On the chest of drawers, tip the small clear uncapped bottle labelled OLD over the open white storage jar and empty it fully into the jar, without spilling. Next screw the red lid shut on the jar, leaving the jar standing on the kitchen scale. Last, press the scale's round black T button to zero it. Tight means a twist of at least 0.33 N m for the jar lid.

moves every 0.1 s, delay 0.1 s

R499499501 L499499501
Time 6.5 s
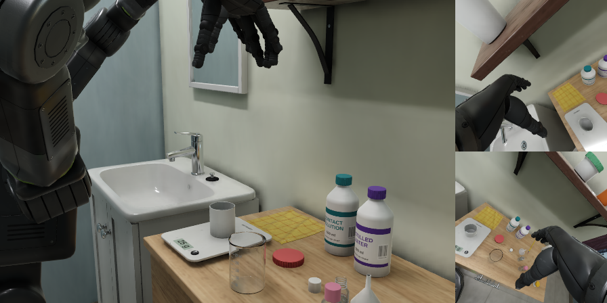C513 R501502424500600500587500549096t515488623i521606624m504606625r487607622l472604602e452491349 L502495510500600500413500451096t515512623i521394624m504394625r487393622l472396602e421485535

R499500501 L499500501
Re500498498 Le500498501
Re500495496 L500501501e499495503
Re500491495 Le497491505
Re500489494 Le497489506
R500500501e500488493 Le497488507
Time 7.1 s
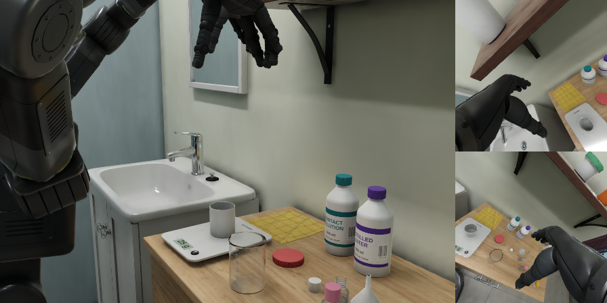C513 R501502424500600500587500549096t515488623i521606624m504606625r487607622l472604602e452489348 L502496510500600500413500451096t515512623i521394624m504394625r487393622l472396602e420483536

Re500486492 Le496486507
Re500485492 Le496485507
Re500484492 L499500501e496484507
Re500485492 Le497484506
Re500485493 Le497484506
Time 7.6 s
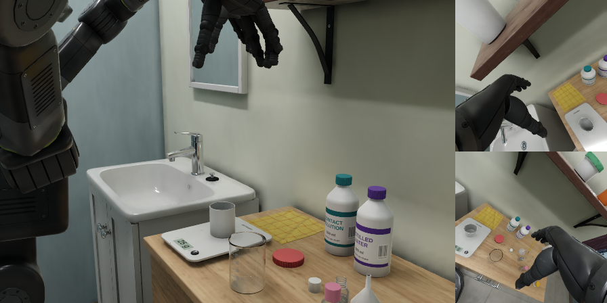C513 R501502424500600500587500549096t515488623i521606624m504606625r487607622l472604602e452482344 L502496510500600500413500451096t515512623i521394624m504394625r487393622l472396602e419476539

Re500486494 Le498485505
R499499501e501487494 L499499501e498487505
Re501489495 Le499488504
Re501491496 Le499490503
R499499501 L499499501
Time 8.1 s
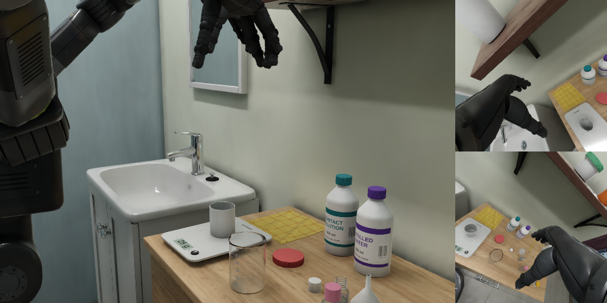C513 R501502424500600500587500549096t515488623i521606624m504606625r487607622l472604602e452475341 L502496510500600500413500451096t515512623i521394624m504394625r487393622l472396602e417469542

R499498501e500497498 Le500496501
hold
hold
hold
hold
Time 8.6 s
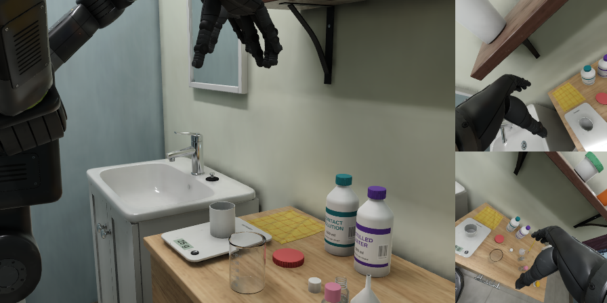C513 R501502424500600500587500549096t515488623i521606624m504606625r487607622l472604602e452473340 L502496510500600500413500451096t515512623i521394624m504394625r487393622l472396602e417467542

hold
hold
Ri501500500m501500500r500484501l500495502
Ri502500500r500456492l502471507
Rm502500500r502437465l506442492
Ri502500500r503451448l507441464
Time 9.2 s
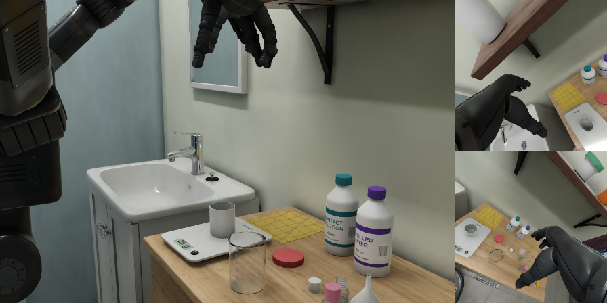C513 R501502424500600500587500549096t515488623i522605624m505606625r487576619l473587608e452473340 L502496510500600500413500451096t515512623i521394624m504394625r487393622l472396602e417467542

Rr502477456l505465455
Rr501496479l502491465
Rr500500495l500501486
Rr500500498
Rr500500498l500500498
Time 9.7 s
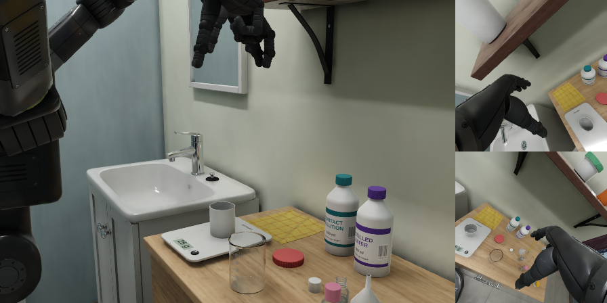C513 R501502424500600500587500549096t515488623i524605624m506606625r490540569l479539561e452473340 L502496510500600500413500451096t515512623i521394624m504394625r487393622l472396602e417467542

R500500499501502501500r500500498
R502500497502504502500r500500498
R503501494504506503500
R505502492506508505500
R506504490507511506500r500501499e498510492
R507505487508514508500e497511492
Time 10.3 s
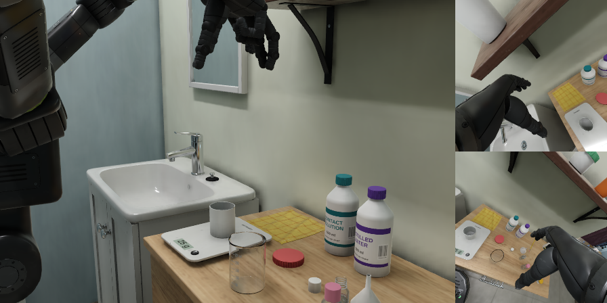C513 R502503422496600506590501543096t515488623i524605624m506606625r490539567l479539560e452476339 L502496510500600500413500451096t515512623i521394624m504394625r487393622l472396602e417467542

R507506486509515509500e497513491
R508508485511517511500e500518490
R510511484512518513500e500520489
R511514483512520514500e502522489
R511516484513521516500 L500499501
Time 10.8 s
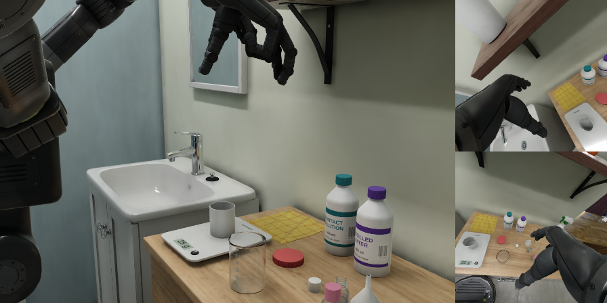C513 R506507415483595526598513518096t515488623i524605624m506606625r490540566l479539560e451483334 L502496510500600500413500451096t515512623i521394624m504394625r487393622l472396602e417467542

R511519485513522517500
R511522487513523519500e506527492
R510525490512523521500e508528493
R510528493512523522500e510529495
R510531497511523524500e512529497
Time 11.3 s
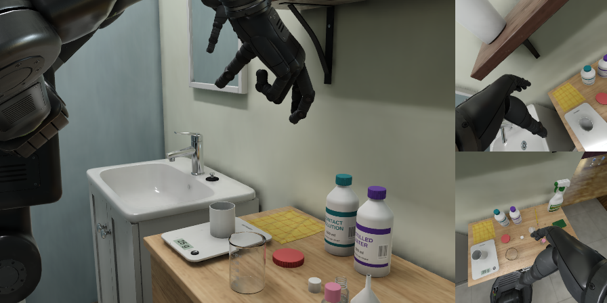C513 R511516408471578555590542488096t515488623i524605624m506606625r490540566l479539560e454496329 L502495510500600500413500451096t515512623i521394624m504394625r487393622l472396602e417467542

R509533501509522525500e515531499
R508534505507521526500e518529502
R507535509505521526500e520527505
R506536512503521527500e522526507
R503537516500519527500e524523510
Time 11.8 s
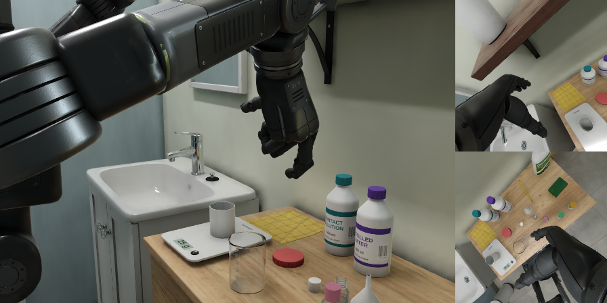C513 R516532410468554578555578469096t515488623i524605624m506606625r490540566l479539560e462511329 L502495510500600500413500451096t515512623i521394624m504394625r487393622l472396602e417467542

R502536518497518526500
R500536520493517526500
R498535521490517525500e528514518 Le501500499
R497533521487516523500e528508519
R496530519484517521500e527501521
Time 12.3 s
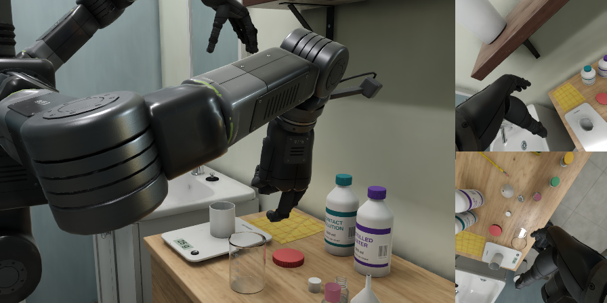C513 R517550418471546584505589454096t515488623i524605624m506606625r490540566l479539560e474521336 L502495510500600500413500451096t515512623i521394624m504394625r487393622l472396602e417467542

R495530517481516520500e527500523
R495526513479515516500e525496523
R495523509477515513500e524491524
R497519505475515510500e522489524
R498515500474515508500e519486523
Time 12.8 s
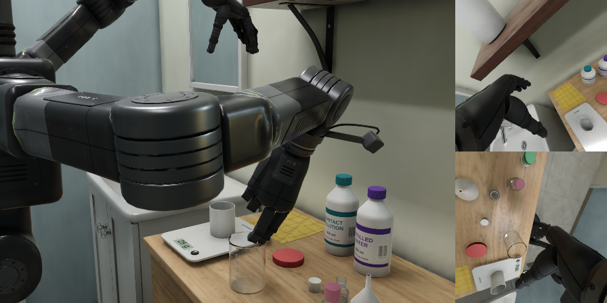C513 R516565425476563574465565433096t515488623i524605624m506606625r490540566l479539560e487520348 L502496510500600500413500451096t515512623i521394624m504394625r487393622l472396602e417467542

R500512496474515505500e516484522 Le500497499
R501508492474515502500e514481521 Le500498498
R503505489474514500500e511480520
R504500487475514498500e510479520
R505497484476514496500e507479517
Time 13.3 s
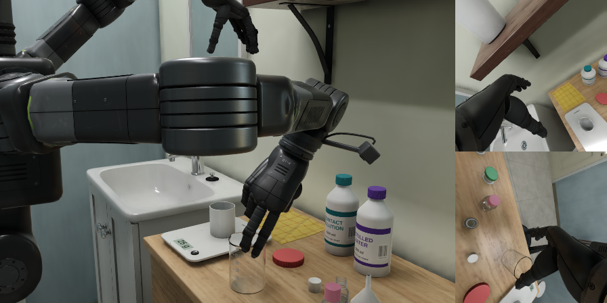C513 R517572422486588545442529424096t515488623i524605624m506606625r490540566l479539560e495512359 L502496510500600500413500451096t515512623i521394624m504394625r487393622l472396602e417466542

R506495483477514495500e505480515
R507492482478514494500e504479515
R507490482479513493500e503481514
R506489483481512493500e502482513
R505489484484510493500e500483510
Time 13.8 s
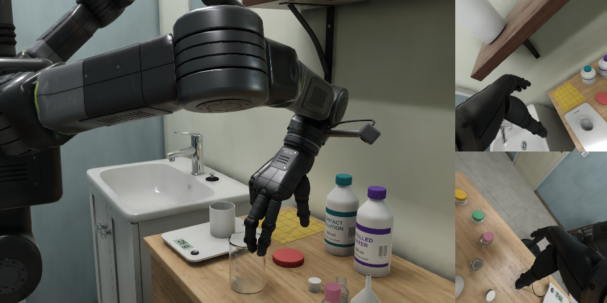C513 R521571413499599513427508432096t515488623i524605624m506606625r490540566l479539560e497501366 L502495510500600500413500451096t515512623i521394624m504394625r487393622l472396602e417466542

R505488485486509494500e499484508
R504489487488508494500e499487507
R503490489490507495500e499489506
R502492492492505496500
R501493494494504497500
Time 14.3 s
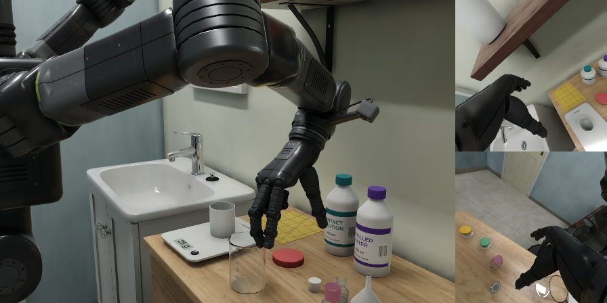C513 R524566404510599487417501444096t515488623i524605624m506606625r490540566l479539560e497494370 L502496510500600500413500451096t515512623i521394624m504394625r487393622l472396602e417466542

hold
hold
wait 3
R498498501
R497497501
hold
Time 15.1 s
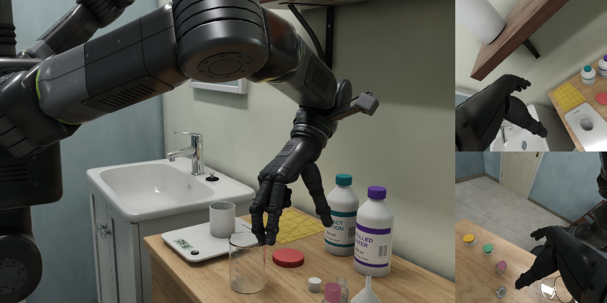C513 R525564402512597480415500448096t515488623i524605624m506606625r490540566l479539560e497493371 L502496510500600500413500451096t515512623i521394624m504394625r487393622l472396602e417466542

hold
hold
R500501502499500499500t500503501i500494501m500497500
R502504505497500498500t500509501i500488501m500491500
R504508509494500496500t500512501i500486501m500488500
R507511512492500495500t500511500i500488500m500488500
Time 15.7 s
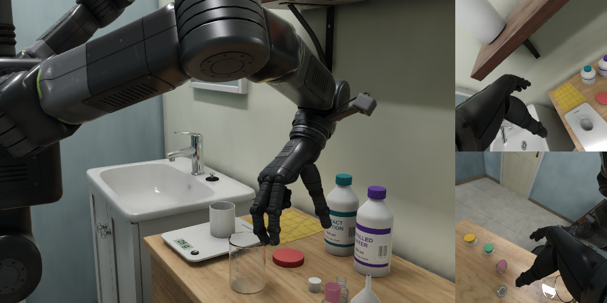C513 R526565403514596477415500448090t515494624i524596626m506601625r490540566l479539560e497493372 L502495510500600500413500451096t515512623i521394624m504394625r487393622l472396602e417466542

R509514515490500494500t500511500i500489500m500488500
R510517517489500493500t500513500i500489500m500488500
R511518519488500492500t500514500i500489500m500488500
R511519519488500492500t500511500i500495500m500489500
R511519519488500492500t500504500i500496500m500495500
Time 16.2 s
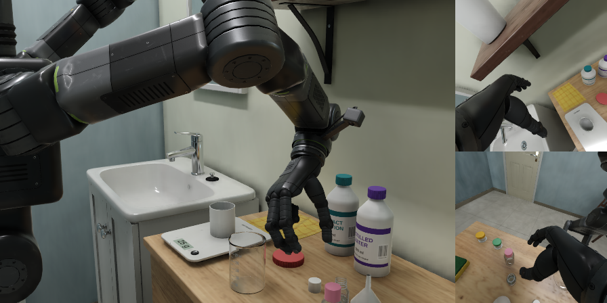C513 R531573410524588460415500448053t515513624i524579626m506582625r490540566l479539560e503495388 L502496510500600500413500451096t515512623i521394624m504394625r487393622l472396602e417466542

R511518518488500493500t500503500m500496500
R510515516490500493500i500497500e507522532
R507512513492500494500t501512499i499493499m500493499r500500498l500501498
R505509508494500496500t500502500i500499500m500499500r500500499l500500499
R503506506496499497500t500499500i500502500m500501500r500500501
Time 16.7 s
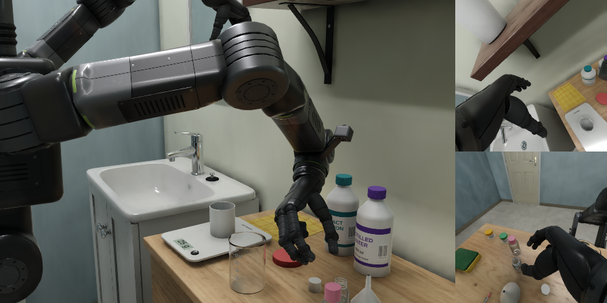C513 R537581417533577445414500448037t516521624i523573625m506574625r490540565l478539559e507504405 L502496510500600500413500451096t515512623i521394624m504394625r487393622l472396602e417466542

R501503504497499498500r500500501
R500501503l501500501
hold
hold
R499499500
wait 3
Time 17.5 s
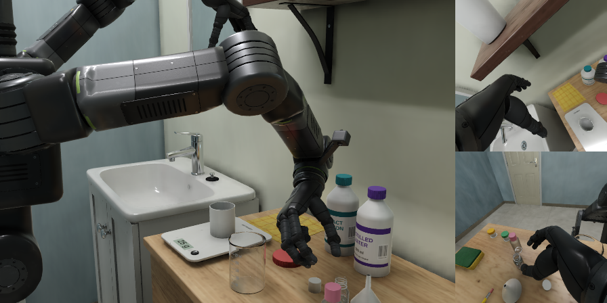C513 R538582419535574443415500448044t515518624i524576625m506576625r490540566l479539560e507507409 L502496510500600500413500451096t515512623i521394624m504394625r487393622l472396602e417466542

R500503498
R502508494
R506516488
R509522485e503520495
R509523484e503524491
R507520486t500503500i500497500m500497500
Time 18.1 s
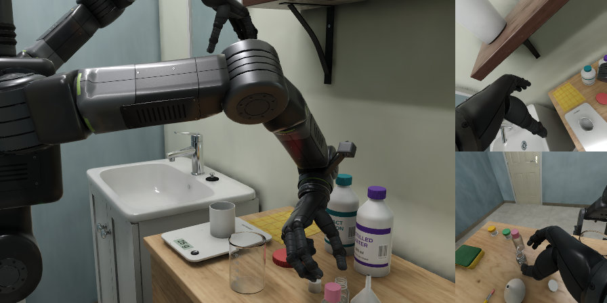C513 R541588415535574443415500448044t515518624i524576625m506576625r490540566l479539560e507511408 L502496510500600500413500451096t515512623i521394624m504394625r487393622l472396602e417466542

R505513490t500505500i500495500m500495500
R503507494t500505500i500495500
Rt500504500i500495500m500495500
Rt500504500i500495500m500495500
Ri500495500m500495500
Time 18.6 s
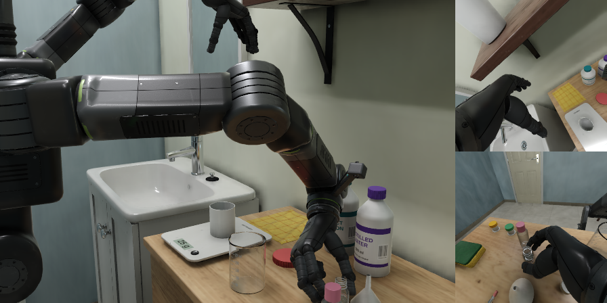C513 R544595410535574443415500448034t515523624i524571625m506571625r490540566l479539560e508517406 L502496510500600500413500451096t515512623i521394624m504394625r487393622l472396602e417466542

Rt500504500i500495500m500495500
Rt500504500i500495500m500495500
Rt500504500i500495500m500495500
Rt500499500i500494500m501500500
Rt500504499i500498499m500498499
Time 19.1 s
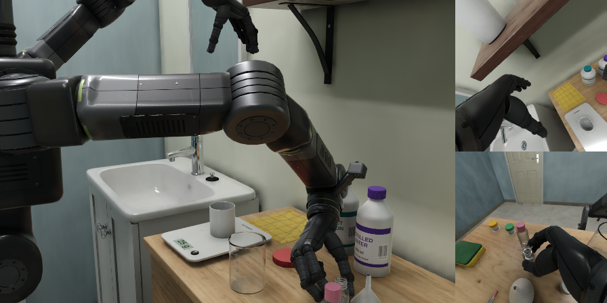C513 R544595410535574443415500448024t515526625i524564626m506565626r490540566l479539560e508517406 L502496510500600500413500451096t515512623i521394624m504394625r487393622l472396602e417466542

Rt500510497i499497498m500496498r500500498l500501498
Rt501516496i499496498m500494498r500500497l500500497
Rt501511498i499496499m500496499
R498497501t501510498m500495498r500500497l501500497
R498494501i499494499r500500497
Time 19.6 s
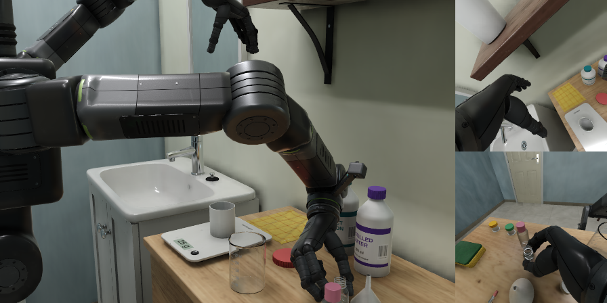C513 R544595410535574443415500448022t515528624i524564625m507564625r490540564l479539557e508517406 L502496510500600500413500451096t515512623i521394624m504394625r487393622l472396602e417466542

R497487503l501501498
R496480506500501500500t501511498r500500497l500500498
R493474513502501501500t501511497m500494498l500500498
R491471521504501501500r500501497l500500498
R488472531506502502500t501512497r500501497l500501498
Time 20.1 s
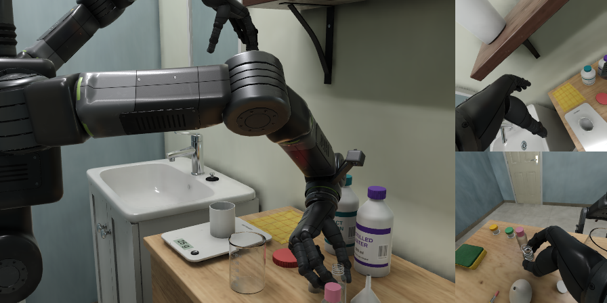C513 R542589412534575443414500448021t515527624i524563626m507564625r490540560l479540554e508513405 L502496510500600500413500451096t515512623i521394624m504394625r487393622l472396602e417466542

R485475540507503504500i499494498
R482478547509503505500r500501498
R480480549510503505500l500501499
R478480549511503505500t501513497r499501499
R476481549511503505500m499493497r499501499l500501499
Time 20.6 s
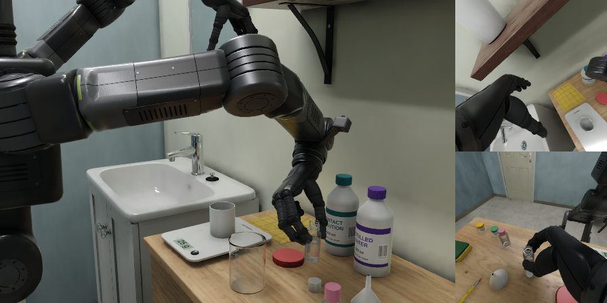C513 R535577432527584453412501452021t515527624i524563625m507564625r490541557l479541552e507507411 L502496510500600500413500451096t515512623i521394624m504394625r487393622l472396602e417466542

R475482549511503505500t501514496r499502499e495492521
R474483548511503505500i499493498
R473484548511503505500r500501500
R472487548511503505500
R472489547511503505500
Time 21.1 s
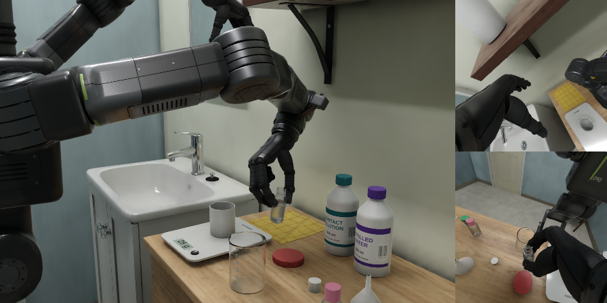C513 R523569457517593468410502457021t515528624i524563625m506564625r490543556l478542551e505504421 L502496510500600500413500451096t515512623i521394624m504394625r487393622l472396602e417466542

R471491547511503505500
R469493546511503505500
R468497545511503505500
R467503543512503505500
R467511540512503505500
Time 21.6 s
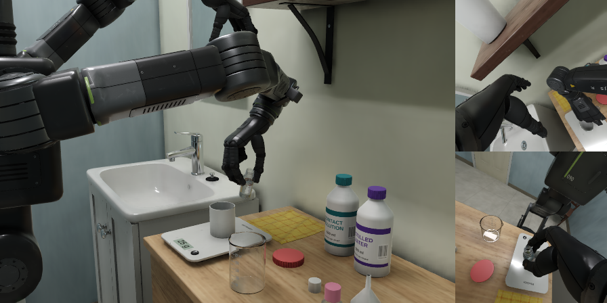C513 R508566481508599485408502462021t515528624i524563625m506564625r490543556l478542551e502505431 L502496510500600500413500451096t515512623i521394624m504394625r487393622l472396602e417466542

R470517533510503505500
R475520525509503504500e499513509
R482518516507502503500e500511504
R487515510505501502500e500509502
R491510506504501502500e500505500
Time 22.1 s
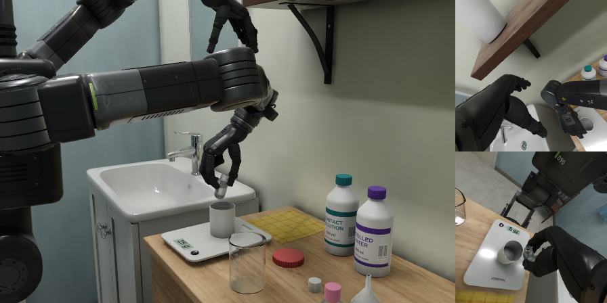C513 R494574497500600501406501466021t515528624i524563625m506564625r490543556l478542551e501511436 L502496510500600500413500451096t515512623i521394624m504394625r487393622l472396602e417467542

R494507503e500504500
R497503501
R499500500501500500500
hold
R499499499
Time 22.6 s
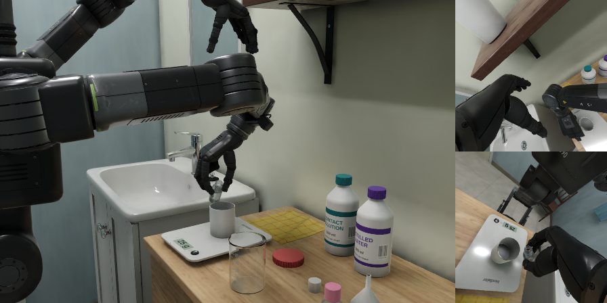C513 R492578499499600505406500467021t515528624i524563625m506564625r490543556l478542551e501513436 L502496510500600500413500451096t515512623i521394624m504394625r487393622l472396602e417466542

hold
hold
R500499499502500501500
R500500498506500502500
R500501496511500504500
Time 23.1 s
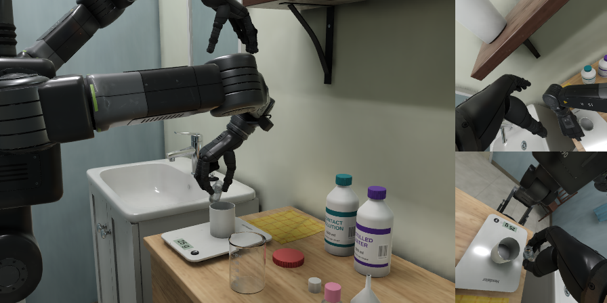C513 R492578499498600505406500467021t515528624i524563625m506564625r490543556l478542551e501513436 L502496510500600500413500451096t515512623i521394624m504394625r487393622l472396602e417466542

R501502494515500505500
R501502493518500506500
R501503493520500507500
R501502494520499507500
R502502494520500507500
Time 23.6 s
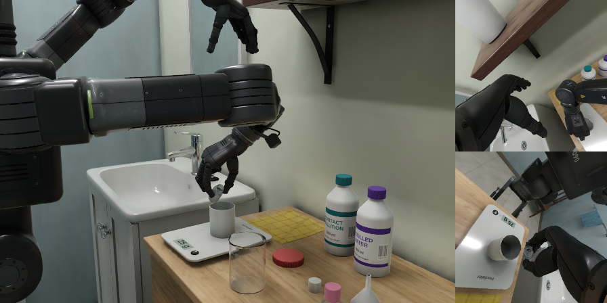C513 R492579498490595530406500467021t515528624i524563625m506564625r490543556l478542551e506517422 L502496510500600500413500451096t515512623i521394624m504394625r487393622l472396602e417466542

R501501494520500507500
R501502494520500507500
R500501495519500507500
R500501496519500507500
R500501496520500507500
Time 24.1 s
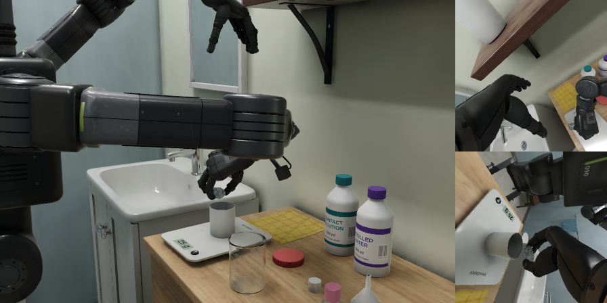C513 R493580496480579558406500467021t515528624i524563625m506564625r490543556l478542551e508527406 L502496510500600500413500451096t515512623i521394624m504394625r487393622l472396602e417466542

R500501496520500507500
R500501497520500507500
R500501497519500506500
R500501497519500506500
R500500496520500507500
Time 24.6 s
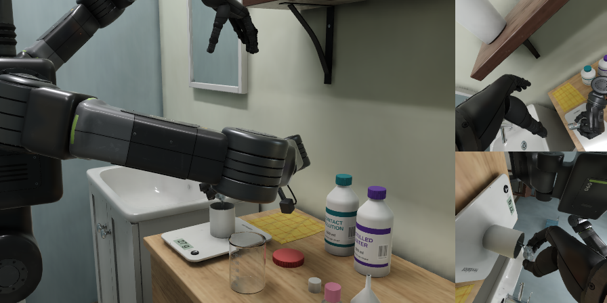C513 R493580495471550582406500467021t515528624i524563625m506564625r490543556l478542551e506538396 L502496510500600500413500451096t515512623i521394624m504394625r487393622l472396602e417466542

R500499496519500507500
R501499497518500506500
R500498498513500504500
R499499499509500503500
hold
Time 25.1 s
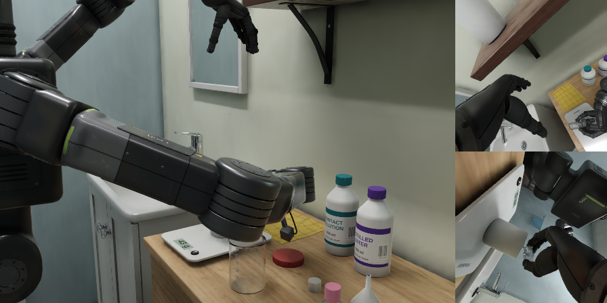C513 R494579494468520592406500467021t515528624i524563625m506564625r490543556l478542551e502549391 L502496510500600500413500451096t515512623i521394624m504394625r487393622l472396602e417466542

R498499500502500501500
hold
hold
hold
hold
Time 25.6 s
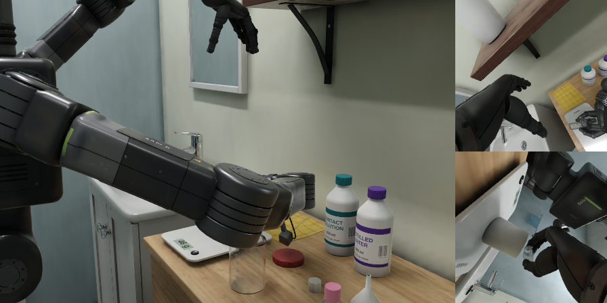C513 R494578494467515593406500467021t515528624i524563625m506564625r490543556l478542551e501550391 L502496510500600500413500451096t515512623i521394624m504394625r487393622l472396602e417466542

Lr500501500
Li501500500m501500500r500518501l500505503
Li502500500r500547490l503533506
Lm502500500r502563461l507560489
Li502500500r503546449l507558460
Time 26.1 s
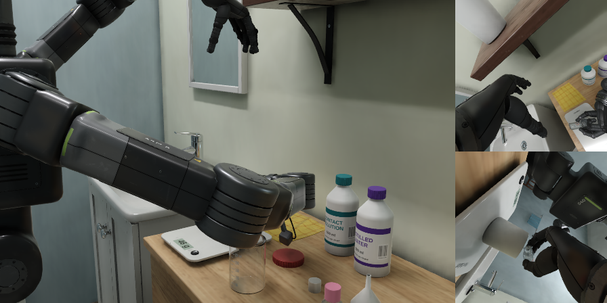C513 R494578494467516593406500467021t515528624i524563625m506564625r490543556l478542551e501550391 L502496510500600500413500451096t515512623i522395624m505394625r487414622l472405607e417466542

Lr502520459l503531454
Lr501503482l501507468
Lr500501496l501500491
Lr500500495l500500496
Lr500500498l501500498
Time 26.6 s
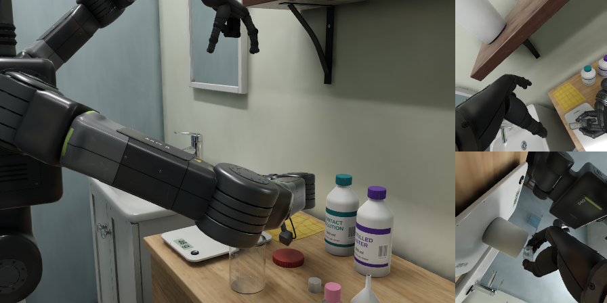C513 R494578494467516593406500467021t515528624i524563625m506564625r490543556l478542551e501550391 L502496510500600500413500451096t515512623i524395624m506394625r490460570l479462562e417466542

Lr500500498l500499498
Lr500500498
Lr500500498
Lr500499499
R499499501499500499500
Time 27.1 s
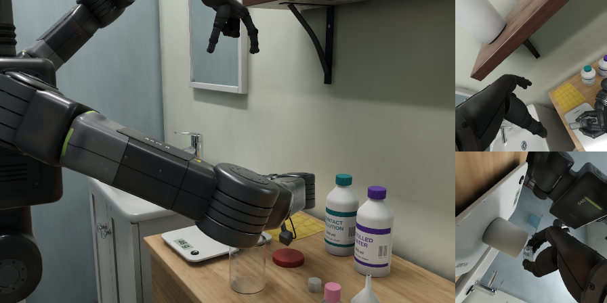C513 R494578494467516593406500467021t515528624i524563625m506564625r490543556l478542551e501550391 L502496510500600500413500451096t515512623i524395624m506394625r490460566l479461560e417466542

R499498501497500498500e503492501
R498497502493500497500
R498496502488500496500
R497495503483500494500
R497494504479500492500
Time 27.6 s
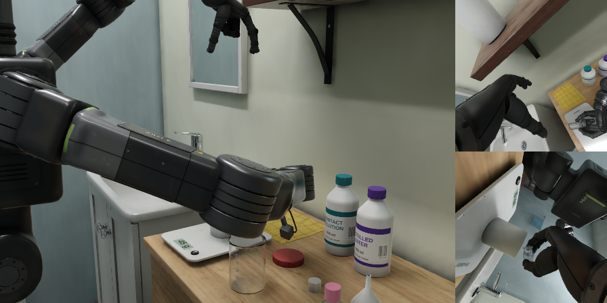C513 R494578494468525591406500467021t515528624i524563625m506564625r490543556l478542551e503546392 L502496510500600500413500451096t515512623i524395624m506394625r490460566l479461560e417466542

R497494505476500492500
R497495505475500491500
R497496505475500491500
R497496505475500491500
R497496506475500492500
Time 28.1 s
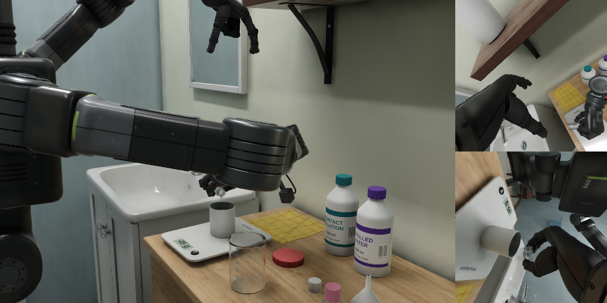C513 R493578496474562574406501467021t515528624i524563625m506564625r490543556l478542551e507532399 L502496510500600500413500451096t515512623i524395624m506394625r490460566l479461560e417466542

R496496507475500491500
R496495507474500491500
R497492507473500490500
R500488504474500491500e492472544
R506483498476499491500e490472537
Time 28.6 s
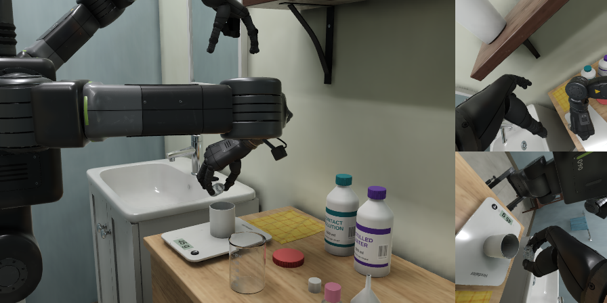C513 R493577497486591540406500467021t515528624i524563625m506564625r490543556l478542551e507519417 L502496510500600500413500451096t515512623i524395624m506394625r490460566l479461560e417466542

R513478490479498492500
R522476478483498492500
R530478466485497493500
R535486456486497493500
R535493450487496494500
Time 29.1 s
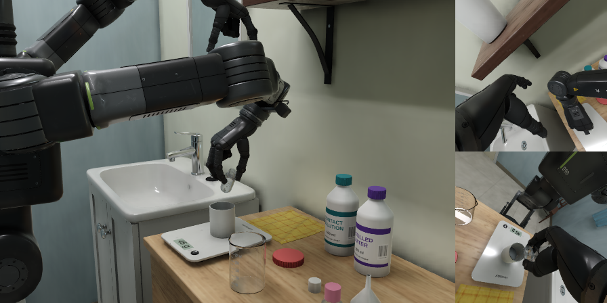C513 R500569491498600509407501464021t515528624i524563625m506564625r490543556l478542551e504507427 L502496510500600500413500451096t515512623i524395624m506394625r490460566l479461560e417466542

R535500447487496494500
R533505447488497494500
R531509447487497494500
R530512446487496494500e503500481
R528514446487496494500e502499482
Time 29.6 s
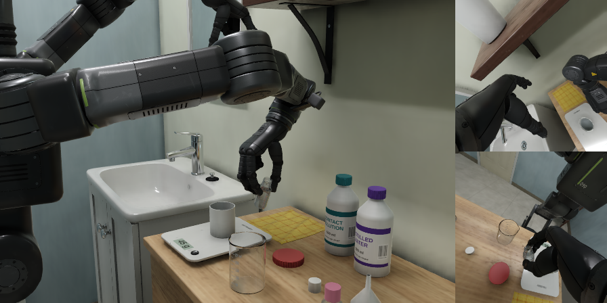C513 R519568463509598485409502458021t515528624i524563625m506564625r490543556l478542551e506505417 L502496510500600500413500451096t515512623i524395624m506394625r490460566l479461560e417466542

R527515447488497494500
R526517446488497494500
R524518445488496494500
R522519445487496494500
R519520448488497494500
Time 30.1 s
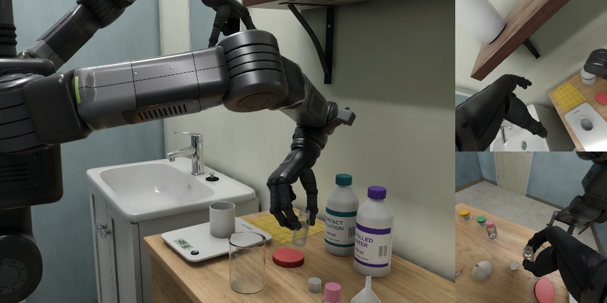C513 R534576435520592466412502452021t515528624i524563625m506564625r490543556l478542551e507507406 L502496510500600500413500451096t515512623i524395624m506394625r490460566l479461560e417466542

R517523452489497495500
R513524461492498496500
R509525472494498497500
R506523482
R503520491
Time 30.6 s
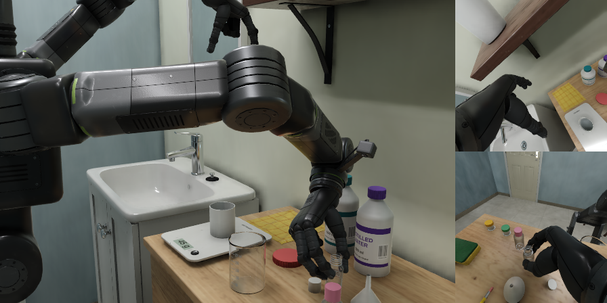C513 R543588413528584453414500448021t515528624i524563625m506564625r490543556l478542551e508512400 L502496510500600500413500451096t515512623i524395624m506394625r490460566l479461560e417466542

R501514496
R499508499
R499504500t501510498i499495499m500495499
Rt500502500i500499500m500499500
Rt500499500i500501500m500501500
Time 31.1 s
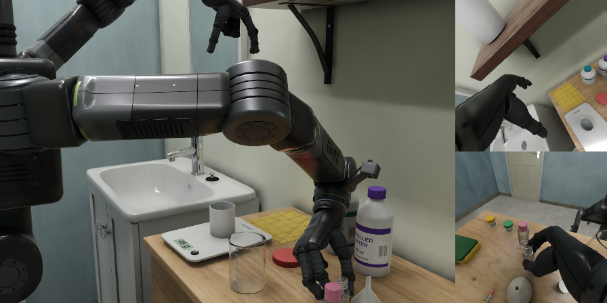C513 R544595410529583452415500448021t515528624i524563626m506564625r490543556l478542551e508517400 L502496510500600500413500451096t515512623i524395624m506394625r490460566l479461560e417466542

Rt500499500i500501500m500501500
Rt500498500i500502500m500502500
Rt500498500i500503500m500503500
Rt500493500i500508500m500507500r500499502l500499501
Ri500509500m500508500r500500504l501497503
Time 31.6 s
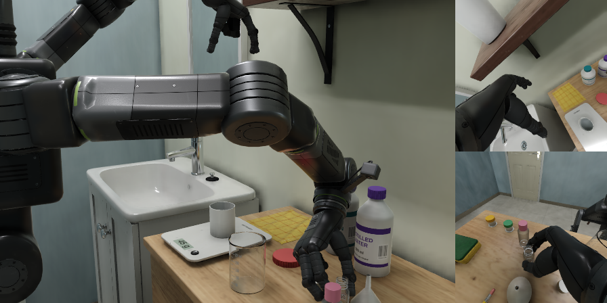C513 R544595410529583452415500448026t515525624i524566626m506567625r490543556l478542551e508517400 L502496510500600500413500451096t515512623i524395624m506394625r490460566l479461560e417466542

Rt500496500r500499504l501498505
Rr500497504
Rr500497504l500500502
Rr500500503l500501503
Rr500501504
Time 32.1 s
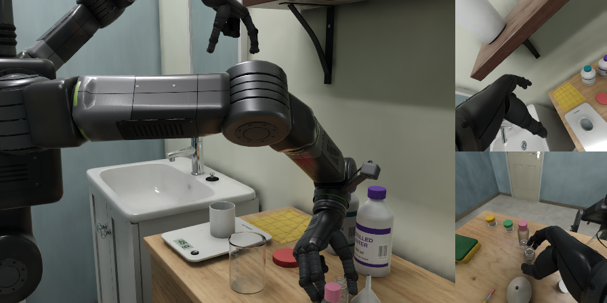C513 R544595410529583452415500448040t515520624i524574626m506575626r490540562l479539556e508517400 L502496510500600500413500451096t515512623i524395624m506394625r490460566l479461560e417466542

Rr500500502l500500503
Rr500500502
Rr500499501
hold
Lt500499500i500503501m500501500
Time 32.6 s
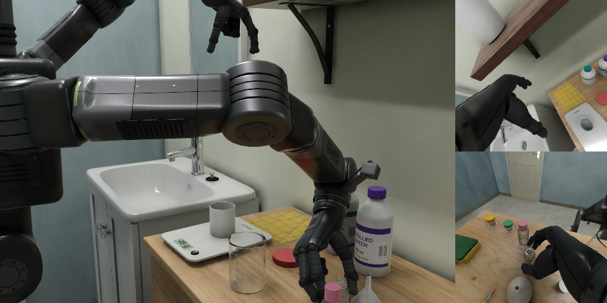C513 R544595410529583452415500448040t515520624i524575626m506575626r490541565l478539559e508517400 L502496510500600500413500451096t515512623i524395624m506394625r490460566l479461560e417466542

R497496502l501500501 L497504501498500499500t500494501i500508501m500507500
R496493504 L496510501496500498500t500489501m500512500
R493486509 L493523501492500495500t500492501i500505500
R491480513 L490535501488500493500t500494500i500504500m500505500
R489475518499498500500e499484508 L488550501483500490500t500494501i500504500m500502500r500500499l500500499
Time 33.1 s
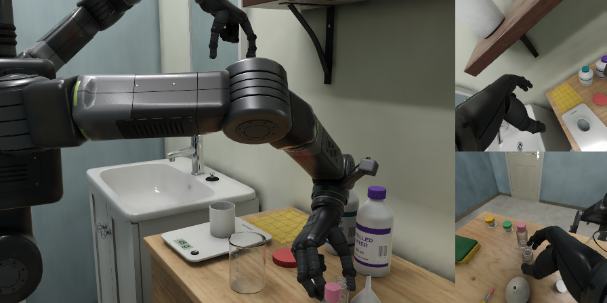C513 R543593411529583452415500448040t515520624i524575626m506575626r490540566l479539560e508515400 L502500510503600495413500451085t515503624i524403625m506404625r490460566l479461560e415469546

R489474520499495501500t500499500 L487558501480500489500t500499500i500501500
R491478522499489504500t500494500i500506500m500506500 L486563501478500488500i500501500
R493485522500483506500t500488500i500511500m500512500 L485566500477500488500e476550540
R496492522499476508500t500484500i500516500m500516500 L485565499478500488500
R498497521499472510500t500484500i500516500m500515500 L485566498478500488500r500500501l500500501
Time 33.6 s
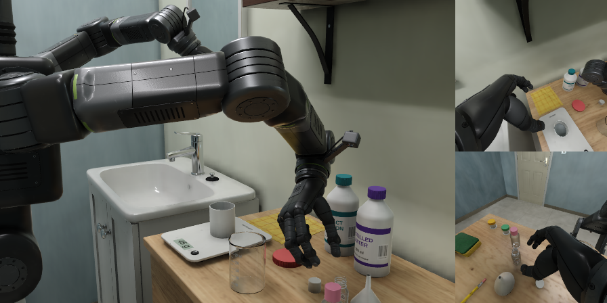C513 R539583421532584456423496436050t515515625i524580626m506580626r490540566l479539560e507508404 L497528509521591463413500451080t515501624i524406625m506406625r490460566l478461559e406488567

R499499522499469511500 L486565498478500487500
R499500522499469511500 L487565499478500487500
R498501521499470510500 L487562499479500488500
R497502518499473509500 L488557499481500489500e473568505
R497502517499474509500 L489553498482500490500e473564498
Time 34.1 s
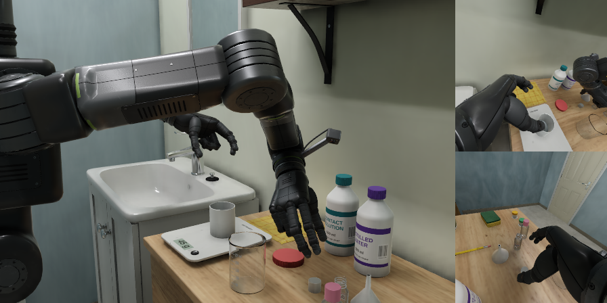C513 R539583433535589472465484408082t515499624i524595626m506595626r490540566l479539560e507506410 L491559507538565434413500451080t515501624i524406625m506406625r490460566l478461560e393522579

R497502518499472509500 L491547498484500491500
R497502520500470510500 L492541498487500492500
R496503520500469510500 L493532499490500494500
R496503520499469511500e498492502 L495524499493500496500
R495504520499469511500e498492501 L497514499496499497500
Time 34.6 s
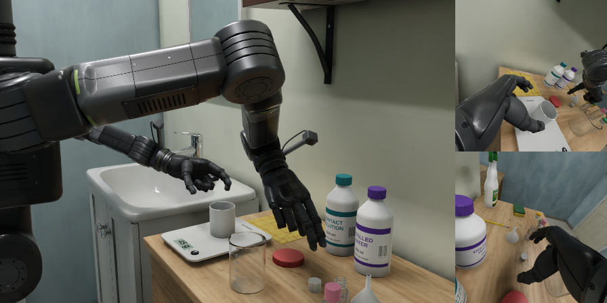C513 R537585443530594487516481403082t515498624i524595626m506595626r490540566l479539560e506503411 L487581506545540420413500451080t515501624i524406625m506406625r490460566l478461560e380550575

R495505521499468511500e500498494 L498508499
R494505521499468510500e502504488 L499502499499500499500
R494505520499469510500e504512483
R493505519499470511500e503510484
R493506518500471510500 L499499499
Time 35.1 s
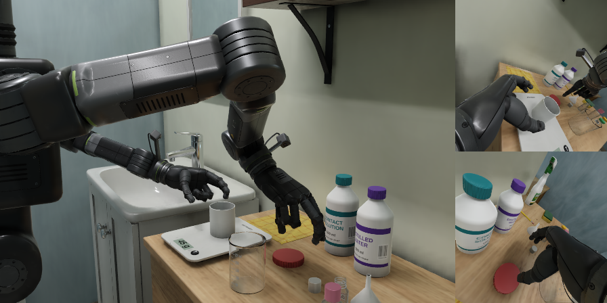C513 R534587453518598496562486423082t515498624i524595626m506595626r490540566l479539560e506503408 L486585506546536419413500451080t515501624i524406625m506406625r490460566l478461560e377557573

R494505516500474508500
R495503513500480507500
R496502509500485505500
R497502506500490504500
R498500503500493502500
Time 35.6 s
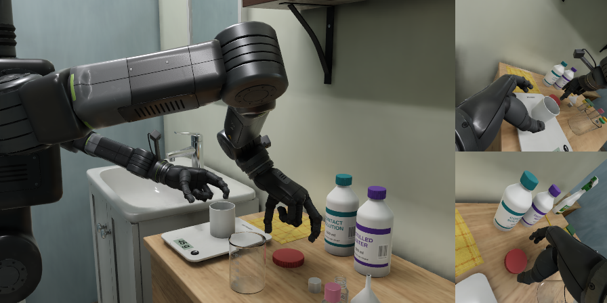C513 R531590462502600500591498459082t515498624i524595626m506595626r490540566l479539560e507504404 L486585506546536419413500451080t515501624i524406625m506406625r490460566l478461560e377557573

R498500501
R499499500
R499499500500500500500
hold
hold
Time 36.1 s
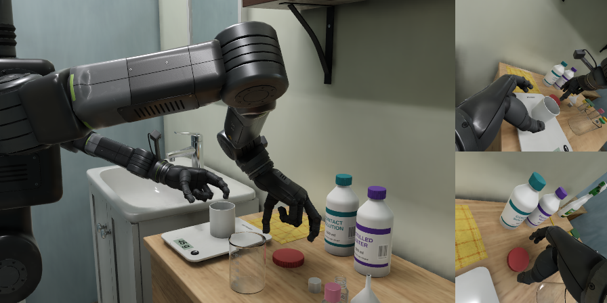C513 R531591463501600500594499465082t515498624i524595626m506595626r490540566l479539560e507504403 L486585506546536419413500451080t515501624i524406625m506406625r490460566l478461560e377557573

R499499499
hold
R499499498
R500499498 L499498499
R500499498
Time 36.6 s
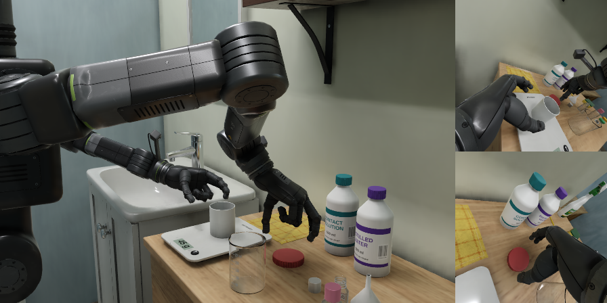C513 R530591463500600500594499465082t515498624i524595626m506595626r490540566l479539560e507504403 L486585506546536419413500451080t515501624i524406625m506406625r490460566l478461560e377557573

L499498499
hold
hold
L501501496
R499500499t500502500i500499500m500499500 L504505491
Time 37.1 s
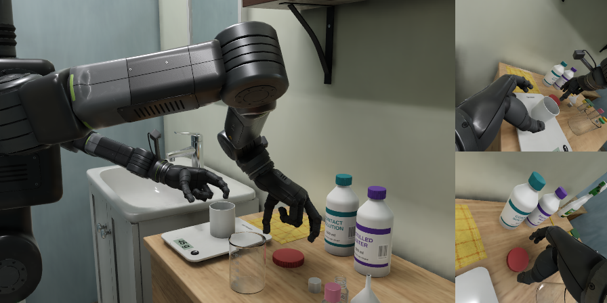C513 R531591463501600500594499465082t515498624i524595626m506595626r490540566l479539560e507504403 L486584506546536419413500451080t515501624i524406625m506406625r490460566l478461560e377557573

R499503499t500503501i499500500 L508510483
R499509499t500513501i499495501m500494500r500501498l500500498 L510513478
R500517499t499500500i500500499m500500499r500501500l500499500e503515501 L512514476e510514491
R500523499t500509500i500497500m500496499r500500499l500500499e504523500 L512513477t500498500i500502500m500502500e518516486
R500523500t500494499i501501499m500502500r500500501l500500501e503522499 L511509479t500494501m500503500r500500499l501500499
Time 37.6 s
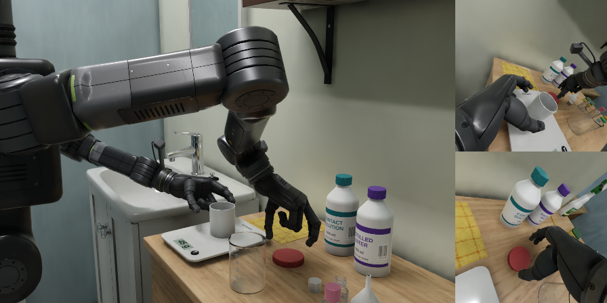C513 R531594462500600500594499465071t515506625i523592626m506591625r490541565l479539559e507507403 L490590498546536418413500451080t515501624i524406625m506406625r490460566l478461560e383563568

R499521500t500498499i500499499m500497500 L508507482t500498500m500502500l501500500
R499512500t500500499i500497499m500495500r500500501 L505501488t500496500i500505500m500505500
R499507500i500495500m500495500 L503500492m500505500
Rt500505500i500493500m500495500 Lt500497500i500505500m500505500
Rt500505500i500493500m500495500 Lt500496500i500505500m500505500
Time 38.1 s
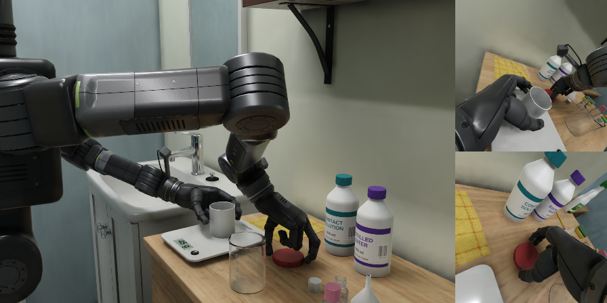C513 R531603462500600500594499465068t515506624i524590625m506587625r490540566l478539560e508514404 L495593490546536419413500451070t515496625i524411625m506411625r490460566l479461560e389569564

R499499499t500505500i500494500m500495500 Lt500496500i500505500m500505500
Rt500501500i500499500m501500500 Li500505500m500505500
Rt501513499i500494500m500495499r500500499l500500499 Lt500496500i500505500m500505500
Rt501525497i499489499m500490498r500500497l501500497 Lt500496500i500505500m500505500
Rt502534495i499484499m499485497 Lt500496500i500505500m500505500
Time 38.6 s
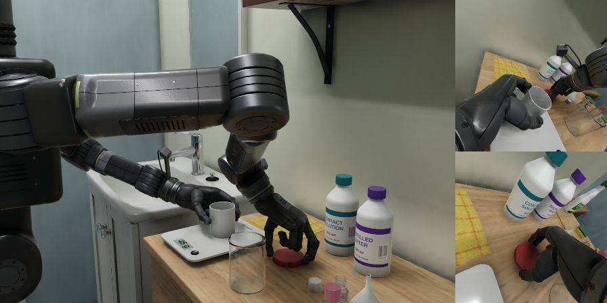C513 R531604462500600500594499465062t515508624i524585625m506585625r490540566l478539560e508514404 L495593490546536419413500451058t515491625i524418625m506419625r490460566l479461560e389569563

Rt502532495i498483499r500500497 Lt500501500i500505500m501500500
Rt502533494i498481498m500482497r500500497l501500498 Lt500489499m500505499r500500499l500500499
Rl501500498 Lt501476497i499509499m500510498r500500497l500500497
Rr500500497l500500498 Lt502466493i499514497m499515496
Rr500500497l500500498 Lr500500497l501500497
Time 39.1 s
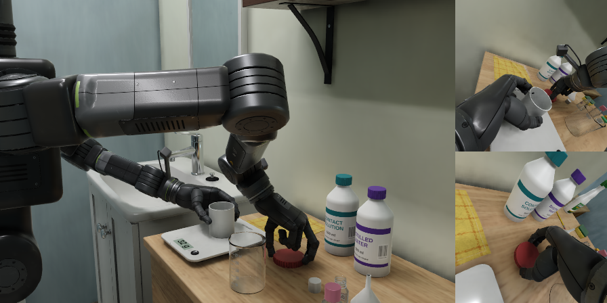C513 R531604462500600500594499465059t515510625i524584625m506584625r490540561l479539556e508514404 L495593490546536419413500451053t515489624i524422626m506421625r490460565l479461559e389569563

Lt503467493i499518497m500518495r500500497l501499498
R499499501r500501497l500501498 Ll501499498
Li498518497r500500497l500500498
Lm499517495l500500498
Rr499501499l500501499 Lt503466492r500499497l500500498
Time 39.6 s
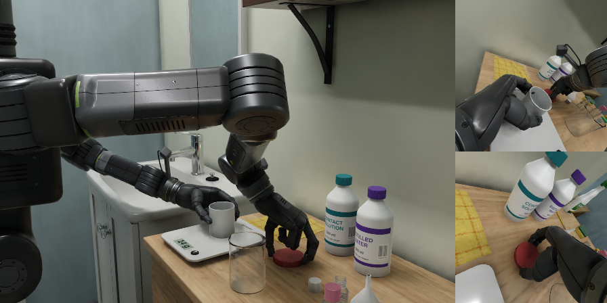C513 R531604463500600500594499465059t515510625i524583625m506583625r490541557l479540553e508514404 L495593490546536419413500451051t515488625i524422626m507422625r490460561l479460555e389569564

hold
Lr500499498l500499498
R499497500r500501499l500501499
R499493500 Lr499499498
R498487501500498500500
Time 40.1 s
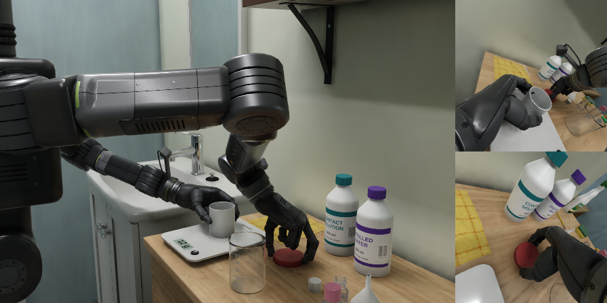C513 R531603463500600500594499465059t515510625i524583625m506583625r490542556l478541552e508514404 L495593490546536419413500451051t515488624i524422626m506422625r490459557l479459552e389569564

R496480502500495500500
R492475505500489500500 Lr500498499l500499499
R488472509500482500500
R483472513500476500500
R480473516500471500500
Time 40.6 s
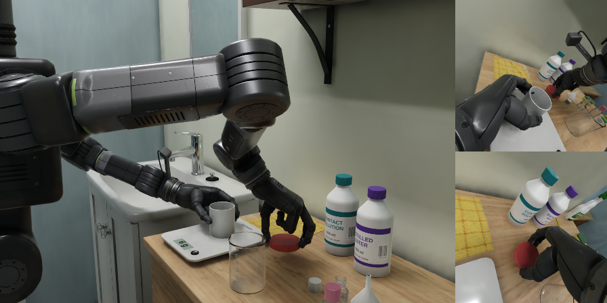C513 R528594465500600500598500478059t515510625i524583625m506583625r490542556l478542551e507508401 L495593490546536419413500451051t515488624i524422626m506422625r490457556l478458551e389569564

R478475518500468500500
R477476519500467501500e495481489
R476477519500468501500e495482490
R475478519501468500500
R473480519501467500500
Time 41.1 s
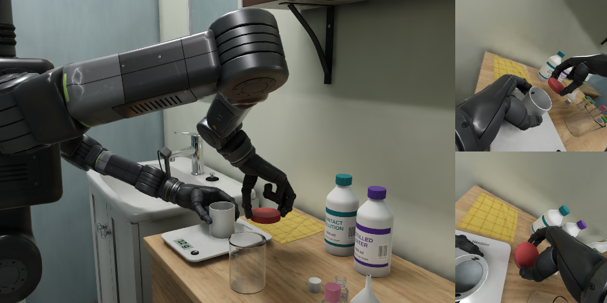C513 R518582474500600499595500530059t515510625i524583625m506583625r490542556l478542551e505499395 L495593490546536419413500451051t515488624i524422626m506422625r490457555l478458551e389569563

R472483519500467500500
R471488519500468500500
R469492520500467500500
R471497518500470500500
R475500515501475500500e499495508
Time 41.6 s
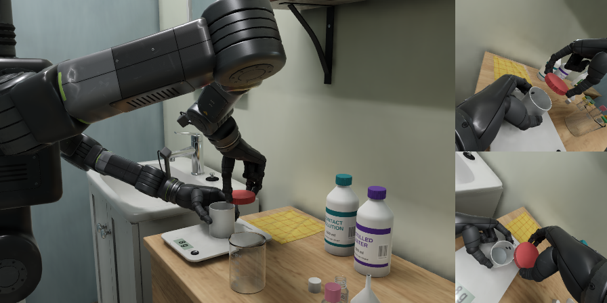C513 R504575483500600500565500576059t515510625i524583625m506583625r490542556l478542551e504496393 L495593490546536419413500451051t515488624i524422626m506422625r490457555l478458551e389569563

R481502510501481501500e499497508
R486502507500486501500e500498505
R490501505500490500500
R494501503500494500500
R496500501
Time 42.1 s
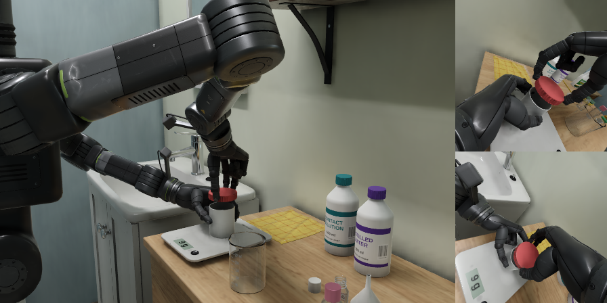C513 R495576489500600500537500593059t515510625i524583625m506583625r490542556l478542551e504494396 L495593490546536419413500451051t515488624i524422626m506422625r490457555l478458551e389569563

hold
hold
hold
R500502499
R500506499
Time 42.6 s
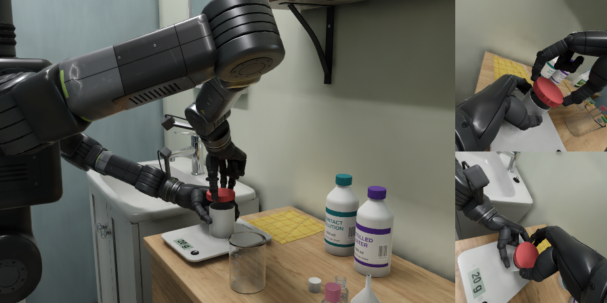C513 R495576489500600500535500594059t515510625i524583625m506583625r490542556l478542551e504494397 L495593490546536419413500451051t515488624i524422626m506422625r490457555l478458551e389569563

R500511499
R500513499
R500513499
R500510500
R499507500
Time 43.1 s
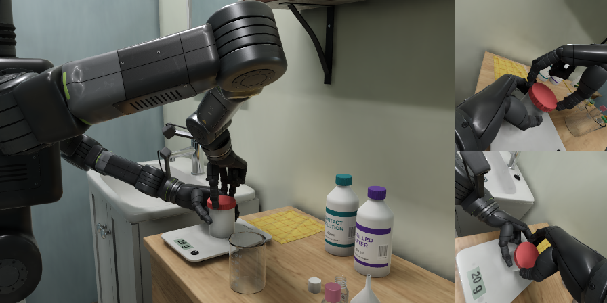C513 R495582489500600500535500594059t515510625i524583625m506583625r490542556l478542551e505498398 L495593490546536419413500451051t515488624i524422626m506422625r490457555l478458551e389569563

R499504500
hold
hold
R499502499500510500500
R499501499500523500500
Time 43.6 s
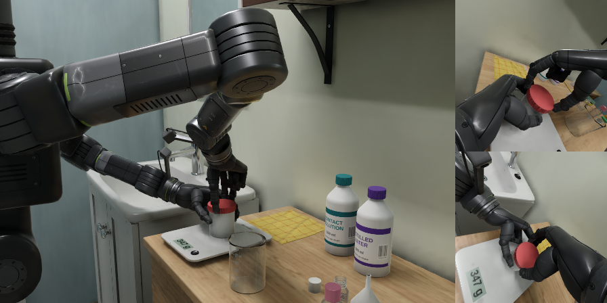C513 R495584489500600500535500594059t515509625i524583625m506583625r490542556l478542551e505500398 L495593490546536419413500451051t515488624i524422626m506422625r490457555l478458551e389569563

R499501499500538500500e503510521
R499501499500549500500t504534493m500484496r500501500
R499501500500556500500
R499501500499558500500
R499501500499558500500e493509555
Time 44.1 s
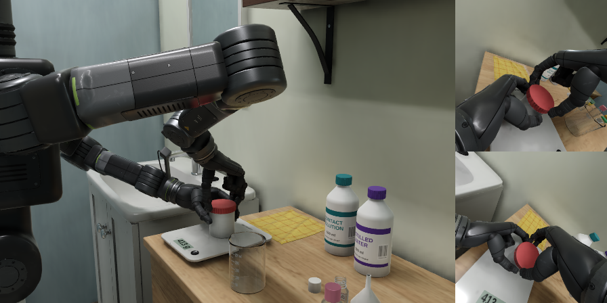C513 R495584489500600501584500554059t514509624i524583625m506583625r490543556l478542551e506505409 L495593490546536419413500451051t515488624i524422626m506422625r490457555l478458551e389569564

R499501500499558500500
R499501500500557500500
R499501499500558500500e489515539
R499501499499557500500e486503537
R499500499499558500500e485495533
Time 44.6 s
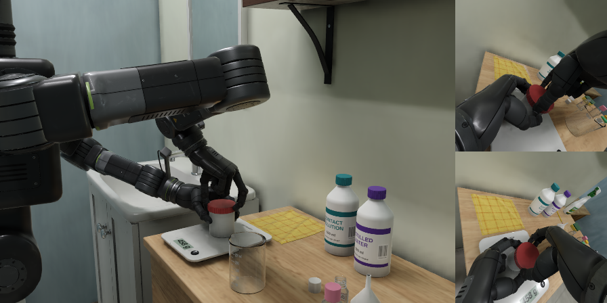C513 R495584489500600501592500461059t514509624i524583625m506583625r490543556l478542551e502510431 L495593490546536419413500451051t515488624i524422626m506422625r490457555l478458551e389568564

R499500499500558500500e486492527
R499500499500557500500t506534493e490499519
R500500499501557501500
R500500499501558501500 Lt502467492
R500500499500558500500
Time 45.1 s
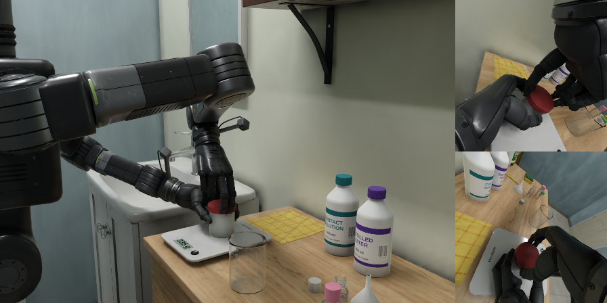C513 R495584489500600500521500402059t515509624i524583625m506583625r490543556l478542551e497510443 L495593491546536419413500451051t515488624i524422626m506422625r490457555l478458551e389569564

R500500499500557500500
R500499499501557500500
R501499499501558500500e512508476
R501499498501558500500
R501500498501558500500
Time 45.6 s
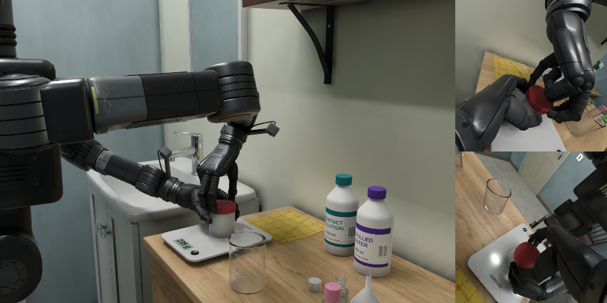C513 R495584489501600500431500428059t515510624i524583625m506583625r490543556l478542551e500516437 L495593490546536418413500451051t515488624i523422626m506422625r490457555l478458551e389568564

R500500498501558500500
R500499499500557501500
R501499499500555501500
R501499499501552500500
R500498499501545500500
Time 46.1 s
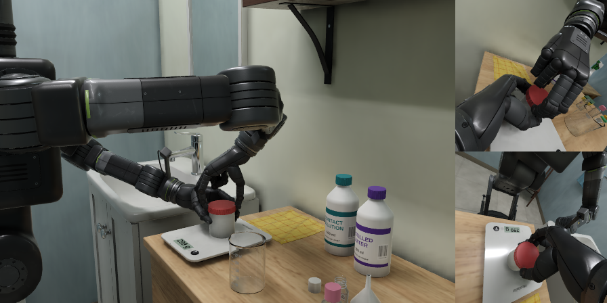C513 R495584489500600499400500505059t515510624i524583625m506583625r490543556l478542551e507517417 L495593490546536418413500451051t514488624i524422626m506422625r490457555l478458551e389568564

R500498499501539500500t509534494i496482498 L499500500
R500498500501530500500t513533494m499483497 Lt505468493i498518496m499519494
R500498501501523500500
R500498501500513500500t516533494
R500498500
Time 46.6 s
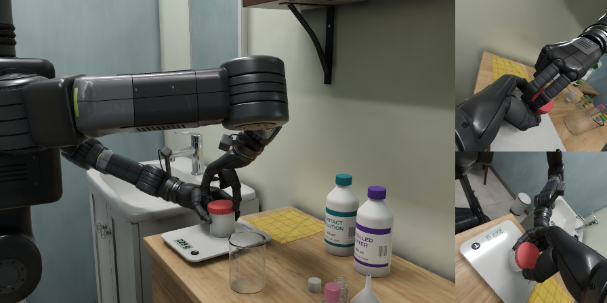C513 R495584489500600500425500566058t508511624i525583625m507584625r490543556l478542551e508514402 L495593490544535418412500453051t513487624i524422626m507421626r490457555l478458551e390568564

Rt518534493 Lt507468493
hold
hold
Rt509518499i498491500m499491499 Lt504484498i499509498m500510497
Rt499500500i500499500m500499500 Lt499500500i500501500m500501500
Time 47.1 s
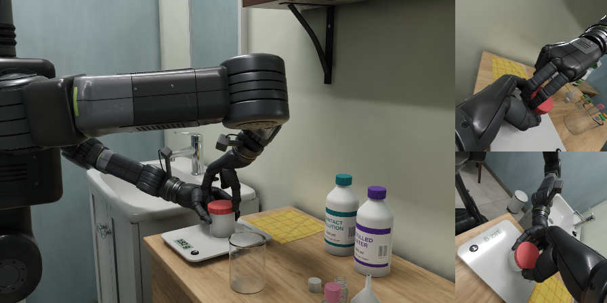C513 R495584489499600500427500568058t510510624i525583625m507583625r490543556l478542551e508513402 L495593490544535417412500453051t513487624i524422626m507421626r490457555l478458551e390567564

Rt499499500i500501500m500501500 Lt500501500i500499500m500499500
Rt499499500i500501500m500502500 Lt499501500i500498500m499498500
R499498499500502499500t501499500i500502500m500502500 Lt500501500i500498500m500498500
R499499499t501498500i500503500m500503500 Lt500502500i500497500m500498500
Rt503491500i499508500m500508500r500498503l501498502 L500499499500499500500t501507500i500492500m500493499r500502504l500501503
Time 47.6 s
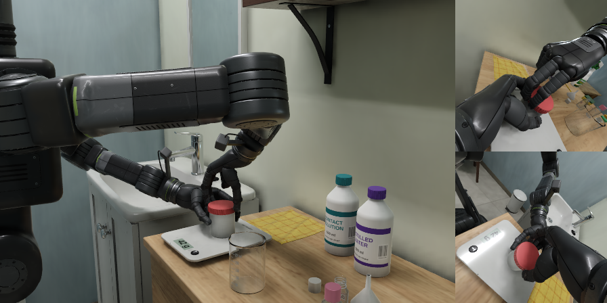C513 R495584489500600500428500570063t508508624i525585626m507586625r490543556l478542551e508513402 L495593490545536418413500451057t513490624i524419626m507418626r490457555l478458551e389568564

Rt505492500i499508500r500497504l500499503 Lt501510500i499488500m500489499
Rt505495500i499505500m499504500r500499505l501498506 Lt502510500i499489499m499489499r500502507l501502506
Ri499500500r500499503l500499504 L499498500t501506501r500500504l500501503
Li500498500m500498500r500500503l500500503
Rt501501501i500499500r500500502l500500502 Lt501500500r500500502l500500502
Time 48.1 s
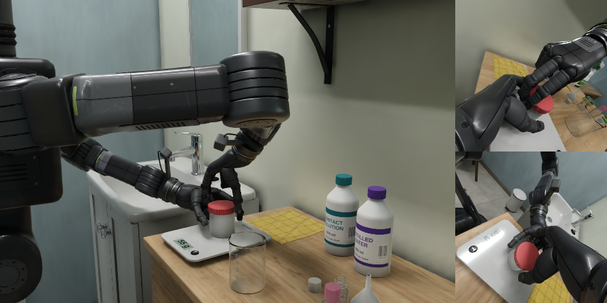C513 R495584489500600500429500570078t514500624i524593626m506593625r490541561l478540556e508512401 L495593490546536419413500451080t514501624i523406625m506406625r490459562l478460556e389569563

Rr500500502 Lr500500502
Rt501501500 Lr500500502
R499497500r500500502l500500502 Lr500500502l501500501
R499496500r500500502
R499492499r500500502l501500501 Lr500501501
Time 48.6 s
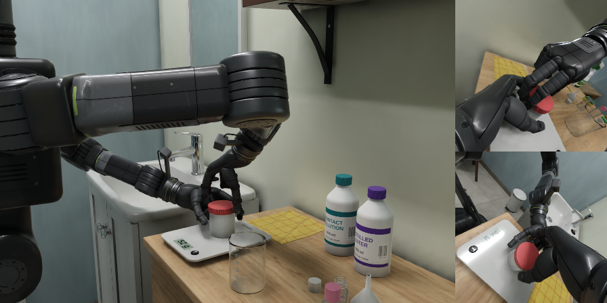C513 R495584489500600500429500570076t515502624i524592626m506593626r490540564l478540558e508512401 L495593490546536419413500451080t515501624i524406626m507406625r490459565l478460558e389569563

R499487498r500500502l501499501 L499499500r500501501l500501501
R496481494500499500500 L498498502
R491479487500497500500 L496497505
R484482476500495500500 L493494511
R477488464500493500500 L489492517
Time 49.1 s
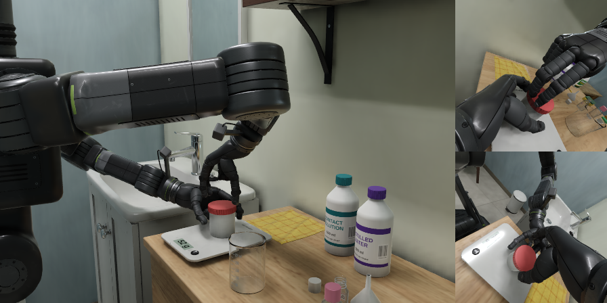C513 R494578487500600500427500569076t515501624i524592626m506593626r490540566l479539560e507509399 L494593491546536419413500451080t515501624i524406626m507406625r490460566l478461559e388568564

R474495457500491500500 L486489522
R475500456500491500500 L484487526
R480502463500493501500 L483483530
R486502474500495501500 L481480533
R492501485 L481477534
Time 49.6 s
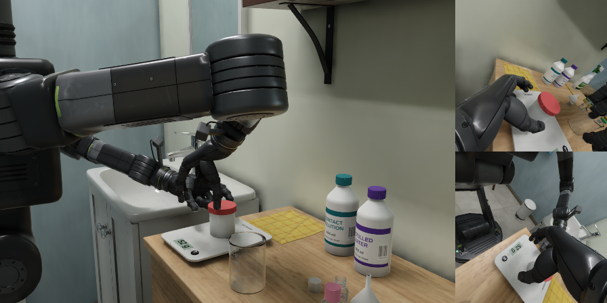C513 R483575468500600501419500559076t515501624i524592626m506593626r490540566l479539560e504508382 L488587502546536419413500451080t515501624i524406626m507406625r490460566l478461559e379560571

R496500493499498500500 L481477532
L485479526
R499499500 L489485517
L494491509
hold
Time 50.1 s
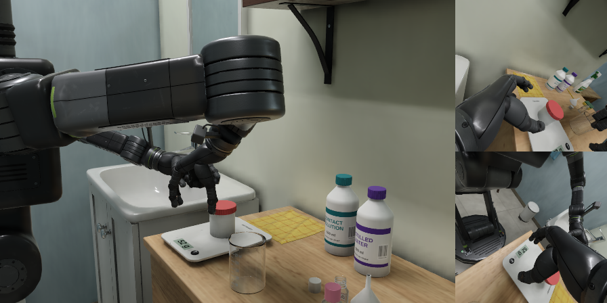C513 R481576464500600500417500556076t515501624i524592626m506593626r490540566l479539560e504508379 L480578516546536419413500451080t515501624i524406626m507406625r490460566l478461559e368547577

hold
hold
hold
hold
hold
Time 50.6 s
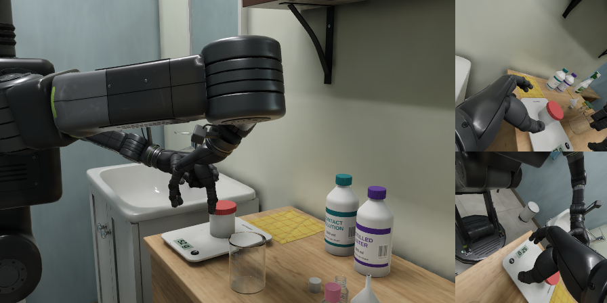C513 R481576464500600500417500556076t515501624i524592626m506593626r490540566l479539560e504508379 L479577517546536419413500451080t515501624i524406626m507406625r490460566l478461559e367545578

L500500500
hold
hold
hold
Rt505502501i500503499
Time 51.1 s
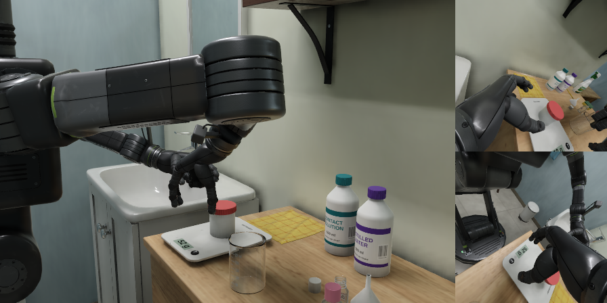C513 R481576464500600500417500556076t515501624i524592626m506593626r490540566l479539560e504508379 L479577517546536419413500451080t515501624i524406626m507406625r490460566l478461559e367545578

Rt532521500i501514497m500509500r500499505l500500501
Rt553547487i502533487m500527498r498507532l499500514
Rt551571468i502540479m499550485r494547553l492522540
Rt518579454i502533478m498544482r491592535l483565537
Rt489562459i501519485m498528484r490593503l480579513
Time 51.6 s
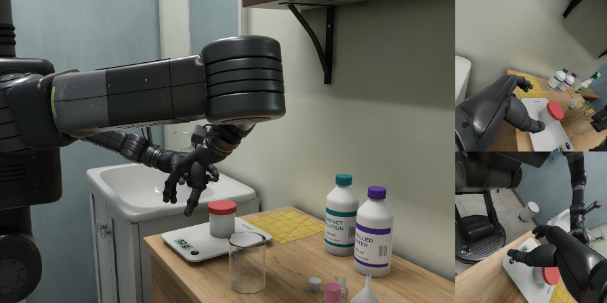C513 R481576464500600500417500556068t557529621i525615619m506611626r491540586l479538568e504508379 L479577517546536419413500451080t515501624i524406626m507406625r490460566l478461559e367545578

Rt485533477i501510491m499511491r499562479l484561488
Rt492509494i499501500m500503497
Rt500493506i493478518m499480512r503498501l498505495
Rt493479513i490445529m499432516r503451520l503481511
Rt481466512i492420523m501402484r506409500l513439510
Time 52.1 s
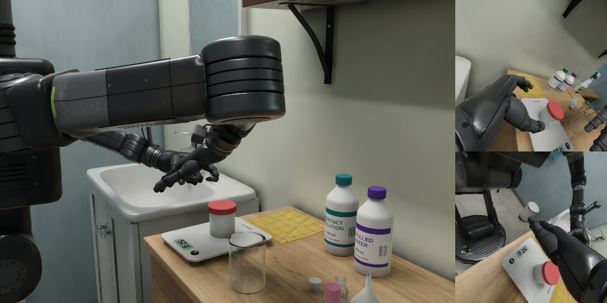C513 R481576464500600500417500556027t561599577i525637604m504645610r482641602l457619589e504508379 L479577517546536419413500451080t515501624i524406626m507406625r490460566l478461559e367545578

Rt468457502i497430508m502420457r507411462l518425484
Rt469463493i500459498m503461454r505446451l515442459
Rt480477493i501486497r502485466l510477462
Rt491489497i500497499m500499492l504497481
Rt496495498r500500494l501500494
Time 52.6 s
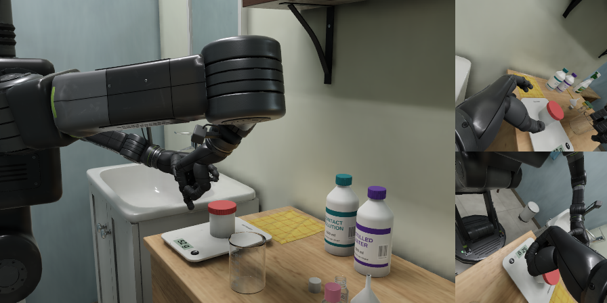C513 R481576464500600500417500556000t526549583i517552626m506544578r490540573l477538565e504508379 L479577517546536419413500451080t515501624i524406626m507406625r490460566l478461559e367545578

R500502499t497497498m500500498r500501495
R500507499i500499500l500500499
R499516499i500499500
R499525500i500498500
R499533500i500496499
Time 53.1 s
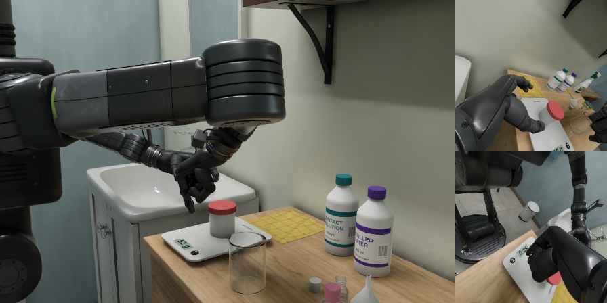C513 R481579464500600500417500556000t521544580i517551625m506544574r490540566l478539560e504510379 L479577517546536419413500451080t515501624i524406626m507406625r490460566l478461559e367545578

R499536499i500497499
R499534499
R499529499
R500522499e502507506
R500515499e501505503 L499499500
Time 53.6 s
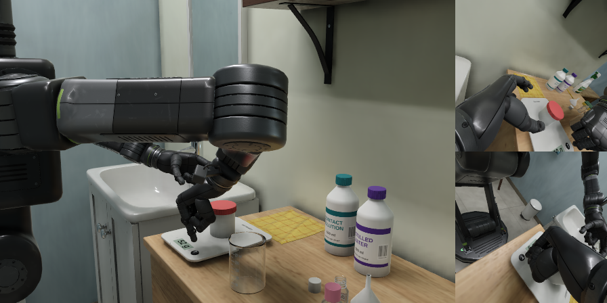C513 R481595464500600500417500556000t521544580i517546624m506544574r490541566l478539560e505518382 L479577517546536419413500451080t515501624i524406626m507406625r490460566l478461559e367545578

R500509500e501502503
R499505500e500504501
R499503500e500503499
R500501499e500500500
hold
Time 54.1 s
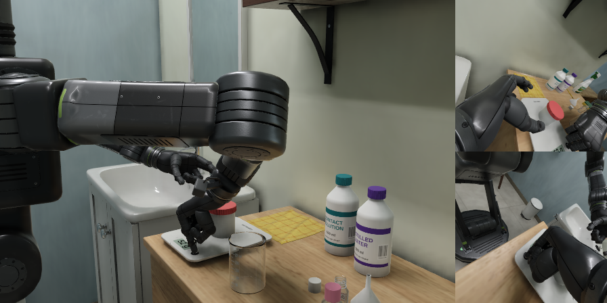C513 R481600464500600500417500556000t521544580i518545624m506544574r490541566l478539560e506519384 L479577518546536419413500451080t515501624i524406626m507406625r490460566l478461559e367545578

hold
hold
R500498499
R500495499i499504501
R500488499
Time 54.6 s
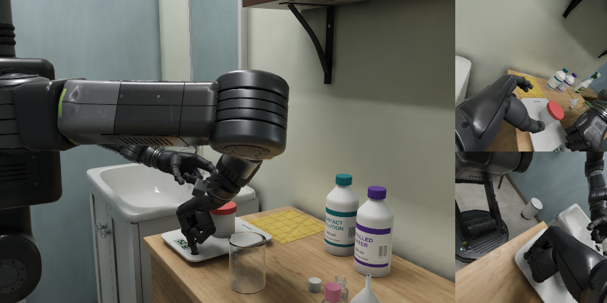C513 R481600464500600500417500556000t521544580i518545624m506544574r490541566l478539560e506519384 L479577518546536419413500451080t515501624i524406626m507406625r490460566l478461559e367545578

R500480499
R499472500i500502501
R499466500
R499463500
R499460499
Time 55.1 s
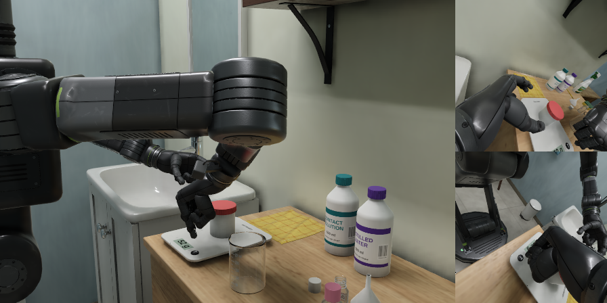C513 R481590464500600500417500556000t521544580i518547624m506544574r490541566l478539560e505514381 L479577518546536419413500451080t515501624i524406626m507406625r490460566l478461559e367545578

R499464499
R500468500
R500477500
R499485499
R499493499
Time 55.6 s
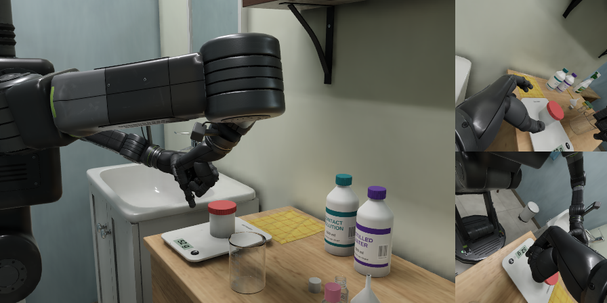C513 R481574464500600500417500556000t521544580i518548625m506544574r490541566l478539560e503507378 L479577518546536419413500451080t515501624i524406626m507406625r490460566l478461559e367545578

R500497499
hold
hold
hold
hold
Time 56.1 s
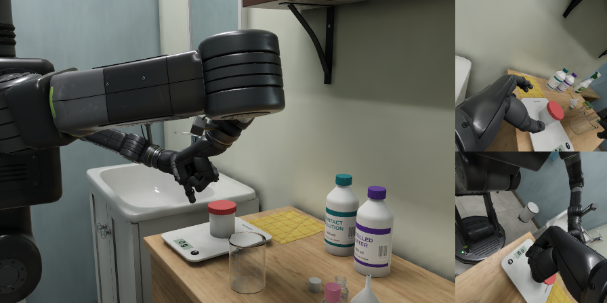C513 R481572464500600500417500556000t521544580i518548625m506544574r490541566l478539560e503507378 L479577518546536419413500451080t515501624i524406626m507406625r490460566l478461559e367545578

hold
hold
hold
hold
hold
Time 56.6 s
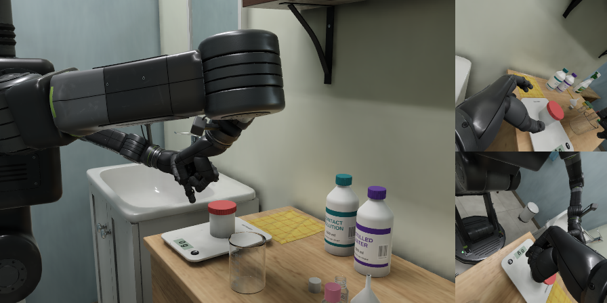C513 R481572464500600500417500556000t521544580i518548625m506544574r490541566l478539560e503507378 L479577518546536419413500451080t515501624i524406626m507406625r490460566l478461559e367545578

hold
hold
hold
hold
hold
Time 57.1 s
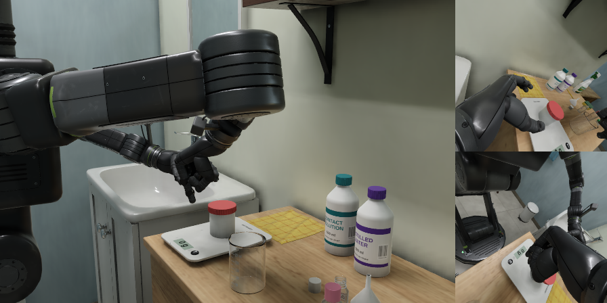C513 R481572464500600500417500556000t521544580i518548625m506544574r490541566l478539560e503507378 L479577518546536419413500451080t515501624i524406626m507406625r490460566l478461559e367545578

hold
hold
hold
hold
hold
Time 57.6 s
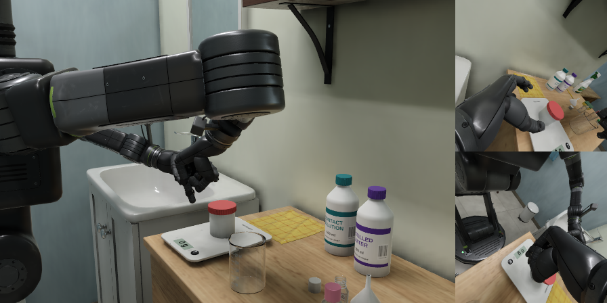C513 R481572464500600500417500556000t521544580i518548625m506544574r490541566l478539560e503507378 L479577518546536419413500451080t515501624i524406626m507406625r490460566l478461559e367545578

done
